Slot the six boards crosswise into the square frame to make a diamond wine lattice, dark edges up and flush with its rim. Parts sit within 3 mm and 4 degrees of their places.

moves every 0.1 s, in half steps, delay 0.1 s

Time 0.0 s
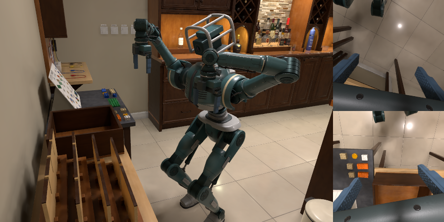C522 R471570553500600500560500420110e478528627 L545594489501600500560499420110e618548478

hold
R500496500 L500496500
R500486500e500486500 L500486500e500486500
R500472500e500470500 L500472500e500470500
R500458500e500458500 L500460500e500458500
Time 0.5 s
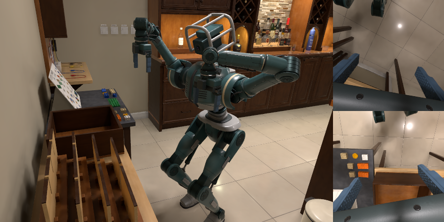C522 R471567553500600500560500420110e478527627 L544592489501600500560499420110e618547478

R500450500e501456498 L500450500e499454502
R500446500e501456498 L500446500e499454502
R500452500e501458498 L500452500e499456502
R500458500e500458500 L500458500e500458500
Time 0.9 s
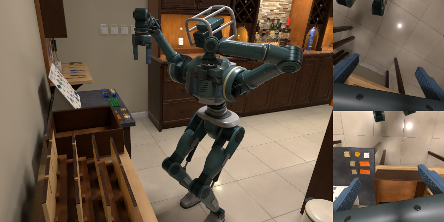C522 R471557553500600500560500420110e478518627 L545581489501600500560499420110e618538478

R500460500e500458500 L500460500e500458500
R500460500e500458500 L500460500e500458500
R500460500e500458500 L500460500e500458500
R500460500e500458500 L500458500e500458500
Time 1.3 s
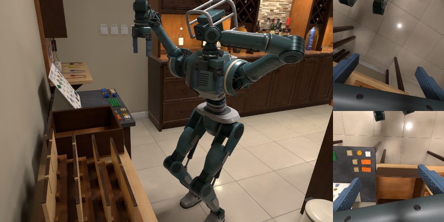C522 R471548553500600500560500420110e478509627 L545572489501600500560499420110e618529478

R500460500e500458500 L500458500e500458500
R500460500e500458500 L500460500e500460500
R500460500e499460502 L500460500e500460500
R500466500e499460502 L500468500e501462498
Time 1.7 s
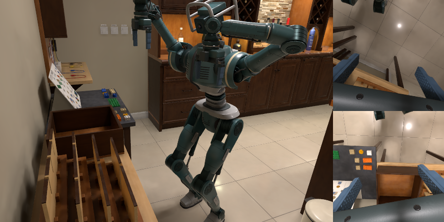C522 R471539553500600500560500420110e478500627 L545563489501600500560499420110e618520478

R500478500e496468502 L500478500e501470496
hold
hold
hold
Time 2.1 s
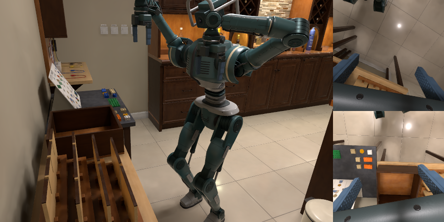C522 R471536553500600500560500420110e477494627 L545560489501600500560499420110e618514478

hold
hold
hold
B502502500
B505506501
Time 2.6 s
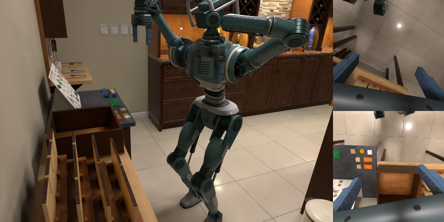C522 R471535553500600500560500420110e478494627 L545559489501600500560499420110e618514478

B508509501
B511513501
B514516501
B517519502
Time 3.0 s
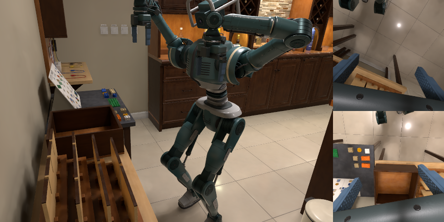C522 R470535547500600500560500420110e477494622 L544559484501600500560499420110e618514473

B519522502
B521525502
B524528503
B526530503
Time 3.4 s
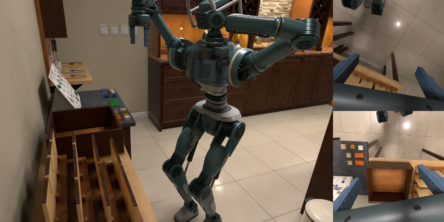C522 R470535534500600500561500421110e476494609 L544559471501600500560499420110e618514461

B528533503
B529535503
B531536504
B532537504
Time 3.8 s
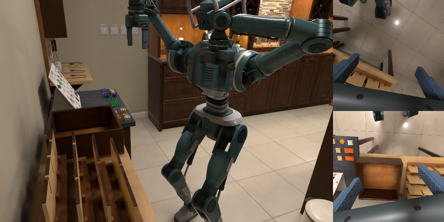C522 R469535514500600500561500421110e475494591 L544559452501600500561499421110e618514444

B533538504
B534539503
B535540504
B535540504
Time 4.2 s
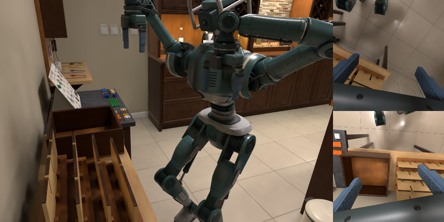C522 R469535491500600500562500422110e473494568 L544559430501600500562499421110e618514423

B534540504
B533540503
B533539504
B533538504
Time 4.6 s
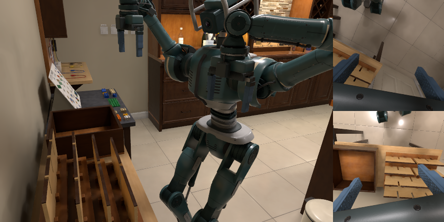C522 R468535468500600500563500423110e472494545 L545559407501600500563499422110e618514401

B531536504
B530534503
B528532503
B526531503
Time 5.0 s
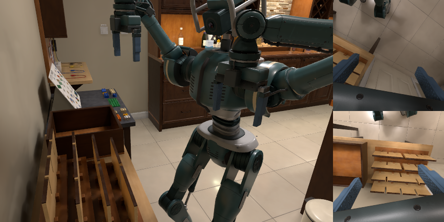C522 R468535447499600500564500423110e471494523 L545559387501600500564499423110e619514381

B524529503
B522525502
B520522502
B517519502
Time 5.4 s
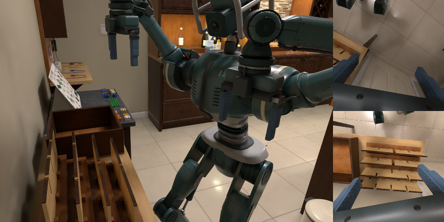C522 R468535430499600500565500424110e471494506 L546560371501600500564499423110e620514365

B514517502
B511513501
B508510501
B505506500
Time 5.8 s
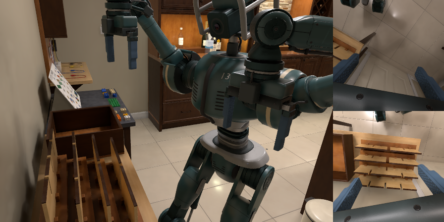C522 R469535421499600500565500424110e470494496 L546560362501600500565499424110e620514356

hold
hold
hold
E493504
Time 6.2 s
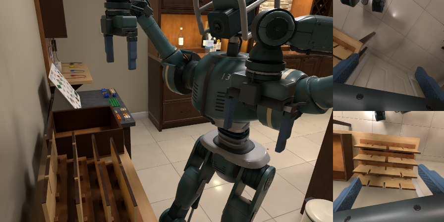C522 R468535420500600500565500424110e470494494 L546559361501600500565499424110e620514354

E471518
E439538
E409556
E394566
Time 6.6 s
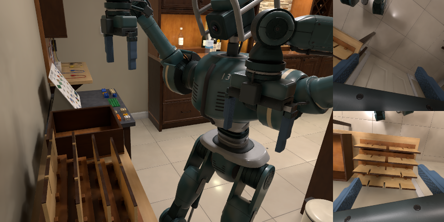C522 R468535420500600500565500424110e470494494 L546559361501600500565499424110e620514354

E400562
E426546
hold
hold
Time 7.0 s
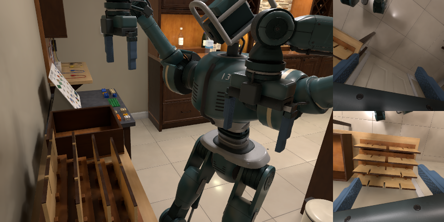C522 R468535420500600500565500424110e471494494 L546559361501600500565499424110e620514354

hold
hold
hold
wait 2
R488512497500508500460
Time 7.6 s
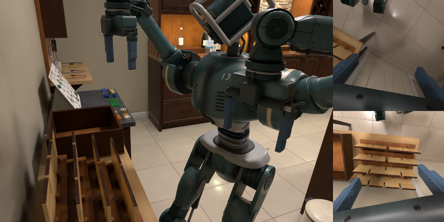C522 R468535420500600500565500424110e471494494 L546559361501600500565499424110e620514354

R476526494500516500460
R464538492500526500460
R459544489500532500460
R458546491500536500460e475522490
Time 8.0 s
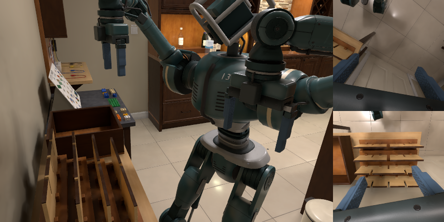C522 R463541419500600500553500416083e469496493 L546559361501600500565499424110e620514354

R458542491500538500460e475522490
R460540491500538500462
R464538492500536500500e483518491
R466536492500536500500e479522491
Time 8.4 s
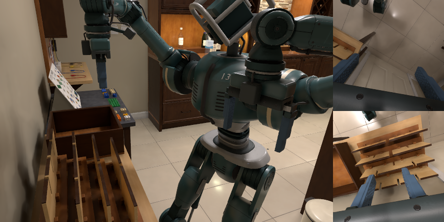C522 R454550417500600500528500404047e464499491 L546559361501600500565499424110e620514354

R466534492500536500500e481520491
R466534492500538502500e481522491
R468534492500538502500e479524491
R468534492500536500500e483522491
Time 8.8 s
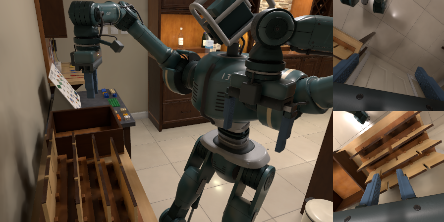C522 R447558415500600500501500400032e460504489 L546560361501600500565499424110e620514354

R468534492500536500500e483522491
R468534492500538500500e481526491
R468532492500538500500
R468532494500536500500
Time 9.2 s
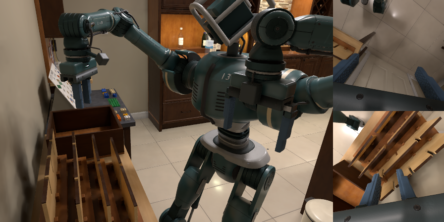C522 R440565413500600500474500404032e456509487 L546559361501600500565499424110e620514354

R470532492500536502500e489520491
R468534492500536502500e483528491
R466534492500538500500
R466534494500538500500
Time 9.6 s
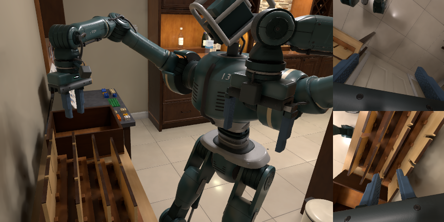C522 R434572412500600501449500414032e453514485 L546559361501600500565499424110e620514354

R468534492500536500500e489524487
R466536492500536500500e485532487
R464538492500538500500
R462540492500536502500
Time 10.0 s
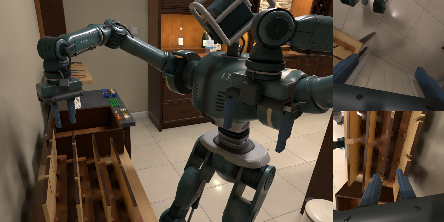C522 R426579410501600501427501432032e450520481 L546559361501600500565499424110e620514354

R461542489500536502500
R459544489500536500500e489540479
R457544489498534500500e487544479
R462540492498528502500e491534481
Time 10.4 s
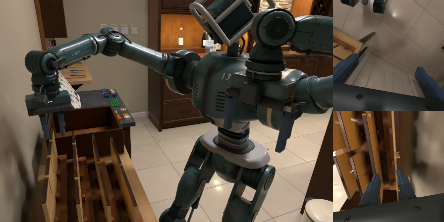C522 R418588408501600501412501453032e448526477 L546560361501600500565499424110e620514354

R472528492500520502500
R486514497
hold
hold
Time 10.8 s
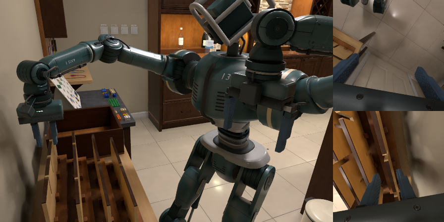C522 R413594407500600500407500464032e447532473 L546559361501600500565499424110e620514354

hold
R500520498
R502540498498500498500
R502556500
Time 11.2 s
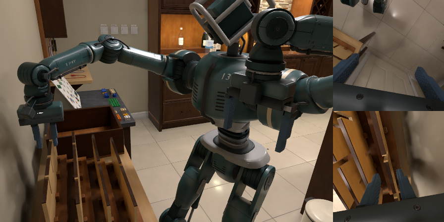C522 R413596407500600500407500464032e447532473 L546559361501600500565499424110e620514354

R500558500
R500552500
R500542500500498500500
R500524500
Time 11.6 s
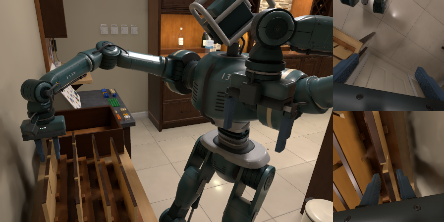C522 R413607406501600499407501464032e445538473 L546559361501600500565499424110e620514354

hold
hold
R500500500500500500468
hold
hold
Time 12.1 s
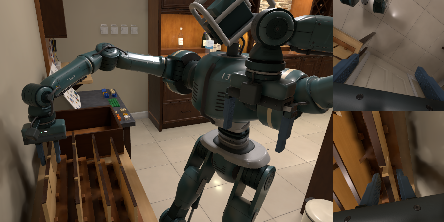C522 R413609406501600500407501463032e445539473 L546559361501600500565499424110e620514354

hold
hold
hold
R502498500
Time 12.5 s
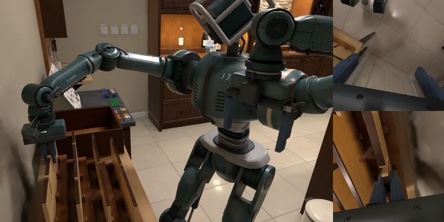C522 R413609406501600500407501463009e445539473 L546559361501600500565499424110e620514354

R502486500
R500472500
R502454500
R502440502
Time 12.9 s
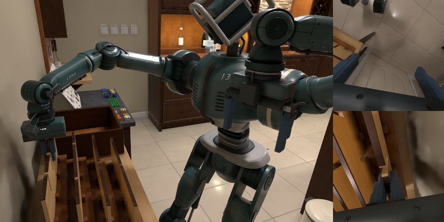C522 R413606407501600500407501463009e445538473 L546559361501600500565499424110e620514354

R499422510
R496408524
R493410546
R492420566e502454562
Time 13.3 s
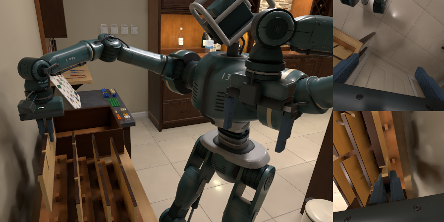C522 R413589410501600500407501463009e446531476 L546559361501600500565499424110e620514354

R490440586
R490458598500500498500
R487476603500492498500
R487488605500484498500
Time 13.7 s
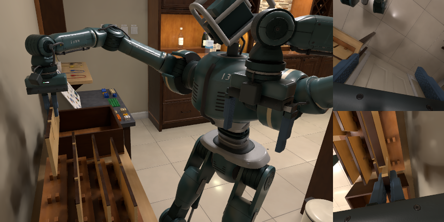C522 R411578429501600500407501463009e446524493 L546559361501600500565499424110e620514354

R487498605500474500500
R489504604500468500500e500530594
R490508598500466498500e503534584
R488510593500466498500e509530577
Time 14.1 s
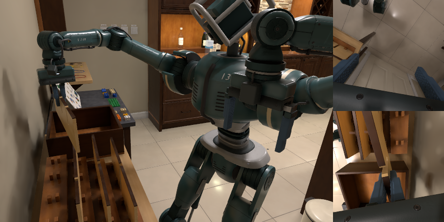C522 R408578451501600500417501444009e446527513 L546559361501600500565499424110e620514354

R488510591500464500500
R490512592500464500500
R490510592500464498500
R490510594500466498500
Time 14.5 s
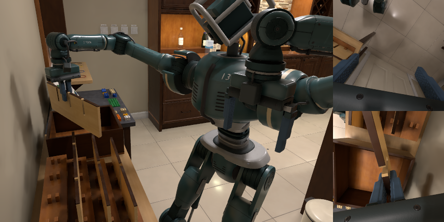C522 R406581471501600500435501424009e449534529 L546559361501600500565499424110e620514354

R490512598500466500500
R487514601500468500500
R487520603500476498500
R487526599500484498500
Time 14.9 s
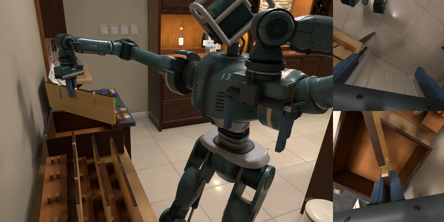C522 R403584492501600501455501411009e454543543 L546559361501600500565499424110e620514354

R491534582
R494538562500498500500
R496536536
R499530518
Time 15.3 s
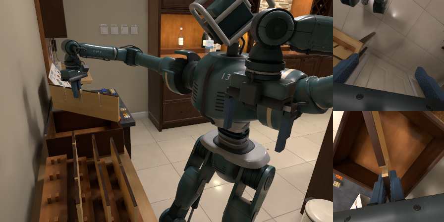C522 R401592508501600501460501408009e459552551 L546559361501600500565499424110e620514354

R500516506
hold
hold
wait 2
R498500498
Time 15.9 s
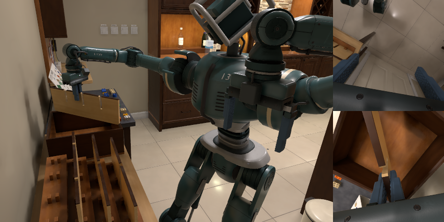C522 R401595510501600501460501408009e460553553 L546559361501600500565499424110e620514354

R494504498498500500500
R494506498498500502500
R494506500
R496510500
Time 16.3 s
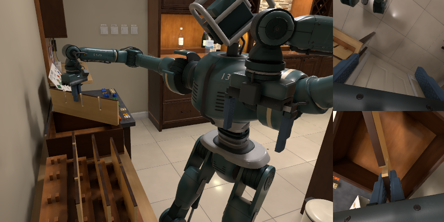C522 R400596509500600500460500408009e460553552 L546559361501600500565499424110e620514354

R500516500
R502520500
R500524500
R500528500
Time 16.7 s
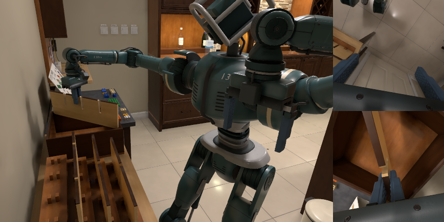C522 R399600509500600500460500408009e460554553 L546559361501600500565499424110e620514354

R500532500
R502532500
R502532500
R500530500
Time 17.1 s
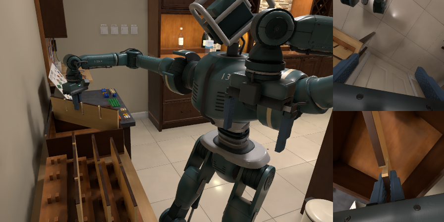C522 R399607509500600500460500408009e460555553 L546559361501600500565499424110e620514354

R500532500
R500532500
R502532500
R502532500
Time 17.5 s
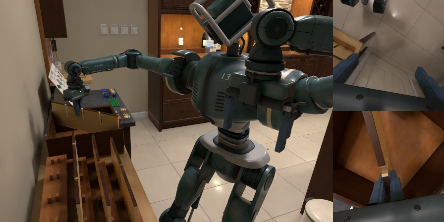C522 R399614509500600500460500408009e460556553 L546559361501600500565499424110e620514354

R500534500
R500534500
R500532500
R502528500
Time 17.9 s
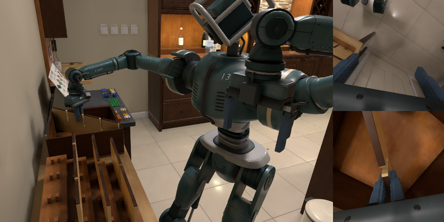C522 R399622509500600500460500408009e460556553 L546559361501600500565499424110e620514354

R502524500
R500520500
R500514500
R500506500
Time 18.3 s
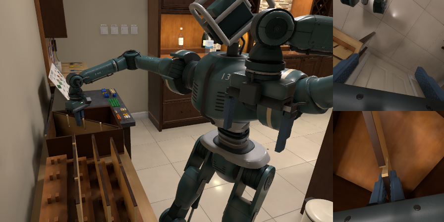C522 R399627509500600500460500408009e459556552 L546559361501600500565499424110e620514354

hold
hold
R500504500500500500523
hold
R500502500
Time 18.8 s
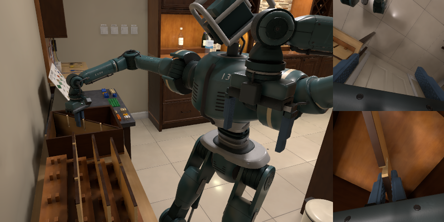C522 R399628509500600500460500408017e459556552 L546559361501600500565499424110e620514354

hold
hold
hold
R500488500
R500468500
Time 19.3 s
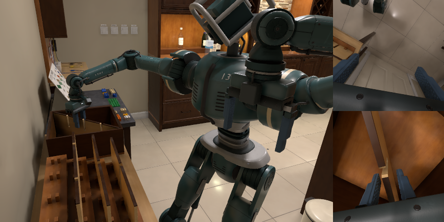C522 R399628509500600500460500408032e459556552 L546559361501600500565499424110e620514354

R500442498
R502418494
R507408480
R513408461
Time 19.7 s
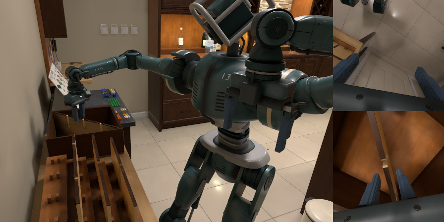C522 R400617509500600500460500408032e460556553 L546559361501600500565499424110e620514354

R518424437
R526448415500504500500
R530472404500512500500
R533490398500520498500
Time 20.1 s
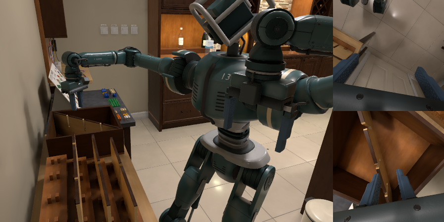C522 R403601496500600500459500409032e457552549 L546559361501600500565499424110e620514354

R533500396500526498500
R533504396500530500500
R533504396500532500500
R533502396498534500500
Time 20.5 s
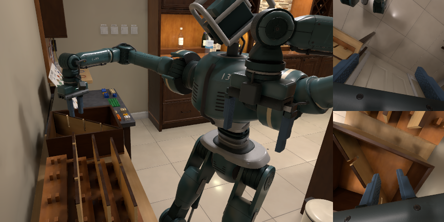C522 R410600474500600500443500418032e450546538 L546559361501600500565499424110e620514354

R533502396498536500500
R533504396500536500500
R533504396500536500500e479474416
R533502396500536500500
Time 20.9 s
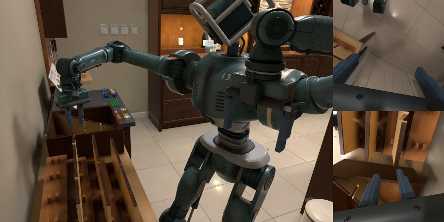C522 R417600452500600500424500435032e444542523 L546559361501600500565499424110e620514354

R533500398500534502500
R533504396498530502500
R530504402498524500500
R528502410498520500500
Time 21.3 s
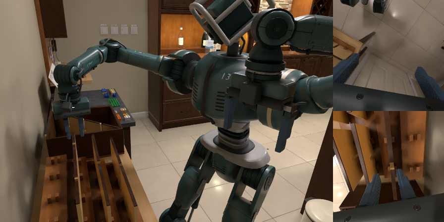C522 R424601430500600500411500455032e441538503 L546559361501600500565499424110e620514354

R523502427500512500500
R515500449
R510500471
hold
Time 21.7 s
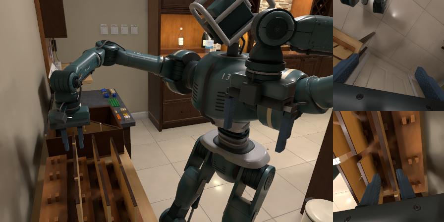C522 R429601414500600500407500464032e442538488 L546560361501600500565499424110e620514354

hold
hold
hold
R498518502
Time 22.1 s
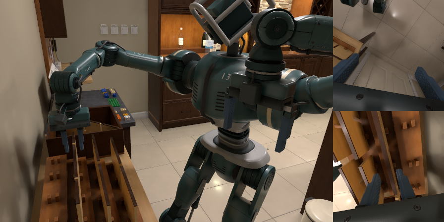C522 R430601413500600500407500464032e442538487 L546559361501600500565499424110e620514354

R496536502
R496550502500500498500e498514498
R498552502e496520496
R500548500e496522496
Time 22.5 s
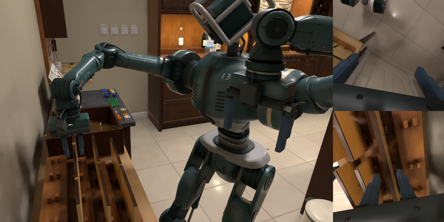C522 R429608413501600500407501464032e441541486 L546559361501600500565499424110e620514354

R500538500e498514498
R500522500e500506500
hold
hold
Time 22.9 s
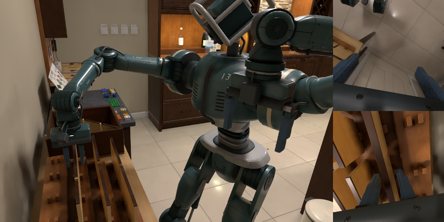C522 R429616413501600500407501464032e441544485 L546560361501600500565499424110e620514354

R500498500500500500468
hold
hold
hold
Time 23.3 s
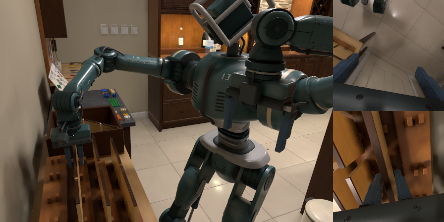C522 R429616413501600500407501464019e441544485 L546559361501600500565499424110e620514354

hold
hold
R500498500
R500488500
R500472500
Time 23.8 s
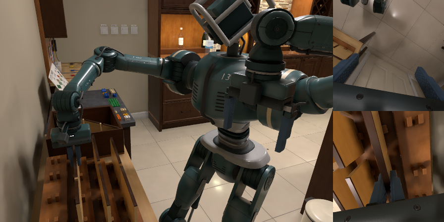C522 R429616413501600500407501464009e441544485 L546559361501600500565499424110e620514354

R500454500
R500438504
R497424518498502500500
R492416536
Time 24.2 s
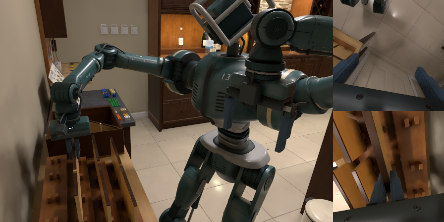C522 R429607413501600500407501464009e441540487 L546559361501600500565499424110e620514354

R486424561
R483440583
R480462597500504498500
R477476603500510498500e508498595
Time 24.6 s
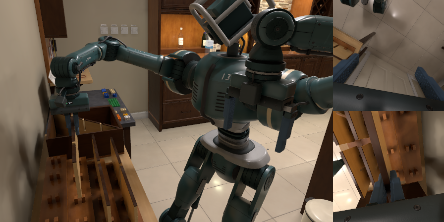C522 R427592425500600499407500464009e442535500 L546559361501600500565499424110e620514354

R477488607500520500500
R477496607500530500500
R479502603502534498500
R480500597502536498500
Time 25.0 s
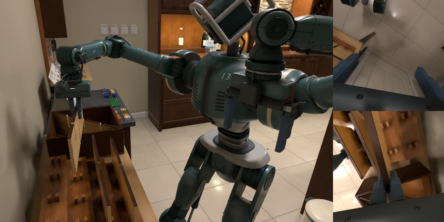C522 R422589448501600499403500478009e444537520 L546559361501600500565499424110e620514354

R480500593500536500500
R480500593500536500500
R480500593500536500500
R480500593500536500500
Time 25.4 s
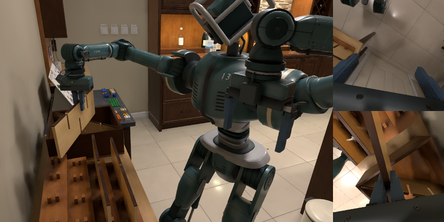C522 R417589468501600499400501504009e449543536 L546559361501600500565499424110e620514354

R480500597500536500500
R477502601500534500500
R477502605500530500500
R477504603500522500500
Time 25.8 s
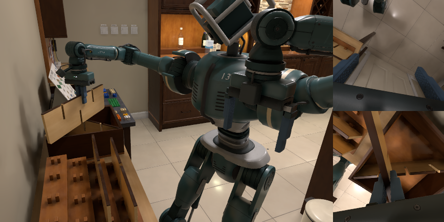C522 R413590489501600499405501530009e457550549 L546559361501600500565499424110e620514354

R480508589500512500500
R485514573
R489518549
R494518530
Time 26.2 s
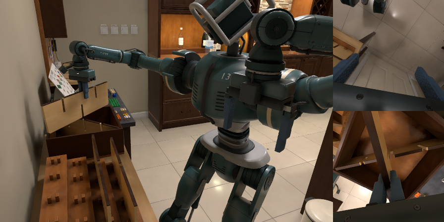C522 R409592509501600498409501541009e464557556 L546559361501600500565499424110e620514354

R497512512
hold
hold
R500498500
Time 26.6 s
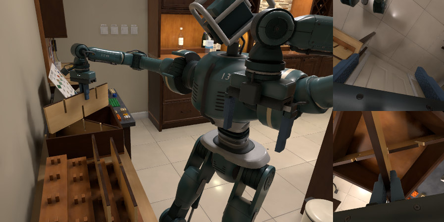C522 R408595513501600499409501540009e465558558 L546559361501600500565499424110e620514354

hold
R502502502502500502500
R506508502502500504500
R504514500
R502518500e506510502
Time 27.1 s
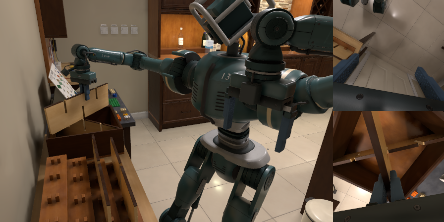C522 R408596513499600500408500540009e466559558 L546559361501600500565499424110e620514354

R500522500e504510500
R500524500e502506502
R500526500e502504500
R500532500
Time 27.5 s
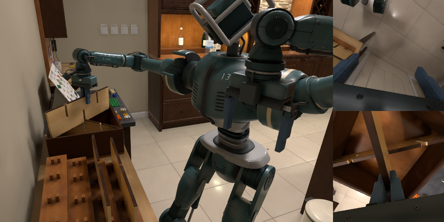C522 R408601513499600500409499540009e467560559 L546559361501600500565499424110e620514354

R500532498
R500534500
R500532500
R500532500
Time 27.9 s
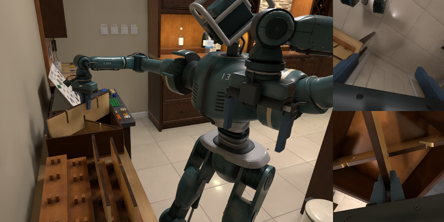C522 R408608513499600500408499540009e468561559 L546559361501600500565499424110e620514354

R500530500
R500532500
R500534500
R500536500
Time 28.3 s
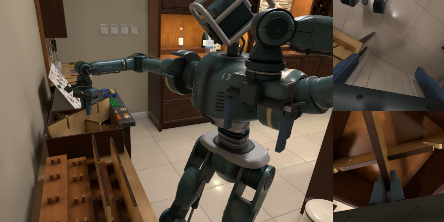C522 R408615513499600500408499540009e468561560 L546559361501600500565499424110e620514354

R500534500
R500532500
R500528500
R500524500
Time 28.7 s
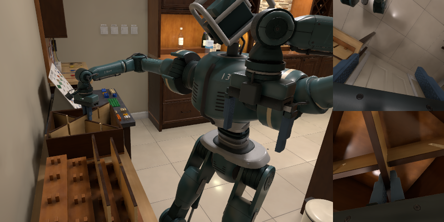C522 R408623513499600500408499540009e468561559 L546559361501600500565499424110e620514354

R500518500
R500514500
R500508500
hold
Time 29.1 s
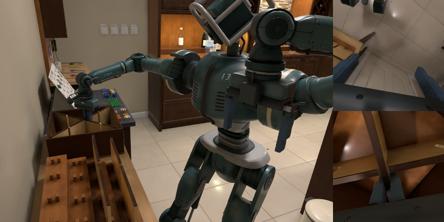C522 R408628513499600500408499540009e467561559 L546559361501600500565499424110e620514354

hold
R500500500
hold
hold
hold
R500498500
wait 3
R500500500500500500523
hold
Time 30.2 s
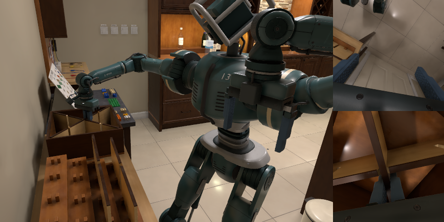C522 R408628513499600500408499540010e467561559 L546559361501600500565499424110e620514354

hold
hold
hold
hold
R500496500
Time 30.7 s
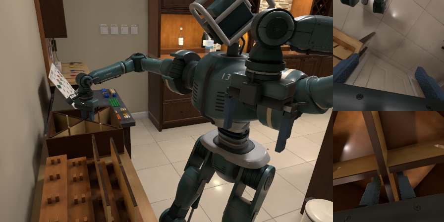C522 R408628513499600500408499540032e467561559 L546559361501600500565499424110e620514354

R500478500
R500454498
R503428490
R507416478
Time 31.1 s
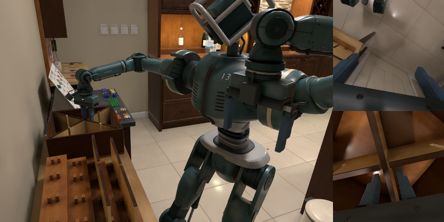C522 R408621513499600500408499540032e468561560 L546559361501600500565499424110e620514354

R519424451
R531444424502496500500
R538468406502482500500
R540488404500472498500
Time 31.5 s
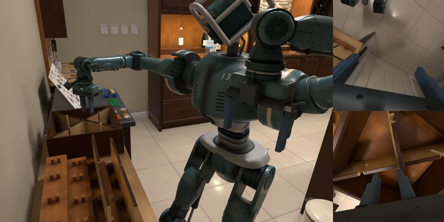C522 R413606500498600500407498538032e465558557 L546559361501600500565499424110e620514354

R538498406500466498500
R536502412500464498500
R535504418498462500500e469470458
R533504422498462500500
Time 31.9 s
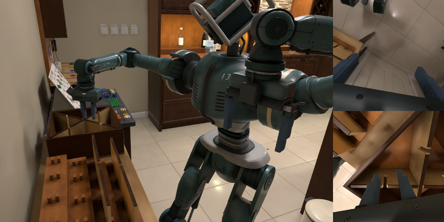C522 R421606481499600501401499513032e457553549 L546559361501600500565499424110e620514354

R531502422498462500500
R533504420500462498500
R536504416500462498500
R536504414500464500500
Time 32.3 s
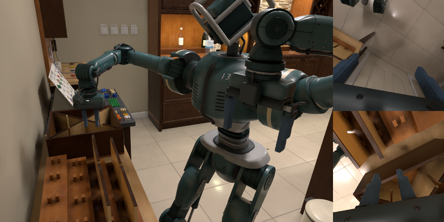C522 R428607464500600501401500485032e450547538 L546559361501600500565499424110e620514354

R534504414498470500500e473474426
R531502422498476500500
R524502441500486500500
R516502463
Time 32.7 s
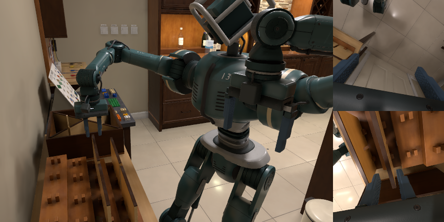C522 R435608447500600500406500465032e444542522 L546559361501600500565499424110e620514354

R507500482
hold
hold
R500504502
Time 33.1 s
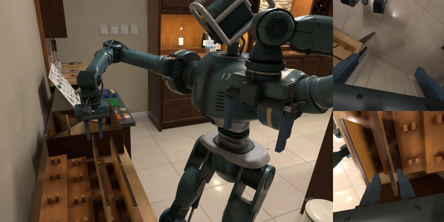C522 R437608443500600500407500464032e442541517 L546559361501600500565499424110e620514354

R498518502498500500500
R494534502498498498500
R496546502498498498500
R498552502
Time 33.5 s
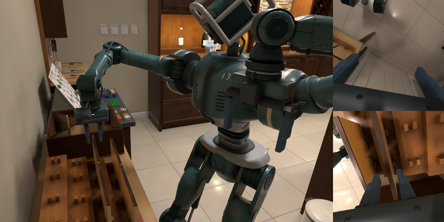C522 R436613443501600500407500463032e442543517 L546559361501600500565499424110e620514354

R500548502
R500538500
R500522500
hold
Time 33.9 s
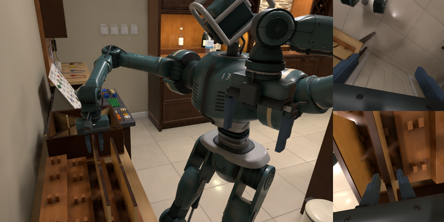C522 R436622444501600499407500463032e441546517 L546559361501600500565499424110e620514354

hold
R500498500500500500468
hold
hold
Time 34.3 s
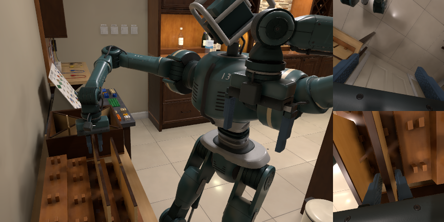C522 R436622444501600499407500463021e441547516 L546559361501600500565499424110e620514354

hold
hold
hold
R500498500
R500486500
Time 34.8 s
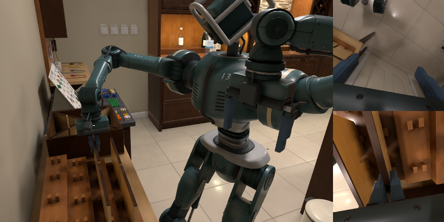C522 R436622444501600499407500463009e441547516 L546559361501600500565499424110e620514354

R500470500e504484506
R500454500e505478508
R500440502e507476512
R493422510
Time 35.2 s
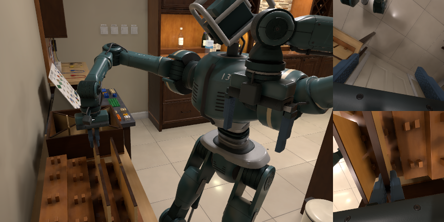C522 R436615444501600499407500463009e442544517 L546559361501600500565499424110e620514354

R485408521
R473408538
R464418556
R453436573
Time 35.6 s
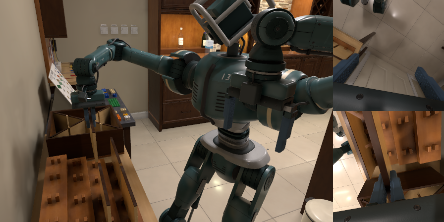C522 R432596450501600499407500463009e444540523 L546559361501600500565499424110e620514354

R446454583500502500500
R442472588500514500500e524516558
R442484590500526500500e525516552
R444494587502534500500
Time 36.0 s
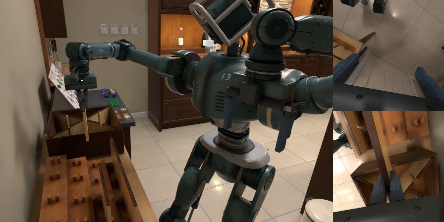C522 R421587468501600498405500470009e449542536 L546559361501600500565499424110e620514354

R449500581502538500500
R451504573500538502500
R453504571500538502500
R455504571500538500500
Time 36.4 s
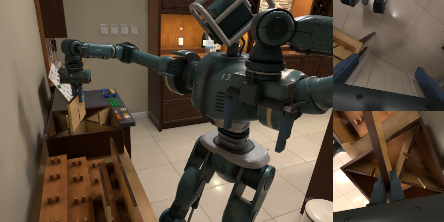C522 R410588485500600498400500496009e454547544 L546559361501600500565499424110e620514354

R455504571502538500500
R451506575502536500500
R449506577500536500500
R446508585500534500500
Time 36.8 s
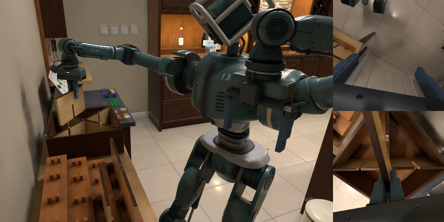C522 R400589500500600499403501524009e456550548 L546559361501600500565499424110e620514354

R444510587500528502500
R449514579500516502500
R458516565
R471518544
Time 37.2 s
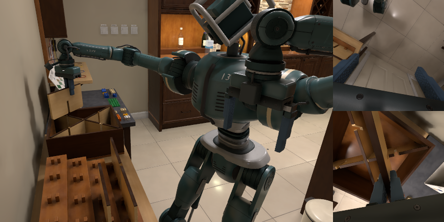C522 R389591518500600498408501540009e457551549 L546559361501600500565499424110e620514354

R482520527e496494496
R491514511
hold
hold
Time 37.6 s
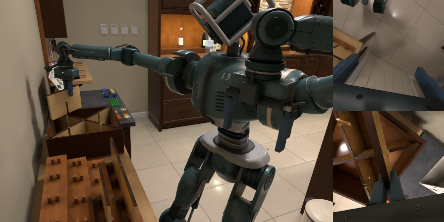C522 R385595523500600498408500540009e456550548 L546559361501600500565499424110e620514354

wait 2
R500504498
R500510498502502500500
R502516500
R502520500
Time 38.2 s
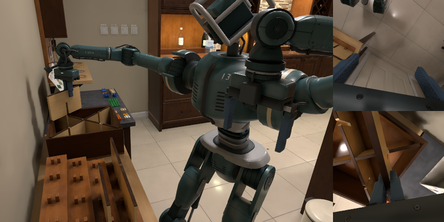C522 R385596523500600499408500540009e456551548 L546559361501600500565499424110e620514354

R500522500
R500524500
R500528500
R500532500
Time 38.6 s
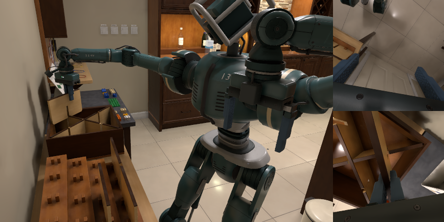C522 R386601523500600500409500541009e456552548 L546559361501600500565499424110e620514354

R500534500
R500534500
R500532500
R500532500
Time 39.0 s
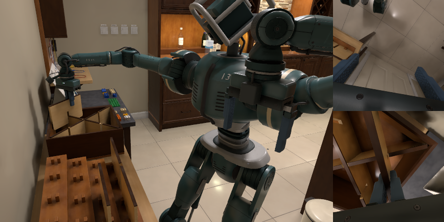C522 R385608523500600500409500541009e456553549 L546559361501600500565499424110e620514354

R500532500
R500534500
R500534500
R500536500
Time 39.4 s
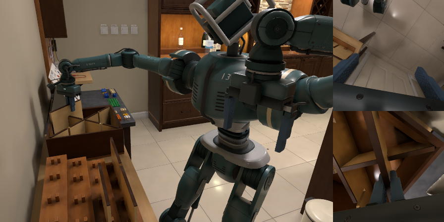C522 R385615523500600500409500541009e456554548 L546559361501600500565499424110e620514354

R498534500
R498532500
R500530500
R500526502
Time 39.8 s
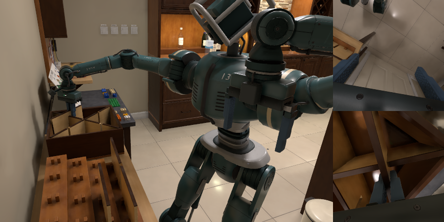C522 R385623523500600499408500540009e455555547 L546559361501600500565499424110e620514354

R500520500
R500516500
hold
hold
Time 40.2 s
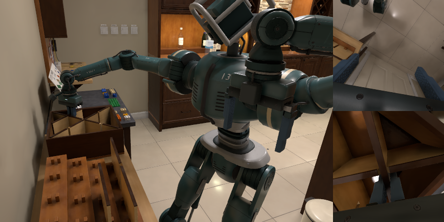C522 R385628523499600499408500540009e455555547 L546559361501600500565499424110e620514354

hold
R500500500500500500500
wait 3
R500500500500500500524
hold
hold
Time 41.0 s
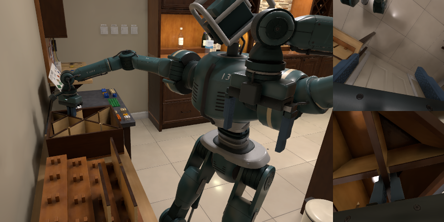C522 R385628523499600499408500540012e455555547 L546559361501600500565499424110e620514354

hold
hold
hold
R500494500
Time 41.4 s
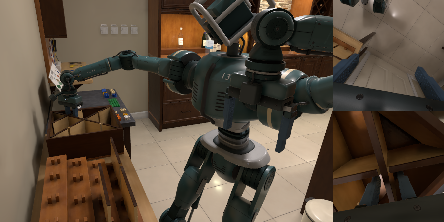C522 R385628523499600499408500540033e455555547 L546559361501600500565499424110e620514354

R500474500
R500448496
R505422490
R514414473
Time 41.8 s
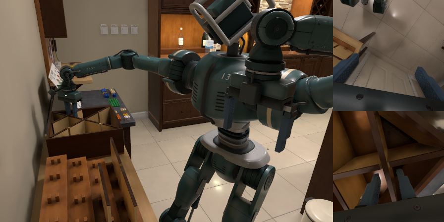C522 R385620522499600499409500540033e456555548 L546559361501600500565499424110e620514354

R528424446
R541446423
R550470407500496498500
R553488401500490498500
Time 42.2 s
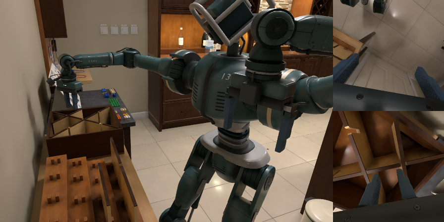C522 R392606510499600499408499540033e457554549 L546559361501600500565499424110e620514354

R555500399500486498500
R553502401500484500500e483486477
R553502399500484500500e478482468
R555502399500482500500e476476462
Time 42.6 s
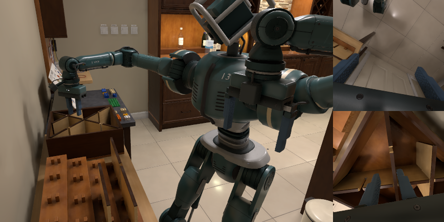C522 R403605488499600500405499530033e455552546 L546559361501600500565499424110e620514354

R555504401500480498500e473478454
R553502401498480498500
R553502399498480498500
R553502401500478500500
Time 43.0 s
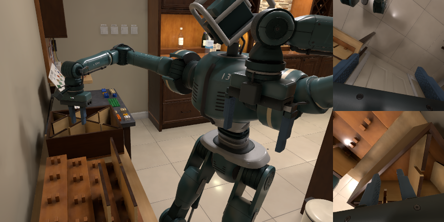C522 R415606467500600500401500517033e449547536 L546559361501600500565499424110e620514354

R555502399500476500500
R555502401500478500500e477480424
R553500401498478500500e481476419
R553502401498478500500
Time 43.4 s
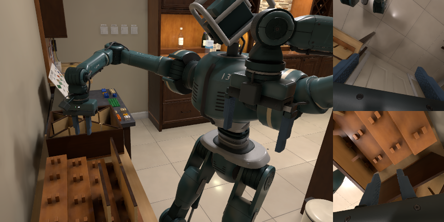C522 R426606446499600500400499500033e443544521 L546559361501600500565499424110e620514354

R553502399500478500500
R553502401500478500500
R553502401500480500500
R553502401500480500500
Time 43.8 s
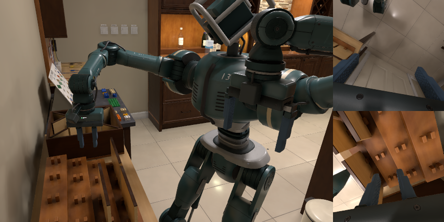C522 R438607424499600500401500484033e440541501 L546559361501600500565499424110e620514354

R553502401500480500500
R553502399498482500500e520498401
R553502401498484500500e529496400
R550502405498486500500e532504406
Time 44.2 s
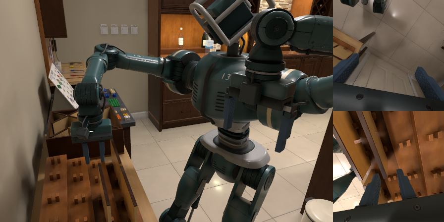C522 R449607403500600500405500470033e443540480 L546559361501600500565499424110e620514354

R548502411500490500500
R539500424500494500500
R530500446
R516500467
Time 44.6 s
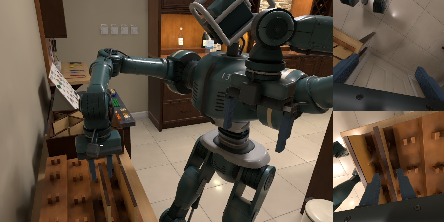C522 R459607385500600501407500464033e450542461 L546559361501600500565499424110e620514354

R507500484
hold
hold
hold
hold
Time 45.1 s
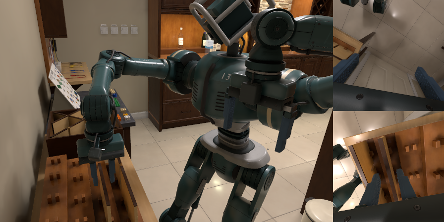C522 R460608382500600501407500464033e453543456 L546559361501600500565499424110e620514354

R498518502498500500500
R498538504
R500552504498498500500
R502552502
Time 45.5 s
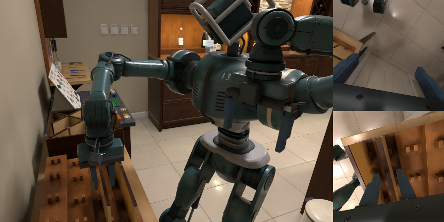C522 R460613383500600500407500464033e452544457 L546559361501600500565499424110e620514354

R500548500
R500538500
R500522500
hold
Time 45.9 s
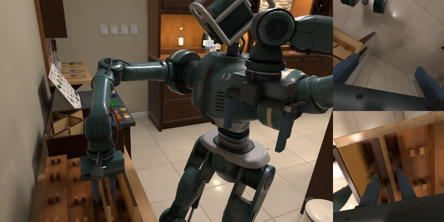C522 R460622383500600499407500463033e452550456 L546559361501600500565499424110e620514354

hold
R500500500500500500468
hold
hold
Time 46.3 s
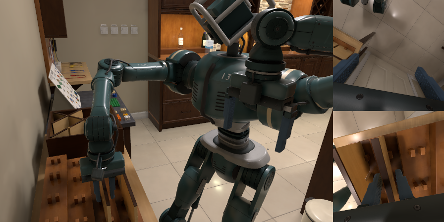C522 R460622383500600499407500463023e452550456 L546559361501600500565499424110e620514354

hold
hold
hold
R500498500
R500486500
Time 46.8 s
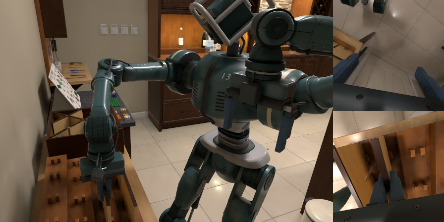C522 R460622383500600499407500463009e452550456 L546559361501600500565499424110e620514354

R500472500
R498456502
R495448510
R482446533
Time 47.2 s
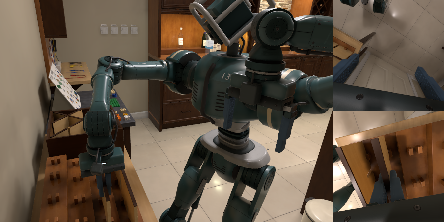C522 R460617383500600499407499463009e451548457 L546559361501600500565499424110e620514354

R466448558
R453456577500496498500
R448466585500488498500e468478588
R446472589502482500500e474482589
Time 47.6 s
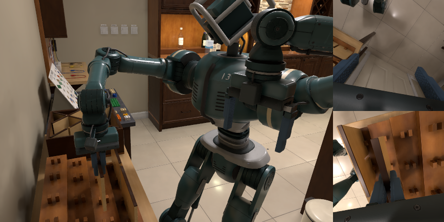C522 R453606394500600498407499462009e446542469 L546559361501600500565499424110e620514354

R448474589502478500500e478490589
R448474589502476500500e484492589
R446474589500472500500e490492592
R446474589502470498500
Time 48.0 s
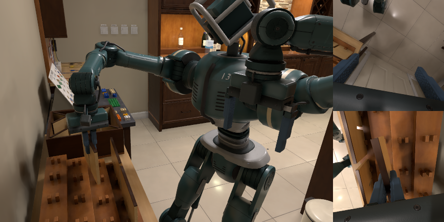C522 R442601413500600499414499448009e441539489 L546559361501600500565499424110e620514354

R448474589502470498500
R448474589500470500500
R446472589500470500500
R446472589502470500500
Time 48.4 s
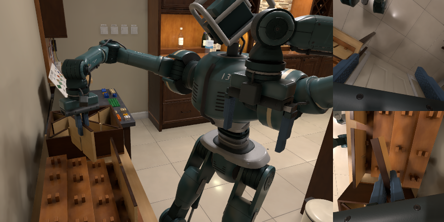C522 R431595432501600499428500431009e441539507 L546559361501600500565499424110e620514354

R446474589502470500500
R448474589500470500500
R448474589500472500500e518504559
R446474589500476500500
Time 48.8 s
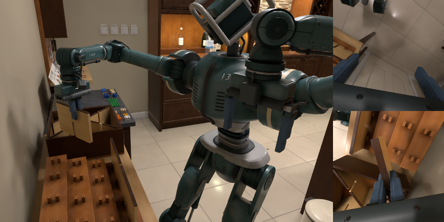C522 R420590451501600499445500417009e444542522 L546559361501600500565499424110e620514354

R446476587502478500500
R446486589502484500500
R448502585500492502500
R460524567
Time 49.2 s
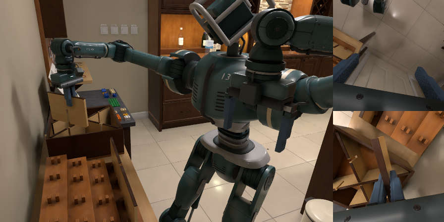C522 R408585470502600500459500409009e447544533 L546559361501600500565499424110e620514354

R473540548
R484542525502500500500
R495534510
R500518502
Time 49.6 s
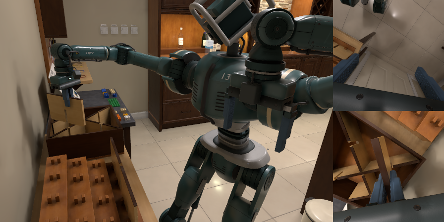C522 R402592481501600499460500408009e450548538 L546559361501600500565499424110e620514354

hold
hold
hold
R498508496500498502500
R496516496
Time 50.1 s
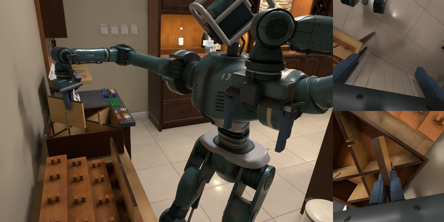C522 R402595481501600500460500408009e450548538 L546559361501600500565499424110e620514354

R498520498
R500518500
R500522500
R500524500
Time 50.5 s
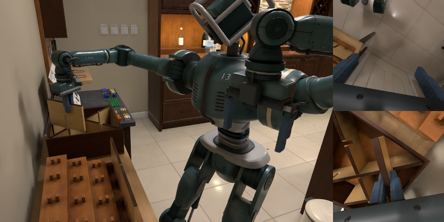C522 R401598481500600500461500408009e450549538 L546559361501600500565499424110e620514354

R500530500
R500532500
R500534500e502500502
R500534500
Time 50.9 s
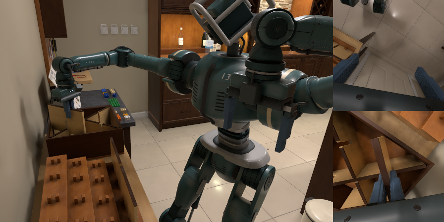C522 R401605481500600500461500408009e450551538 L546559361501600500565499424110e620514354

R500532498
R500532500
R500532500500500502500
R500534500
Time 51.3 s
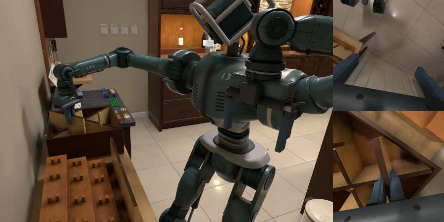C522 R401612481500600500461500408009e449551538 L546559361501600500565499424110e620514354

R500534500
R500536500
R500534500
R500534500
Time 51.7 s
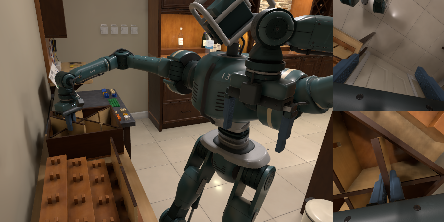C522 R401620481500600500460500408009e449553538 L546559361501600500565499424110e620514354

R500530500
R500526500
R500520500
R500516500
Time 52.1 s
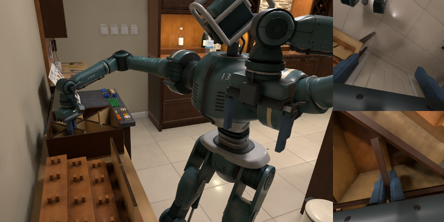C522 R401626481500600500460500408009e448554537 L546559361501600500565499424110e620514354

hold
R500504500
hold
hold
R500500500
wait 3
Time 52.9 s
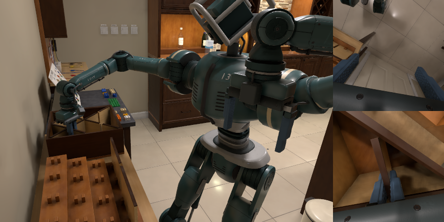C522 R401628481500600499460500408009e448555537 L546559361501600500565499424110e620514354

R500500500500500500524
hold
hold
hold
hold
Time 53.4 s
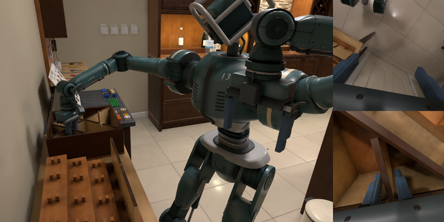C522 R401628481500600499461500408030e448555537 L546559361501600500565499424110e620514354

hold
R500492500
R500474500
R506452494
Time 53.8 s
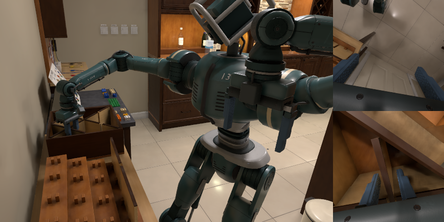C522 R401627481500600500461500408033e448555537 L546559361501600500565499424110e620514354

R521432485
R542430475500504500500
R567452460500514500500
R579478453500524500500
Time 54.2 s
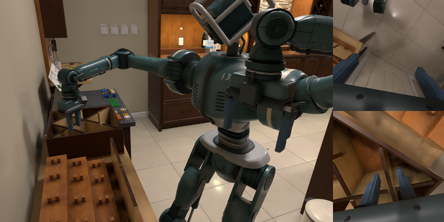C522 R407613477499600499458499409033e450553539 L546559361501600500565499424110e620514354

R579494453500532498500
R571500459500538498500
R565504462500540498500e493490486
R560504464500538500500
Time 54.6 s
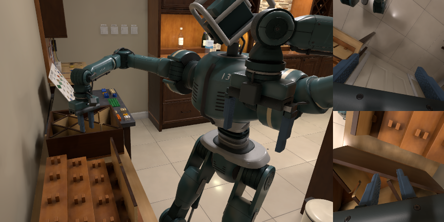C522 R423612467500600500437499422033e450552539 L546559361501600500565499424110e620514354

R560504464500538500500
R562504464500538498500
R563504462500538498500
R565504460500538500500
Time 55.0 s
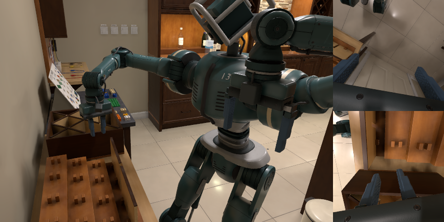C522 R436613460500600500418500442033e447551535 L546559361501600500565499424110e620514354

R569504458500536500500
R567504460500530498500
R552502469500518498500
R533502482e494488476
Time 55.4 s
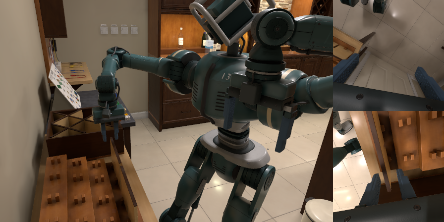C522 R450614451500600500407500463033e444550527 L546559361501600500565499424110e620514354

R514502493e497494486
Re500496498
hold
hold
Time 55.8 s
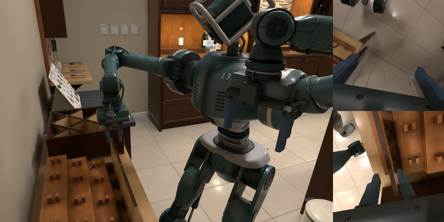C522 R453614450500600500407500464033e443548523 L546560361501600500565499424110e620514354

hold
R496516500
R494534500500498502500
R496548502
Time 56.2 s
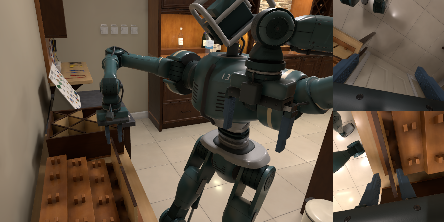C522 R453616450500600500407500464033e443548523 L546559361501600500565499424110e620514354

R498550500
R498546500
R500538500
R500522500498500500500
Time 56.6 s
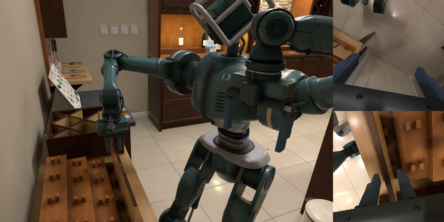C522 R452626450500600500407500463033e442552522 L546559361501600500565499424110e620514354

hold
hold
R500498500500500500468
hold
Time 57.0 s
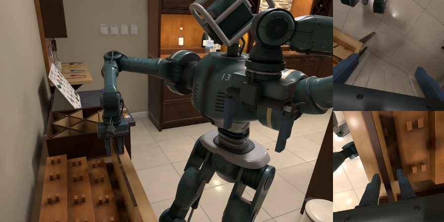C522 R452628450500600499407499463033e442553522 L546559361501600500565499424110e620514354

hold
hold
hold
hold
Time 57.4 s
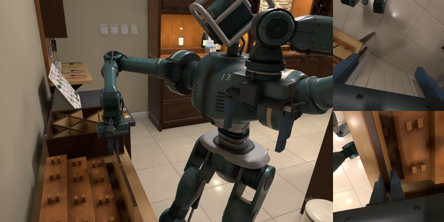C522 R452628450500600499407499463009e442553522 L546559361501600500565499424110e620514354

R500498500
R500486500
R500470500
R500452500
R500440500
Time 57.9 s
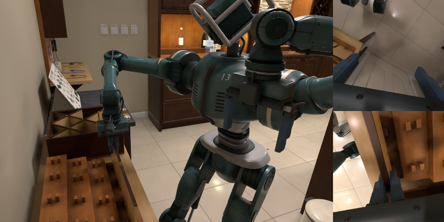C522 R452625450499600499407499463009e442552523 L546559361501600500565499424110e620514354

R498418502
R495404508e509468519
R488398525e516470531
R477404543e523478550
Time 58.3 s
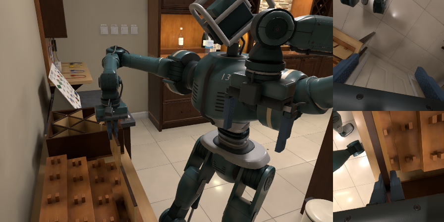C522 R452609450499600499407499463009e444547526 L546559361501600500565499424110e620514354

R466420564
R459438579
R454458591
R450474597
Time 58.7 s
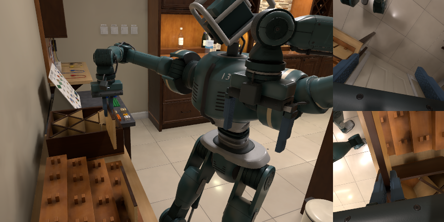C522 R445591463499600499407499463009e450546538 L546559361501600500565499424110e620514354

R448488597500492500500
R450496595500484500500
R454502587502474500500
R459504577502466500500
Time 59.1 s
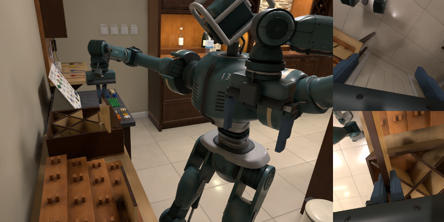C522 R435587483500600498409499458009e460553552 L546559361501600500565499424110e620514354

R461504570500462500500
R466504564500462500500
R468504562500462502500
R468504562500462502500
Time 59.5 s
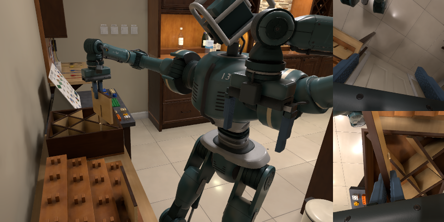C522 R427588499500600499423500436009e466558559 L546559361501600500565499424110e620514354

R468504564500462500500e519518511
R466504566502462500500e513518509
R461506570500462500500
R459508575500464500500
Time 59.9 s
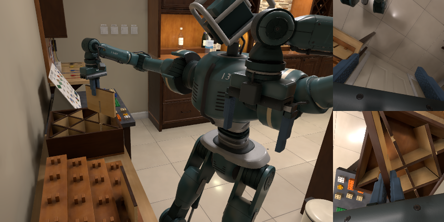C522 R420589512500600499444499417009e471561562 L546559361501600500565499424110e620514354

R461512578500476500500
R465516568
R475520548
R484520529502498502500
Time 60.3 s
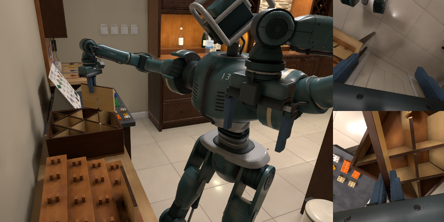C522 R412592528501600499460499409009e473562563 L546559361501600500565499424110e620514354

R495514514
R500504504500500500500
hold
R500498498
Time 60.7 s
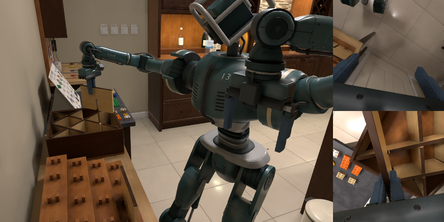C522 R410595532500600499460499408009e474563564 L546559361501600500565499424110e620514354

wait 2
R496504500
R494510500502500502500
R496516500
R500520500
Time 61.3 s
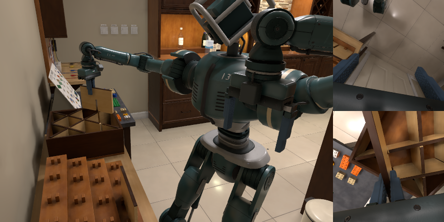C522 R409596532500600500460500408009e474563564 L546559361501600500565499424110e620514354

R502522500
R502524500
R500528500e502510500
R500532500
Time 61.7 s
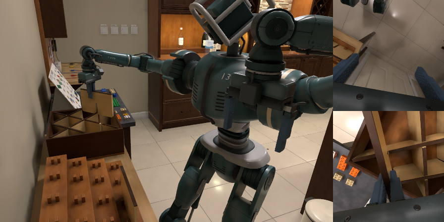C522 R409600532499600500460500408009e475563565 L546559361501600500565499424110e620514354

R500534500
R500534500
R500532500
R500532500
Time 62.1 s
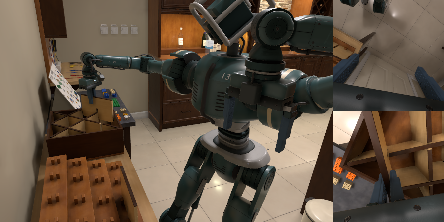C522 R409608532499600500460500408009e476564565 L546559361501600500565499424110e620514354

R500534500
R500534500
R502534500
R502534500
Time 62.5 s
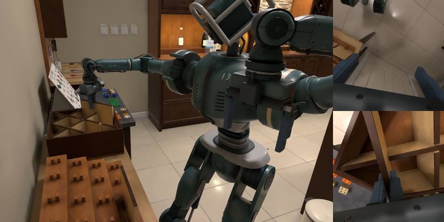C522 R409615532499600500460500408009e477564565 L546559361501600500565499424110e620514354

R500536498
R500534500
R500530500
R500524500
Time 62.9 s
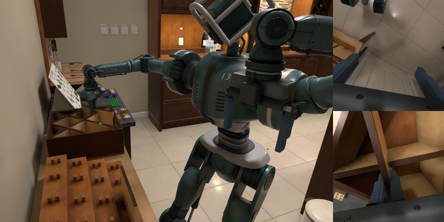C522 R409623532500600500460500408009e477564566 L546559361501600500565499424110e620514354

R500520500e498506498
R500516500
hold
hold
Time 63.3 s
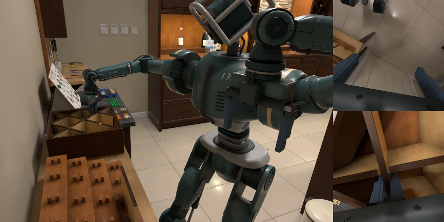C522 R409627532500600500460500408009e476564565 L546559361501600500565499424110e620514354

hold
R500500500
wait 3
R500500500500500500524
hold
hold
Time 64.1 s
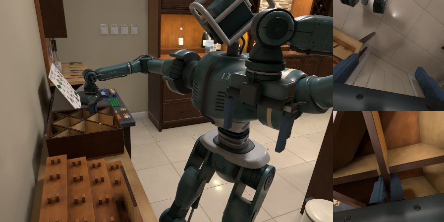C522 R409627532500600500460500408009e476564565 L546559361501600500565499424110e620514354

hold
hold
hold
hold
R500484500
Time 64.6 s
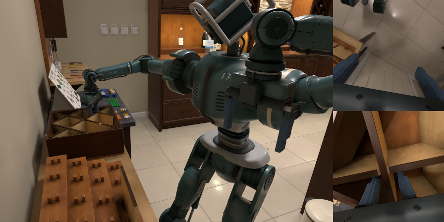C522 R409627532500600500460500408033e476564565 L546559361501600500565499424110e620514354

R500464498
R507442486
R514430471
R526442444
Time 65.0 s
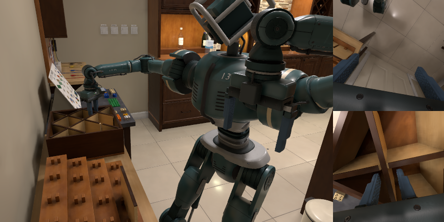C522 R410620531499600500460500408033e477564566 L546559361501600500565499424110e620514354

R537464418500502500500e488498493
R546484407500506500500e483498489
R546496403500512498500e475492484
R548502403500516498500
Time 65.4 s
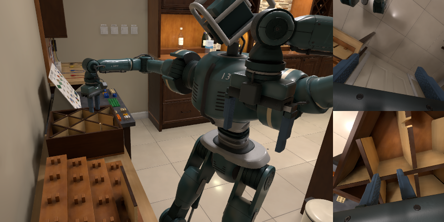C522 R417611515499600500458499409033e475564564 L546559361501600500565499424110e620514354

R547504401500516500500
R549504401500518500500
R549502401498520498500
R546502403498522498500
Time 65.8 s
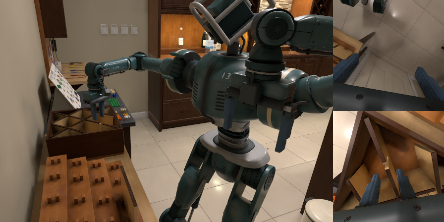C522 R427612494499600501448500415033e466559558 L546559361501600500565499424110e620514354

R546502403498524500500
R547504401498524500500
R547504401500524500500
R546502403500524500500e448468412
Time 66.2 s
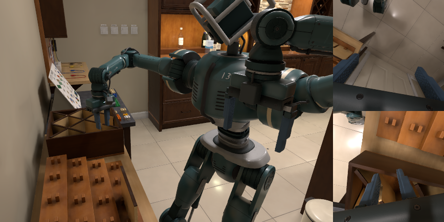C522 R437613473499600500434500425033e455552546 L546559361501600500565499424110e620514354

R546502403498524500500e454468405
R546502403498526500500e460470401
R547502401498526500500e467472396
R547502401500524500500
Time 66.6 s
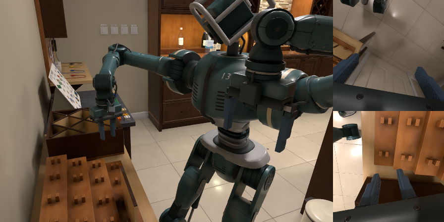C522 R447613452499600501422500438033e444546526 L546559361501600500565499424110e620514354

R547502401500522500500
R547502401498520500500
R546502403498520500500
R546502403498518500500
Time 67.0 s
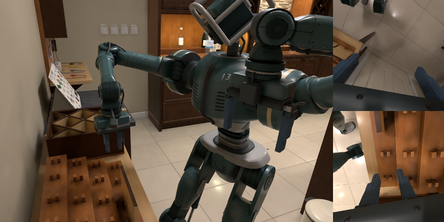C522 R457614431500600501413500451033e440542502 L546559361501600500565499424110e620514354

R546504403498518500500e515494391
R542504409500514500500
R539502418500508500500
R530500440498504500500
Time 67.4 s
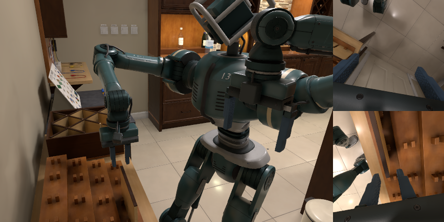C522 R467614411500600501407500463033e443541479 L546559361501600500565499424110e620514354

R519500457
R509502479
hold
hold
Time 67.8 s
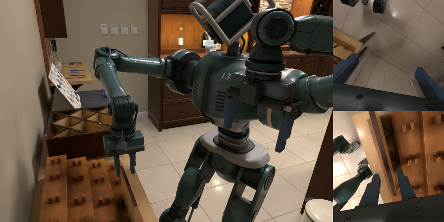C522 R472615401500600500406500465033e446542469 L546559361501600500565499424110e620514354

R498498500
R498500500
R498512500500498500500
R500530502
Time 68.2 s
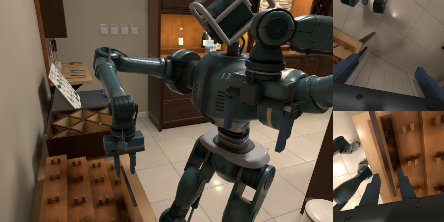C522 R472615401500600500406500465033e446542470 L546559361501600500565499424110e620514354

R500544502498498500500
R500550500
R498546500
R500536500
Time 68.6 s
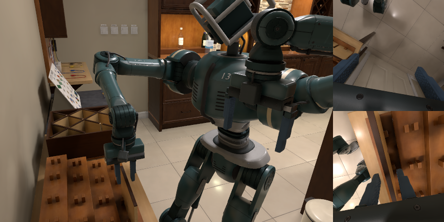C522 R471623401500600499407500463033e445546469 L546559361501600500565499424110e620514354

R500522502
hold
hold
R500500498500500500468
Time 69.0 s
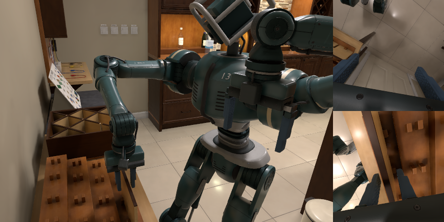C522 R471628401500600499407500463033e445549468 L546559361501600500565499424110e620514354

hold
hold
hold
hold
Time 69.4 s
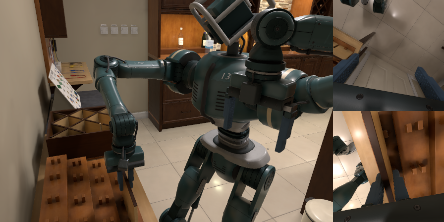C522 R471628401500600499407500463014e445549468 L546559361501600500565499424110e620514354

hold
R500498500
R500488500
R500474500
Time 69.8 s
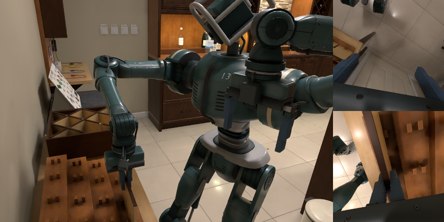C522 R471628401500600499407500463009e445549468 L546559361501600500565499424110e620514354

R500460500
R500448504
R495432512e499460520
R490418523e496452536
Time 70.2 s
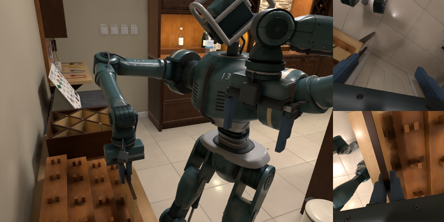C522 R471620401500600499407500463009e445546470 L546559361501600500565499424110e620514354

R481418545
R474426564
R467442580
R464456590502502500500
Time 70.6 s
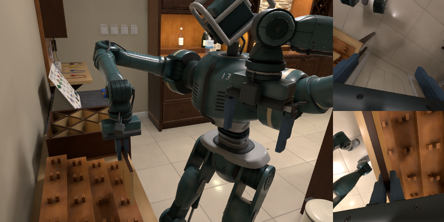C522 R468604410500600499407499463009e443537481 L546559361501600500565499424110e620514354

R464468596502510500500
R462476596500520498500
R460482598500528498500e507504611
R459486600502532500500e513510609
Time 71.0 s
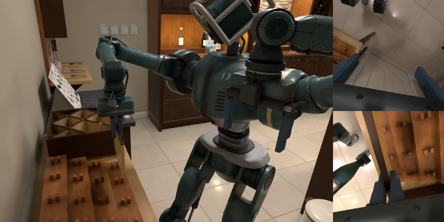C522 R460596430500600499405499470009e441536503 L546559361501600500565499424110e620514354

R462486598502534500500e519516605
R462486596502536500500e525522604
R462486594500536500500
R462488594500536500500
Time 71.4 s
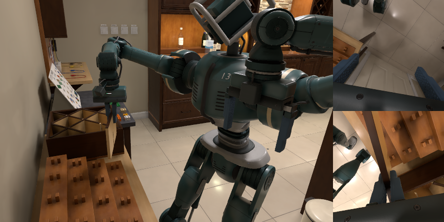C522 R452593451500600499400500494009e446539526 L546559361501600500565499424110e620514354

R462488594502536500500
R460486598502536500500
R460486598502534500500
R459486600502532500500
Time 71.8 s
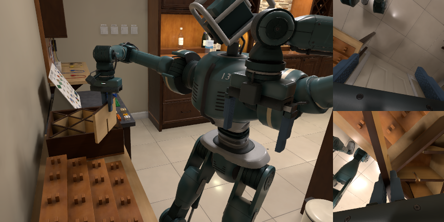C522 R444590471500600499402500520009e454547545 L546559361501600500565499424110e620514354

R459490600502526500500
R460496598500518500500
R464508584500510500500
R469522568
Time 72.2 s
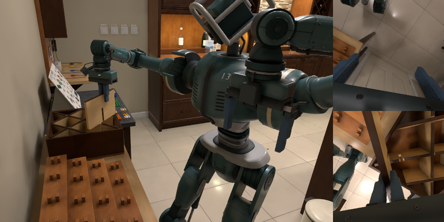C522 R435588492500600499408500538009e465557557 L546559361501600500565499424110e620514354

R479528545
R490528523e515520509
R497520510
hold
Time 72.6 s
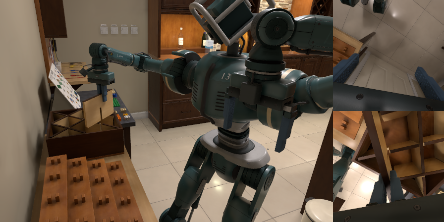C522 R431593502500600499408500540009e471562562 L546559361501600500565499424110e620514354

hold
hold
R500506500500500502500
R502514500
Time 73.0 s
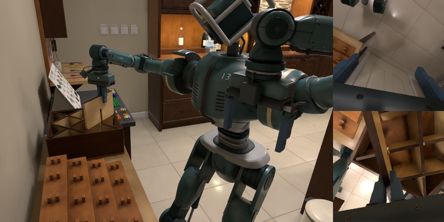C522 R431595502500600499408500540009e471563562 L546559361501600500565499424110e620514354

R502518502
R500520500
R500522500
R500524500
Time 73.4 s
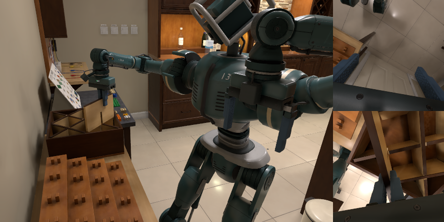C522 R431599502499600500408499540009e472564563 L546559361501600500565499424110e620514354

R500528500
R500532500
R502534500
R500534500
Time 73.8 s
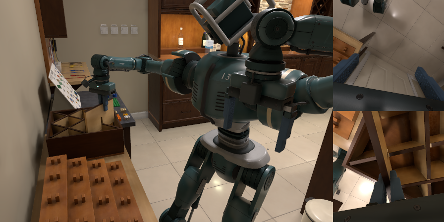C522 R431605502499600500408499540009e474564563 L546559361501600500565499424110e620514354

R500532500
R500532500
R500532500
R500534500e504506502
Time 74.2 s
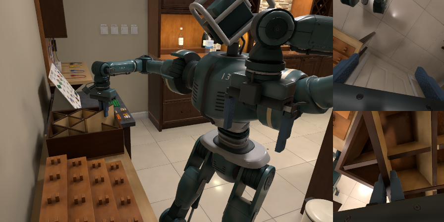C522 R431613502499600500408499540009e475565564 L546559361501600500565499424110e620514354

R500536502e504510500
R500534500
R500534500
R502534500
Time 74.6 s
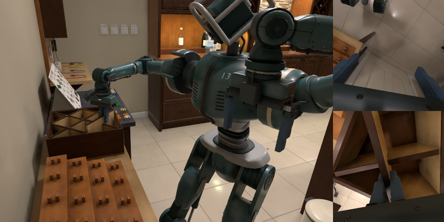C522 R431620503499600500408499540009e475565564 L546559361501600500565499424110e620514354

R500530500
R500526500
R500520500
R500514500
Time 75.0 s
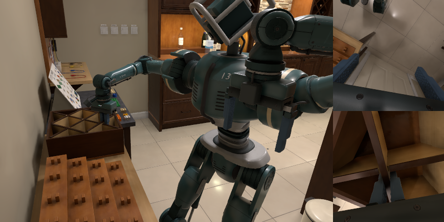C522 R431627503499600500408499540009e475565564 L546559361501600500565499424110e620514354

R500508500
hold
hold
R500500500
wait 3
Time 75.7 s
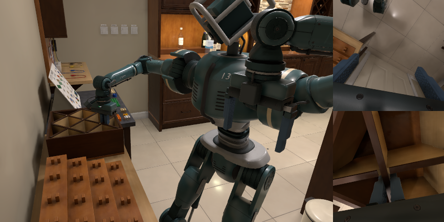C522 R431628503499600499408499540009e475565564 L546559361501600500565499424110e620514354

R500500500500500500524
hold
hold
hold
hold
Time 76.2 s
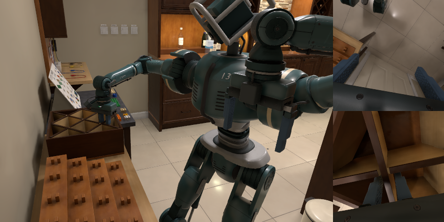C522 R431628503499600500408499540028e475565564 L546559361501600500565499424110e620514354

hold
hold
R500484500
R500462500
R502434502
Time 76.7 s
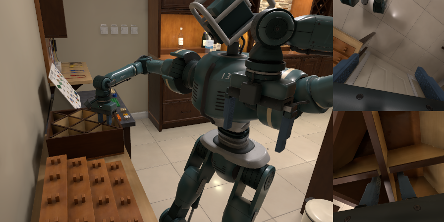C522 R431626503499600499408499540033e475565564 L546559361501600500565499424110e620514354

R504410504500500500524
R513400517e512514505
R524404536500500500540e525520512
R538420557500500500532e543512521
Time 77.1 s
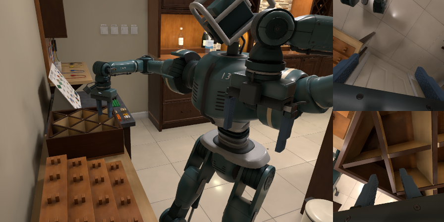C522 R432609504499600499408499540048e476566565 L546559361501600500565499424110e620514354

R549440573e566506532
R553460580e578496533
R551474577e588486534
R540486563502500498500e576478527
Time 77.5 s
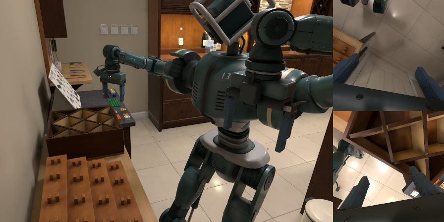C522 R441595518498600499408499540080e489568571 L546559361501600500565499424110e620514354

R527490542e555478518
R515496521e526484506
hold
hold
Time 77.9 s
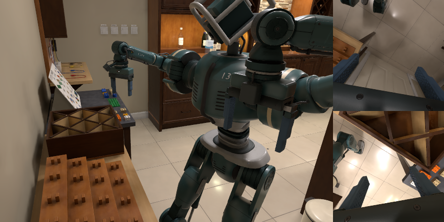C522 R448593528499600499408499540080e502564575 L546559361501600500565499424110e620514354

R500500500
hold
hold
hold
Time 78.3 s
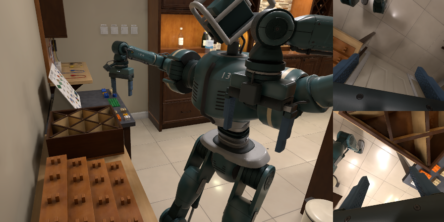C522 R448593528499600500408499540080e502564575 L546559361501600500565499424110e620514354

hold
hold
hold
hold
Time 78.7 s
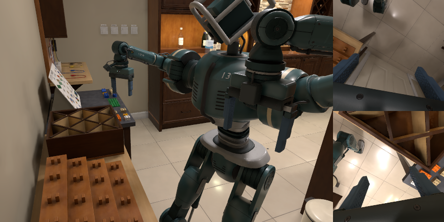C522 R448593528499600500408499540080e502564575 L546559361501600500565499424110e620514354

done
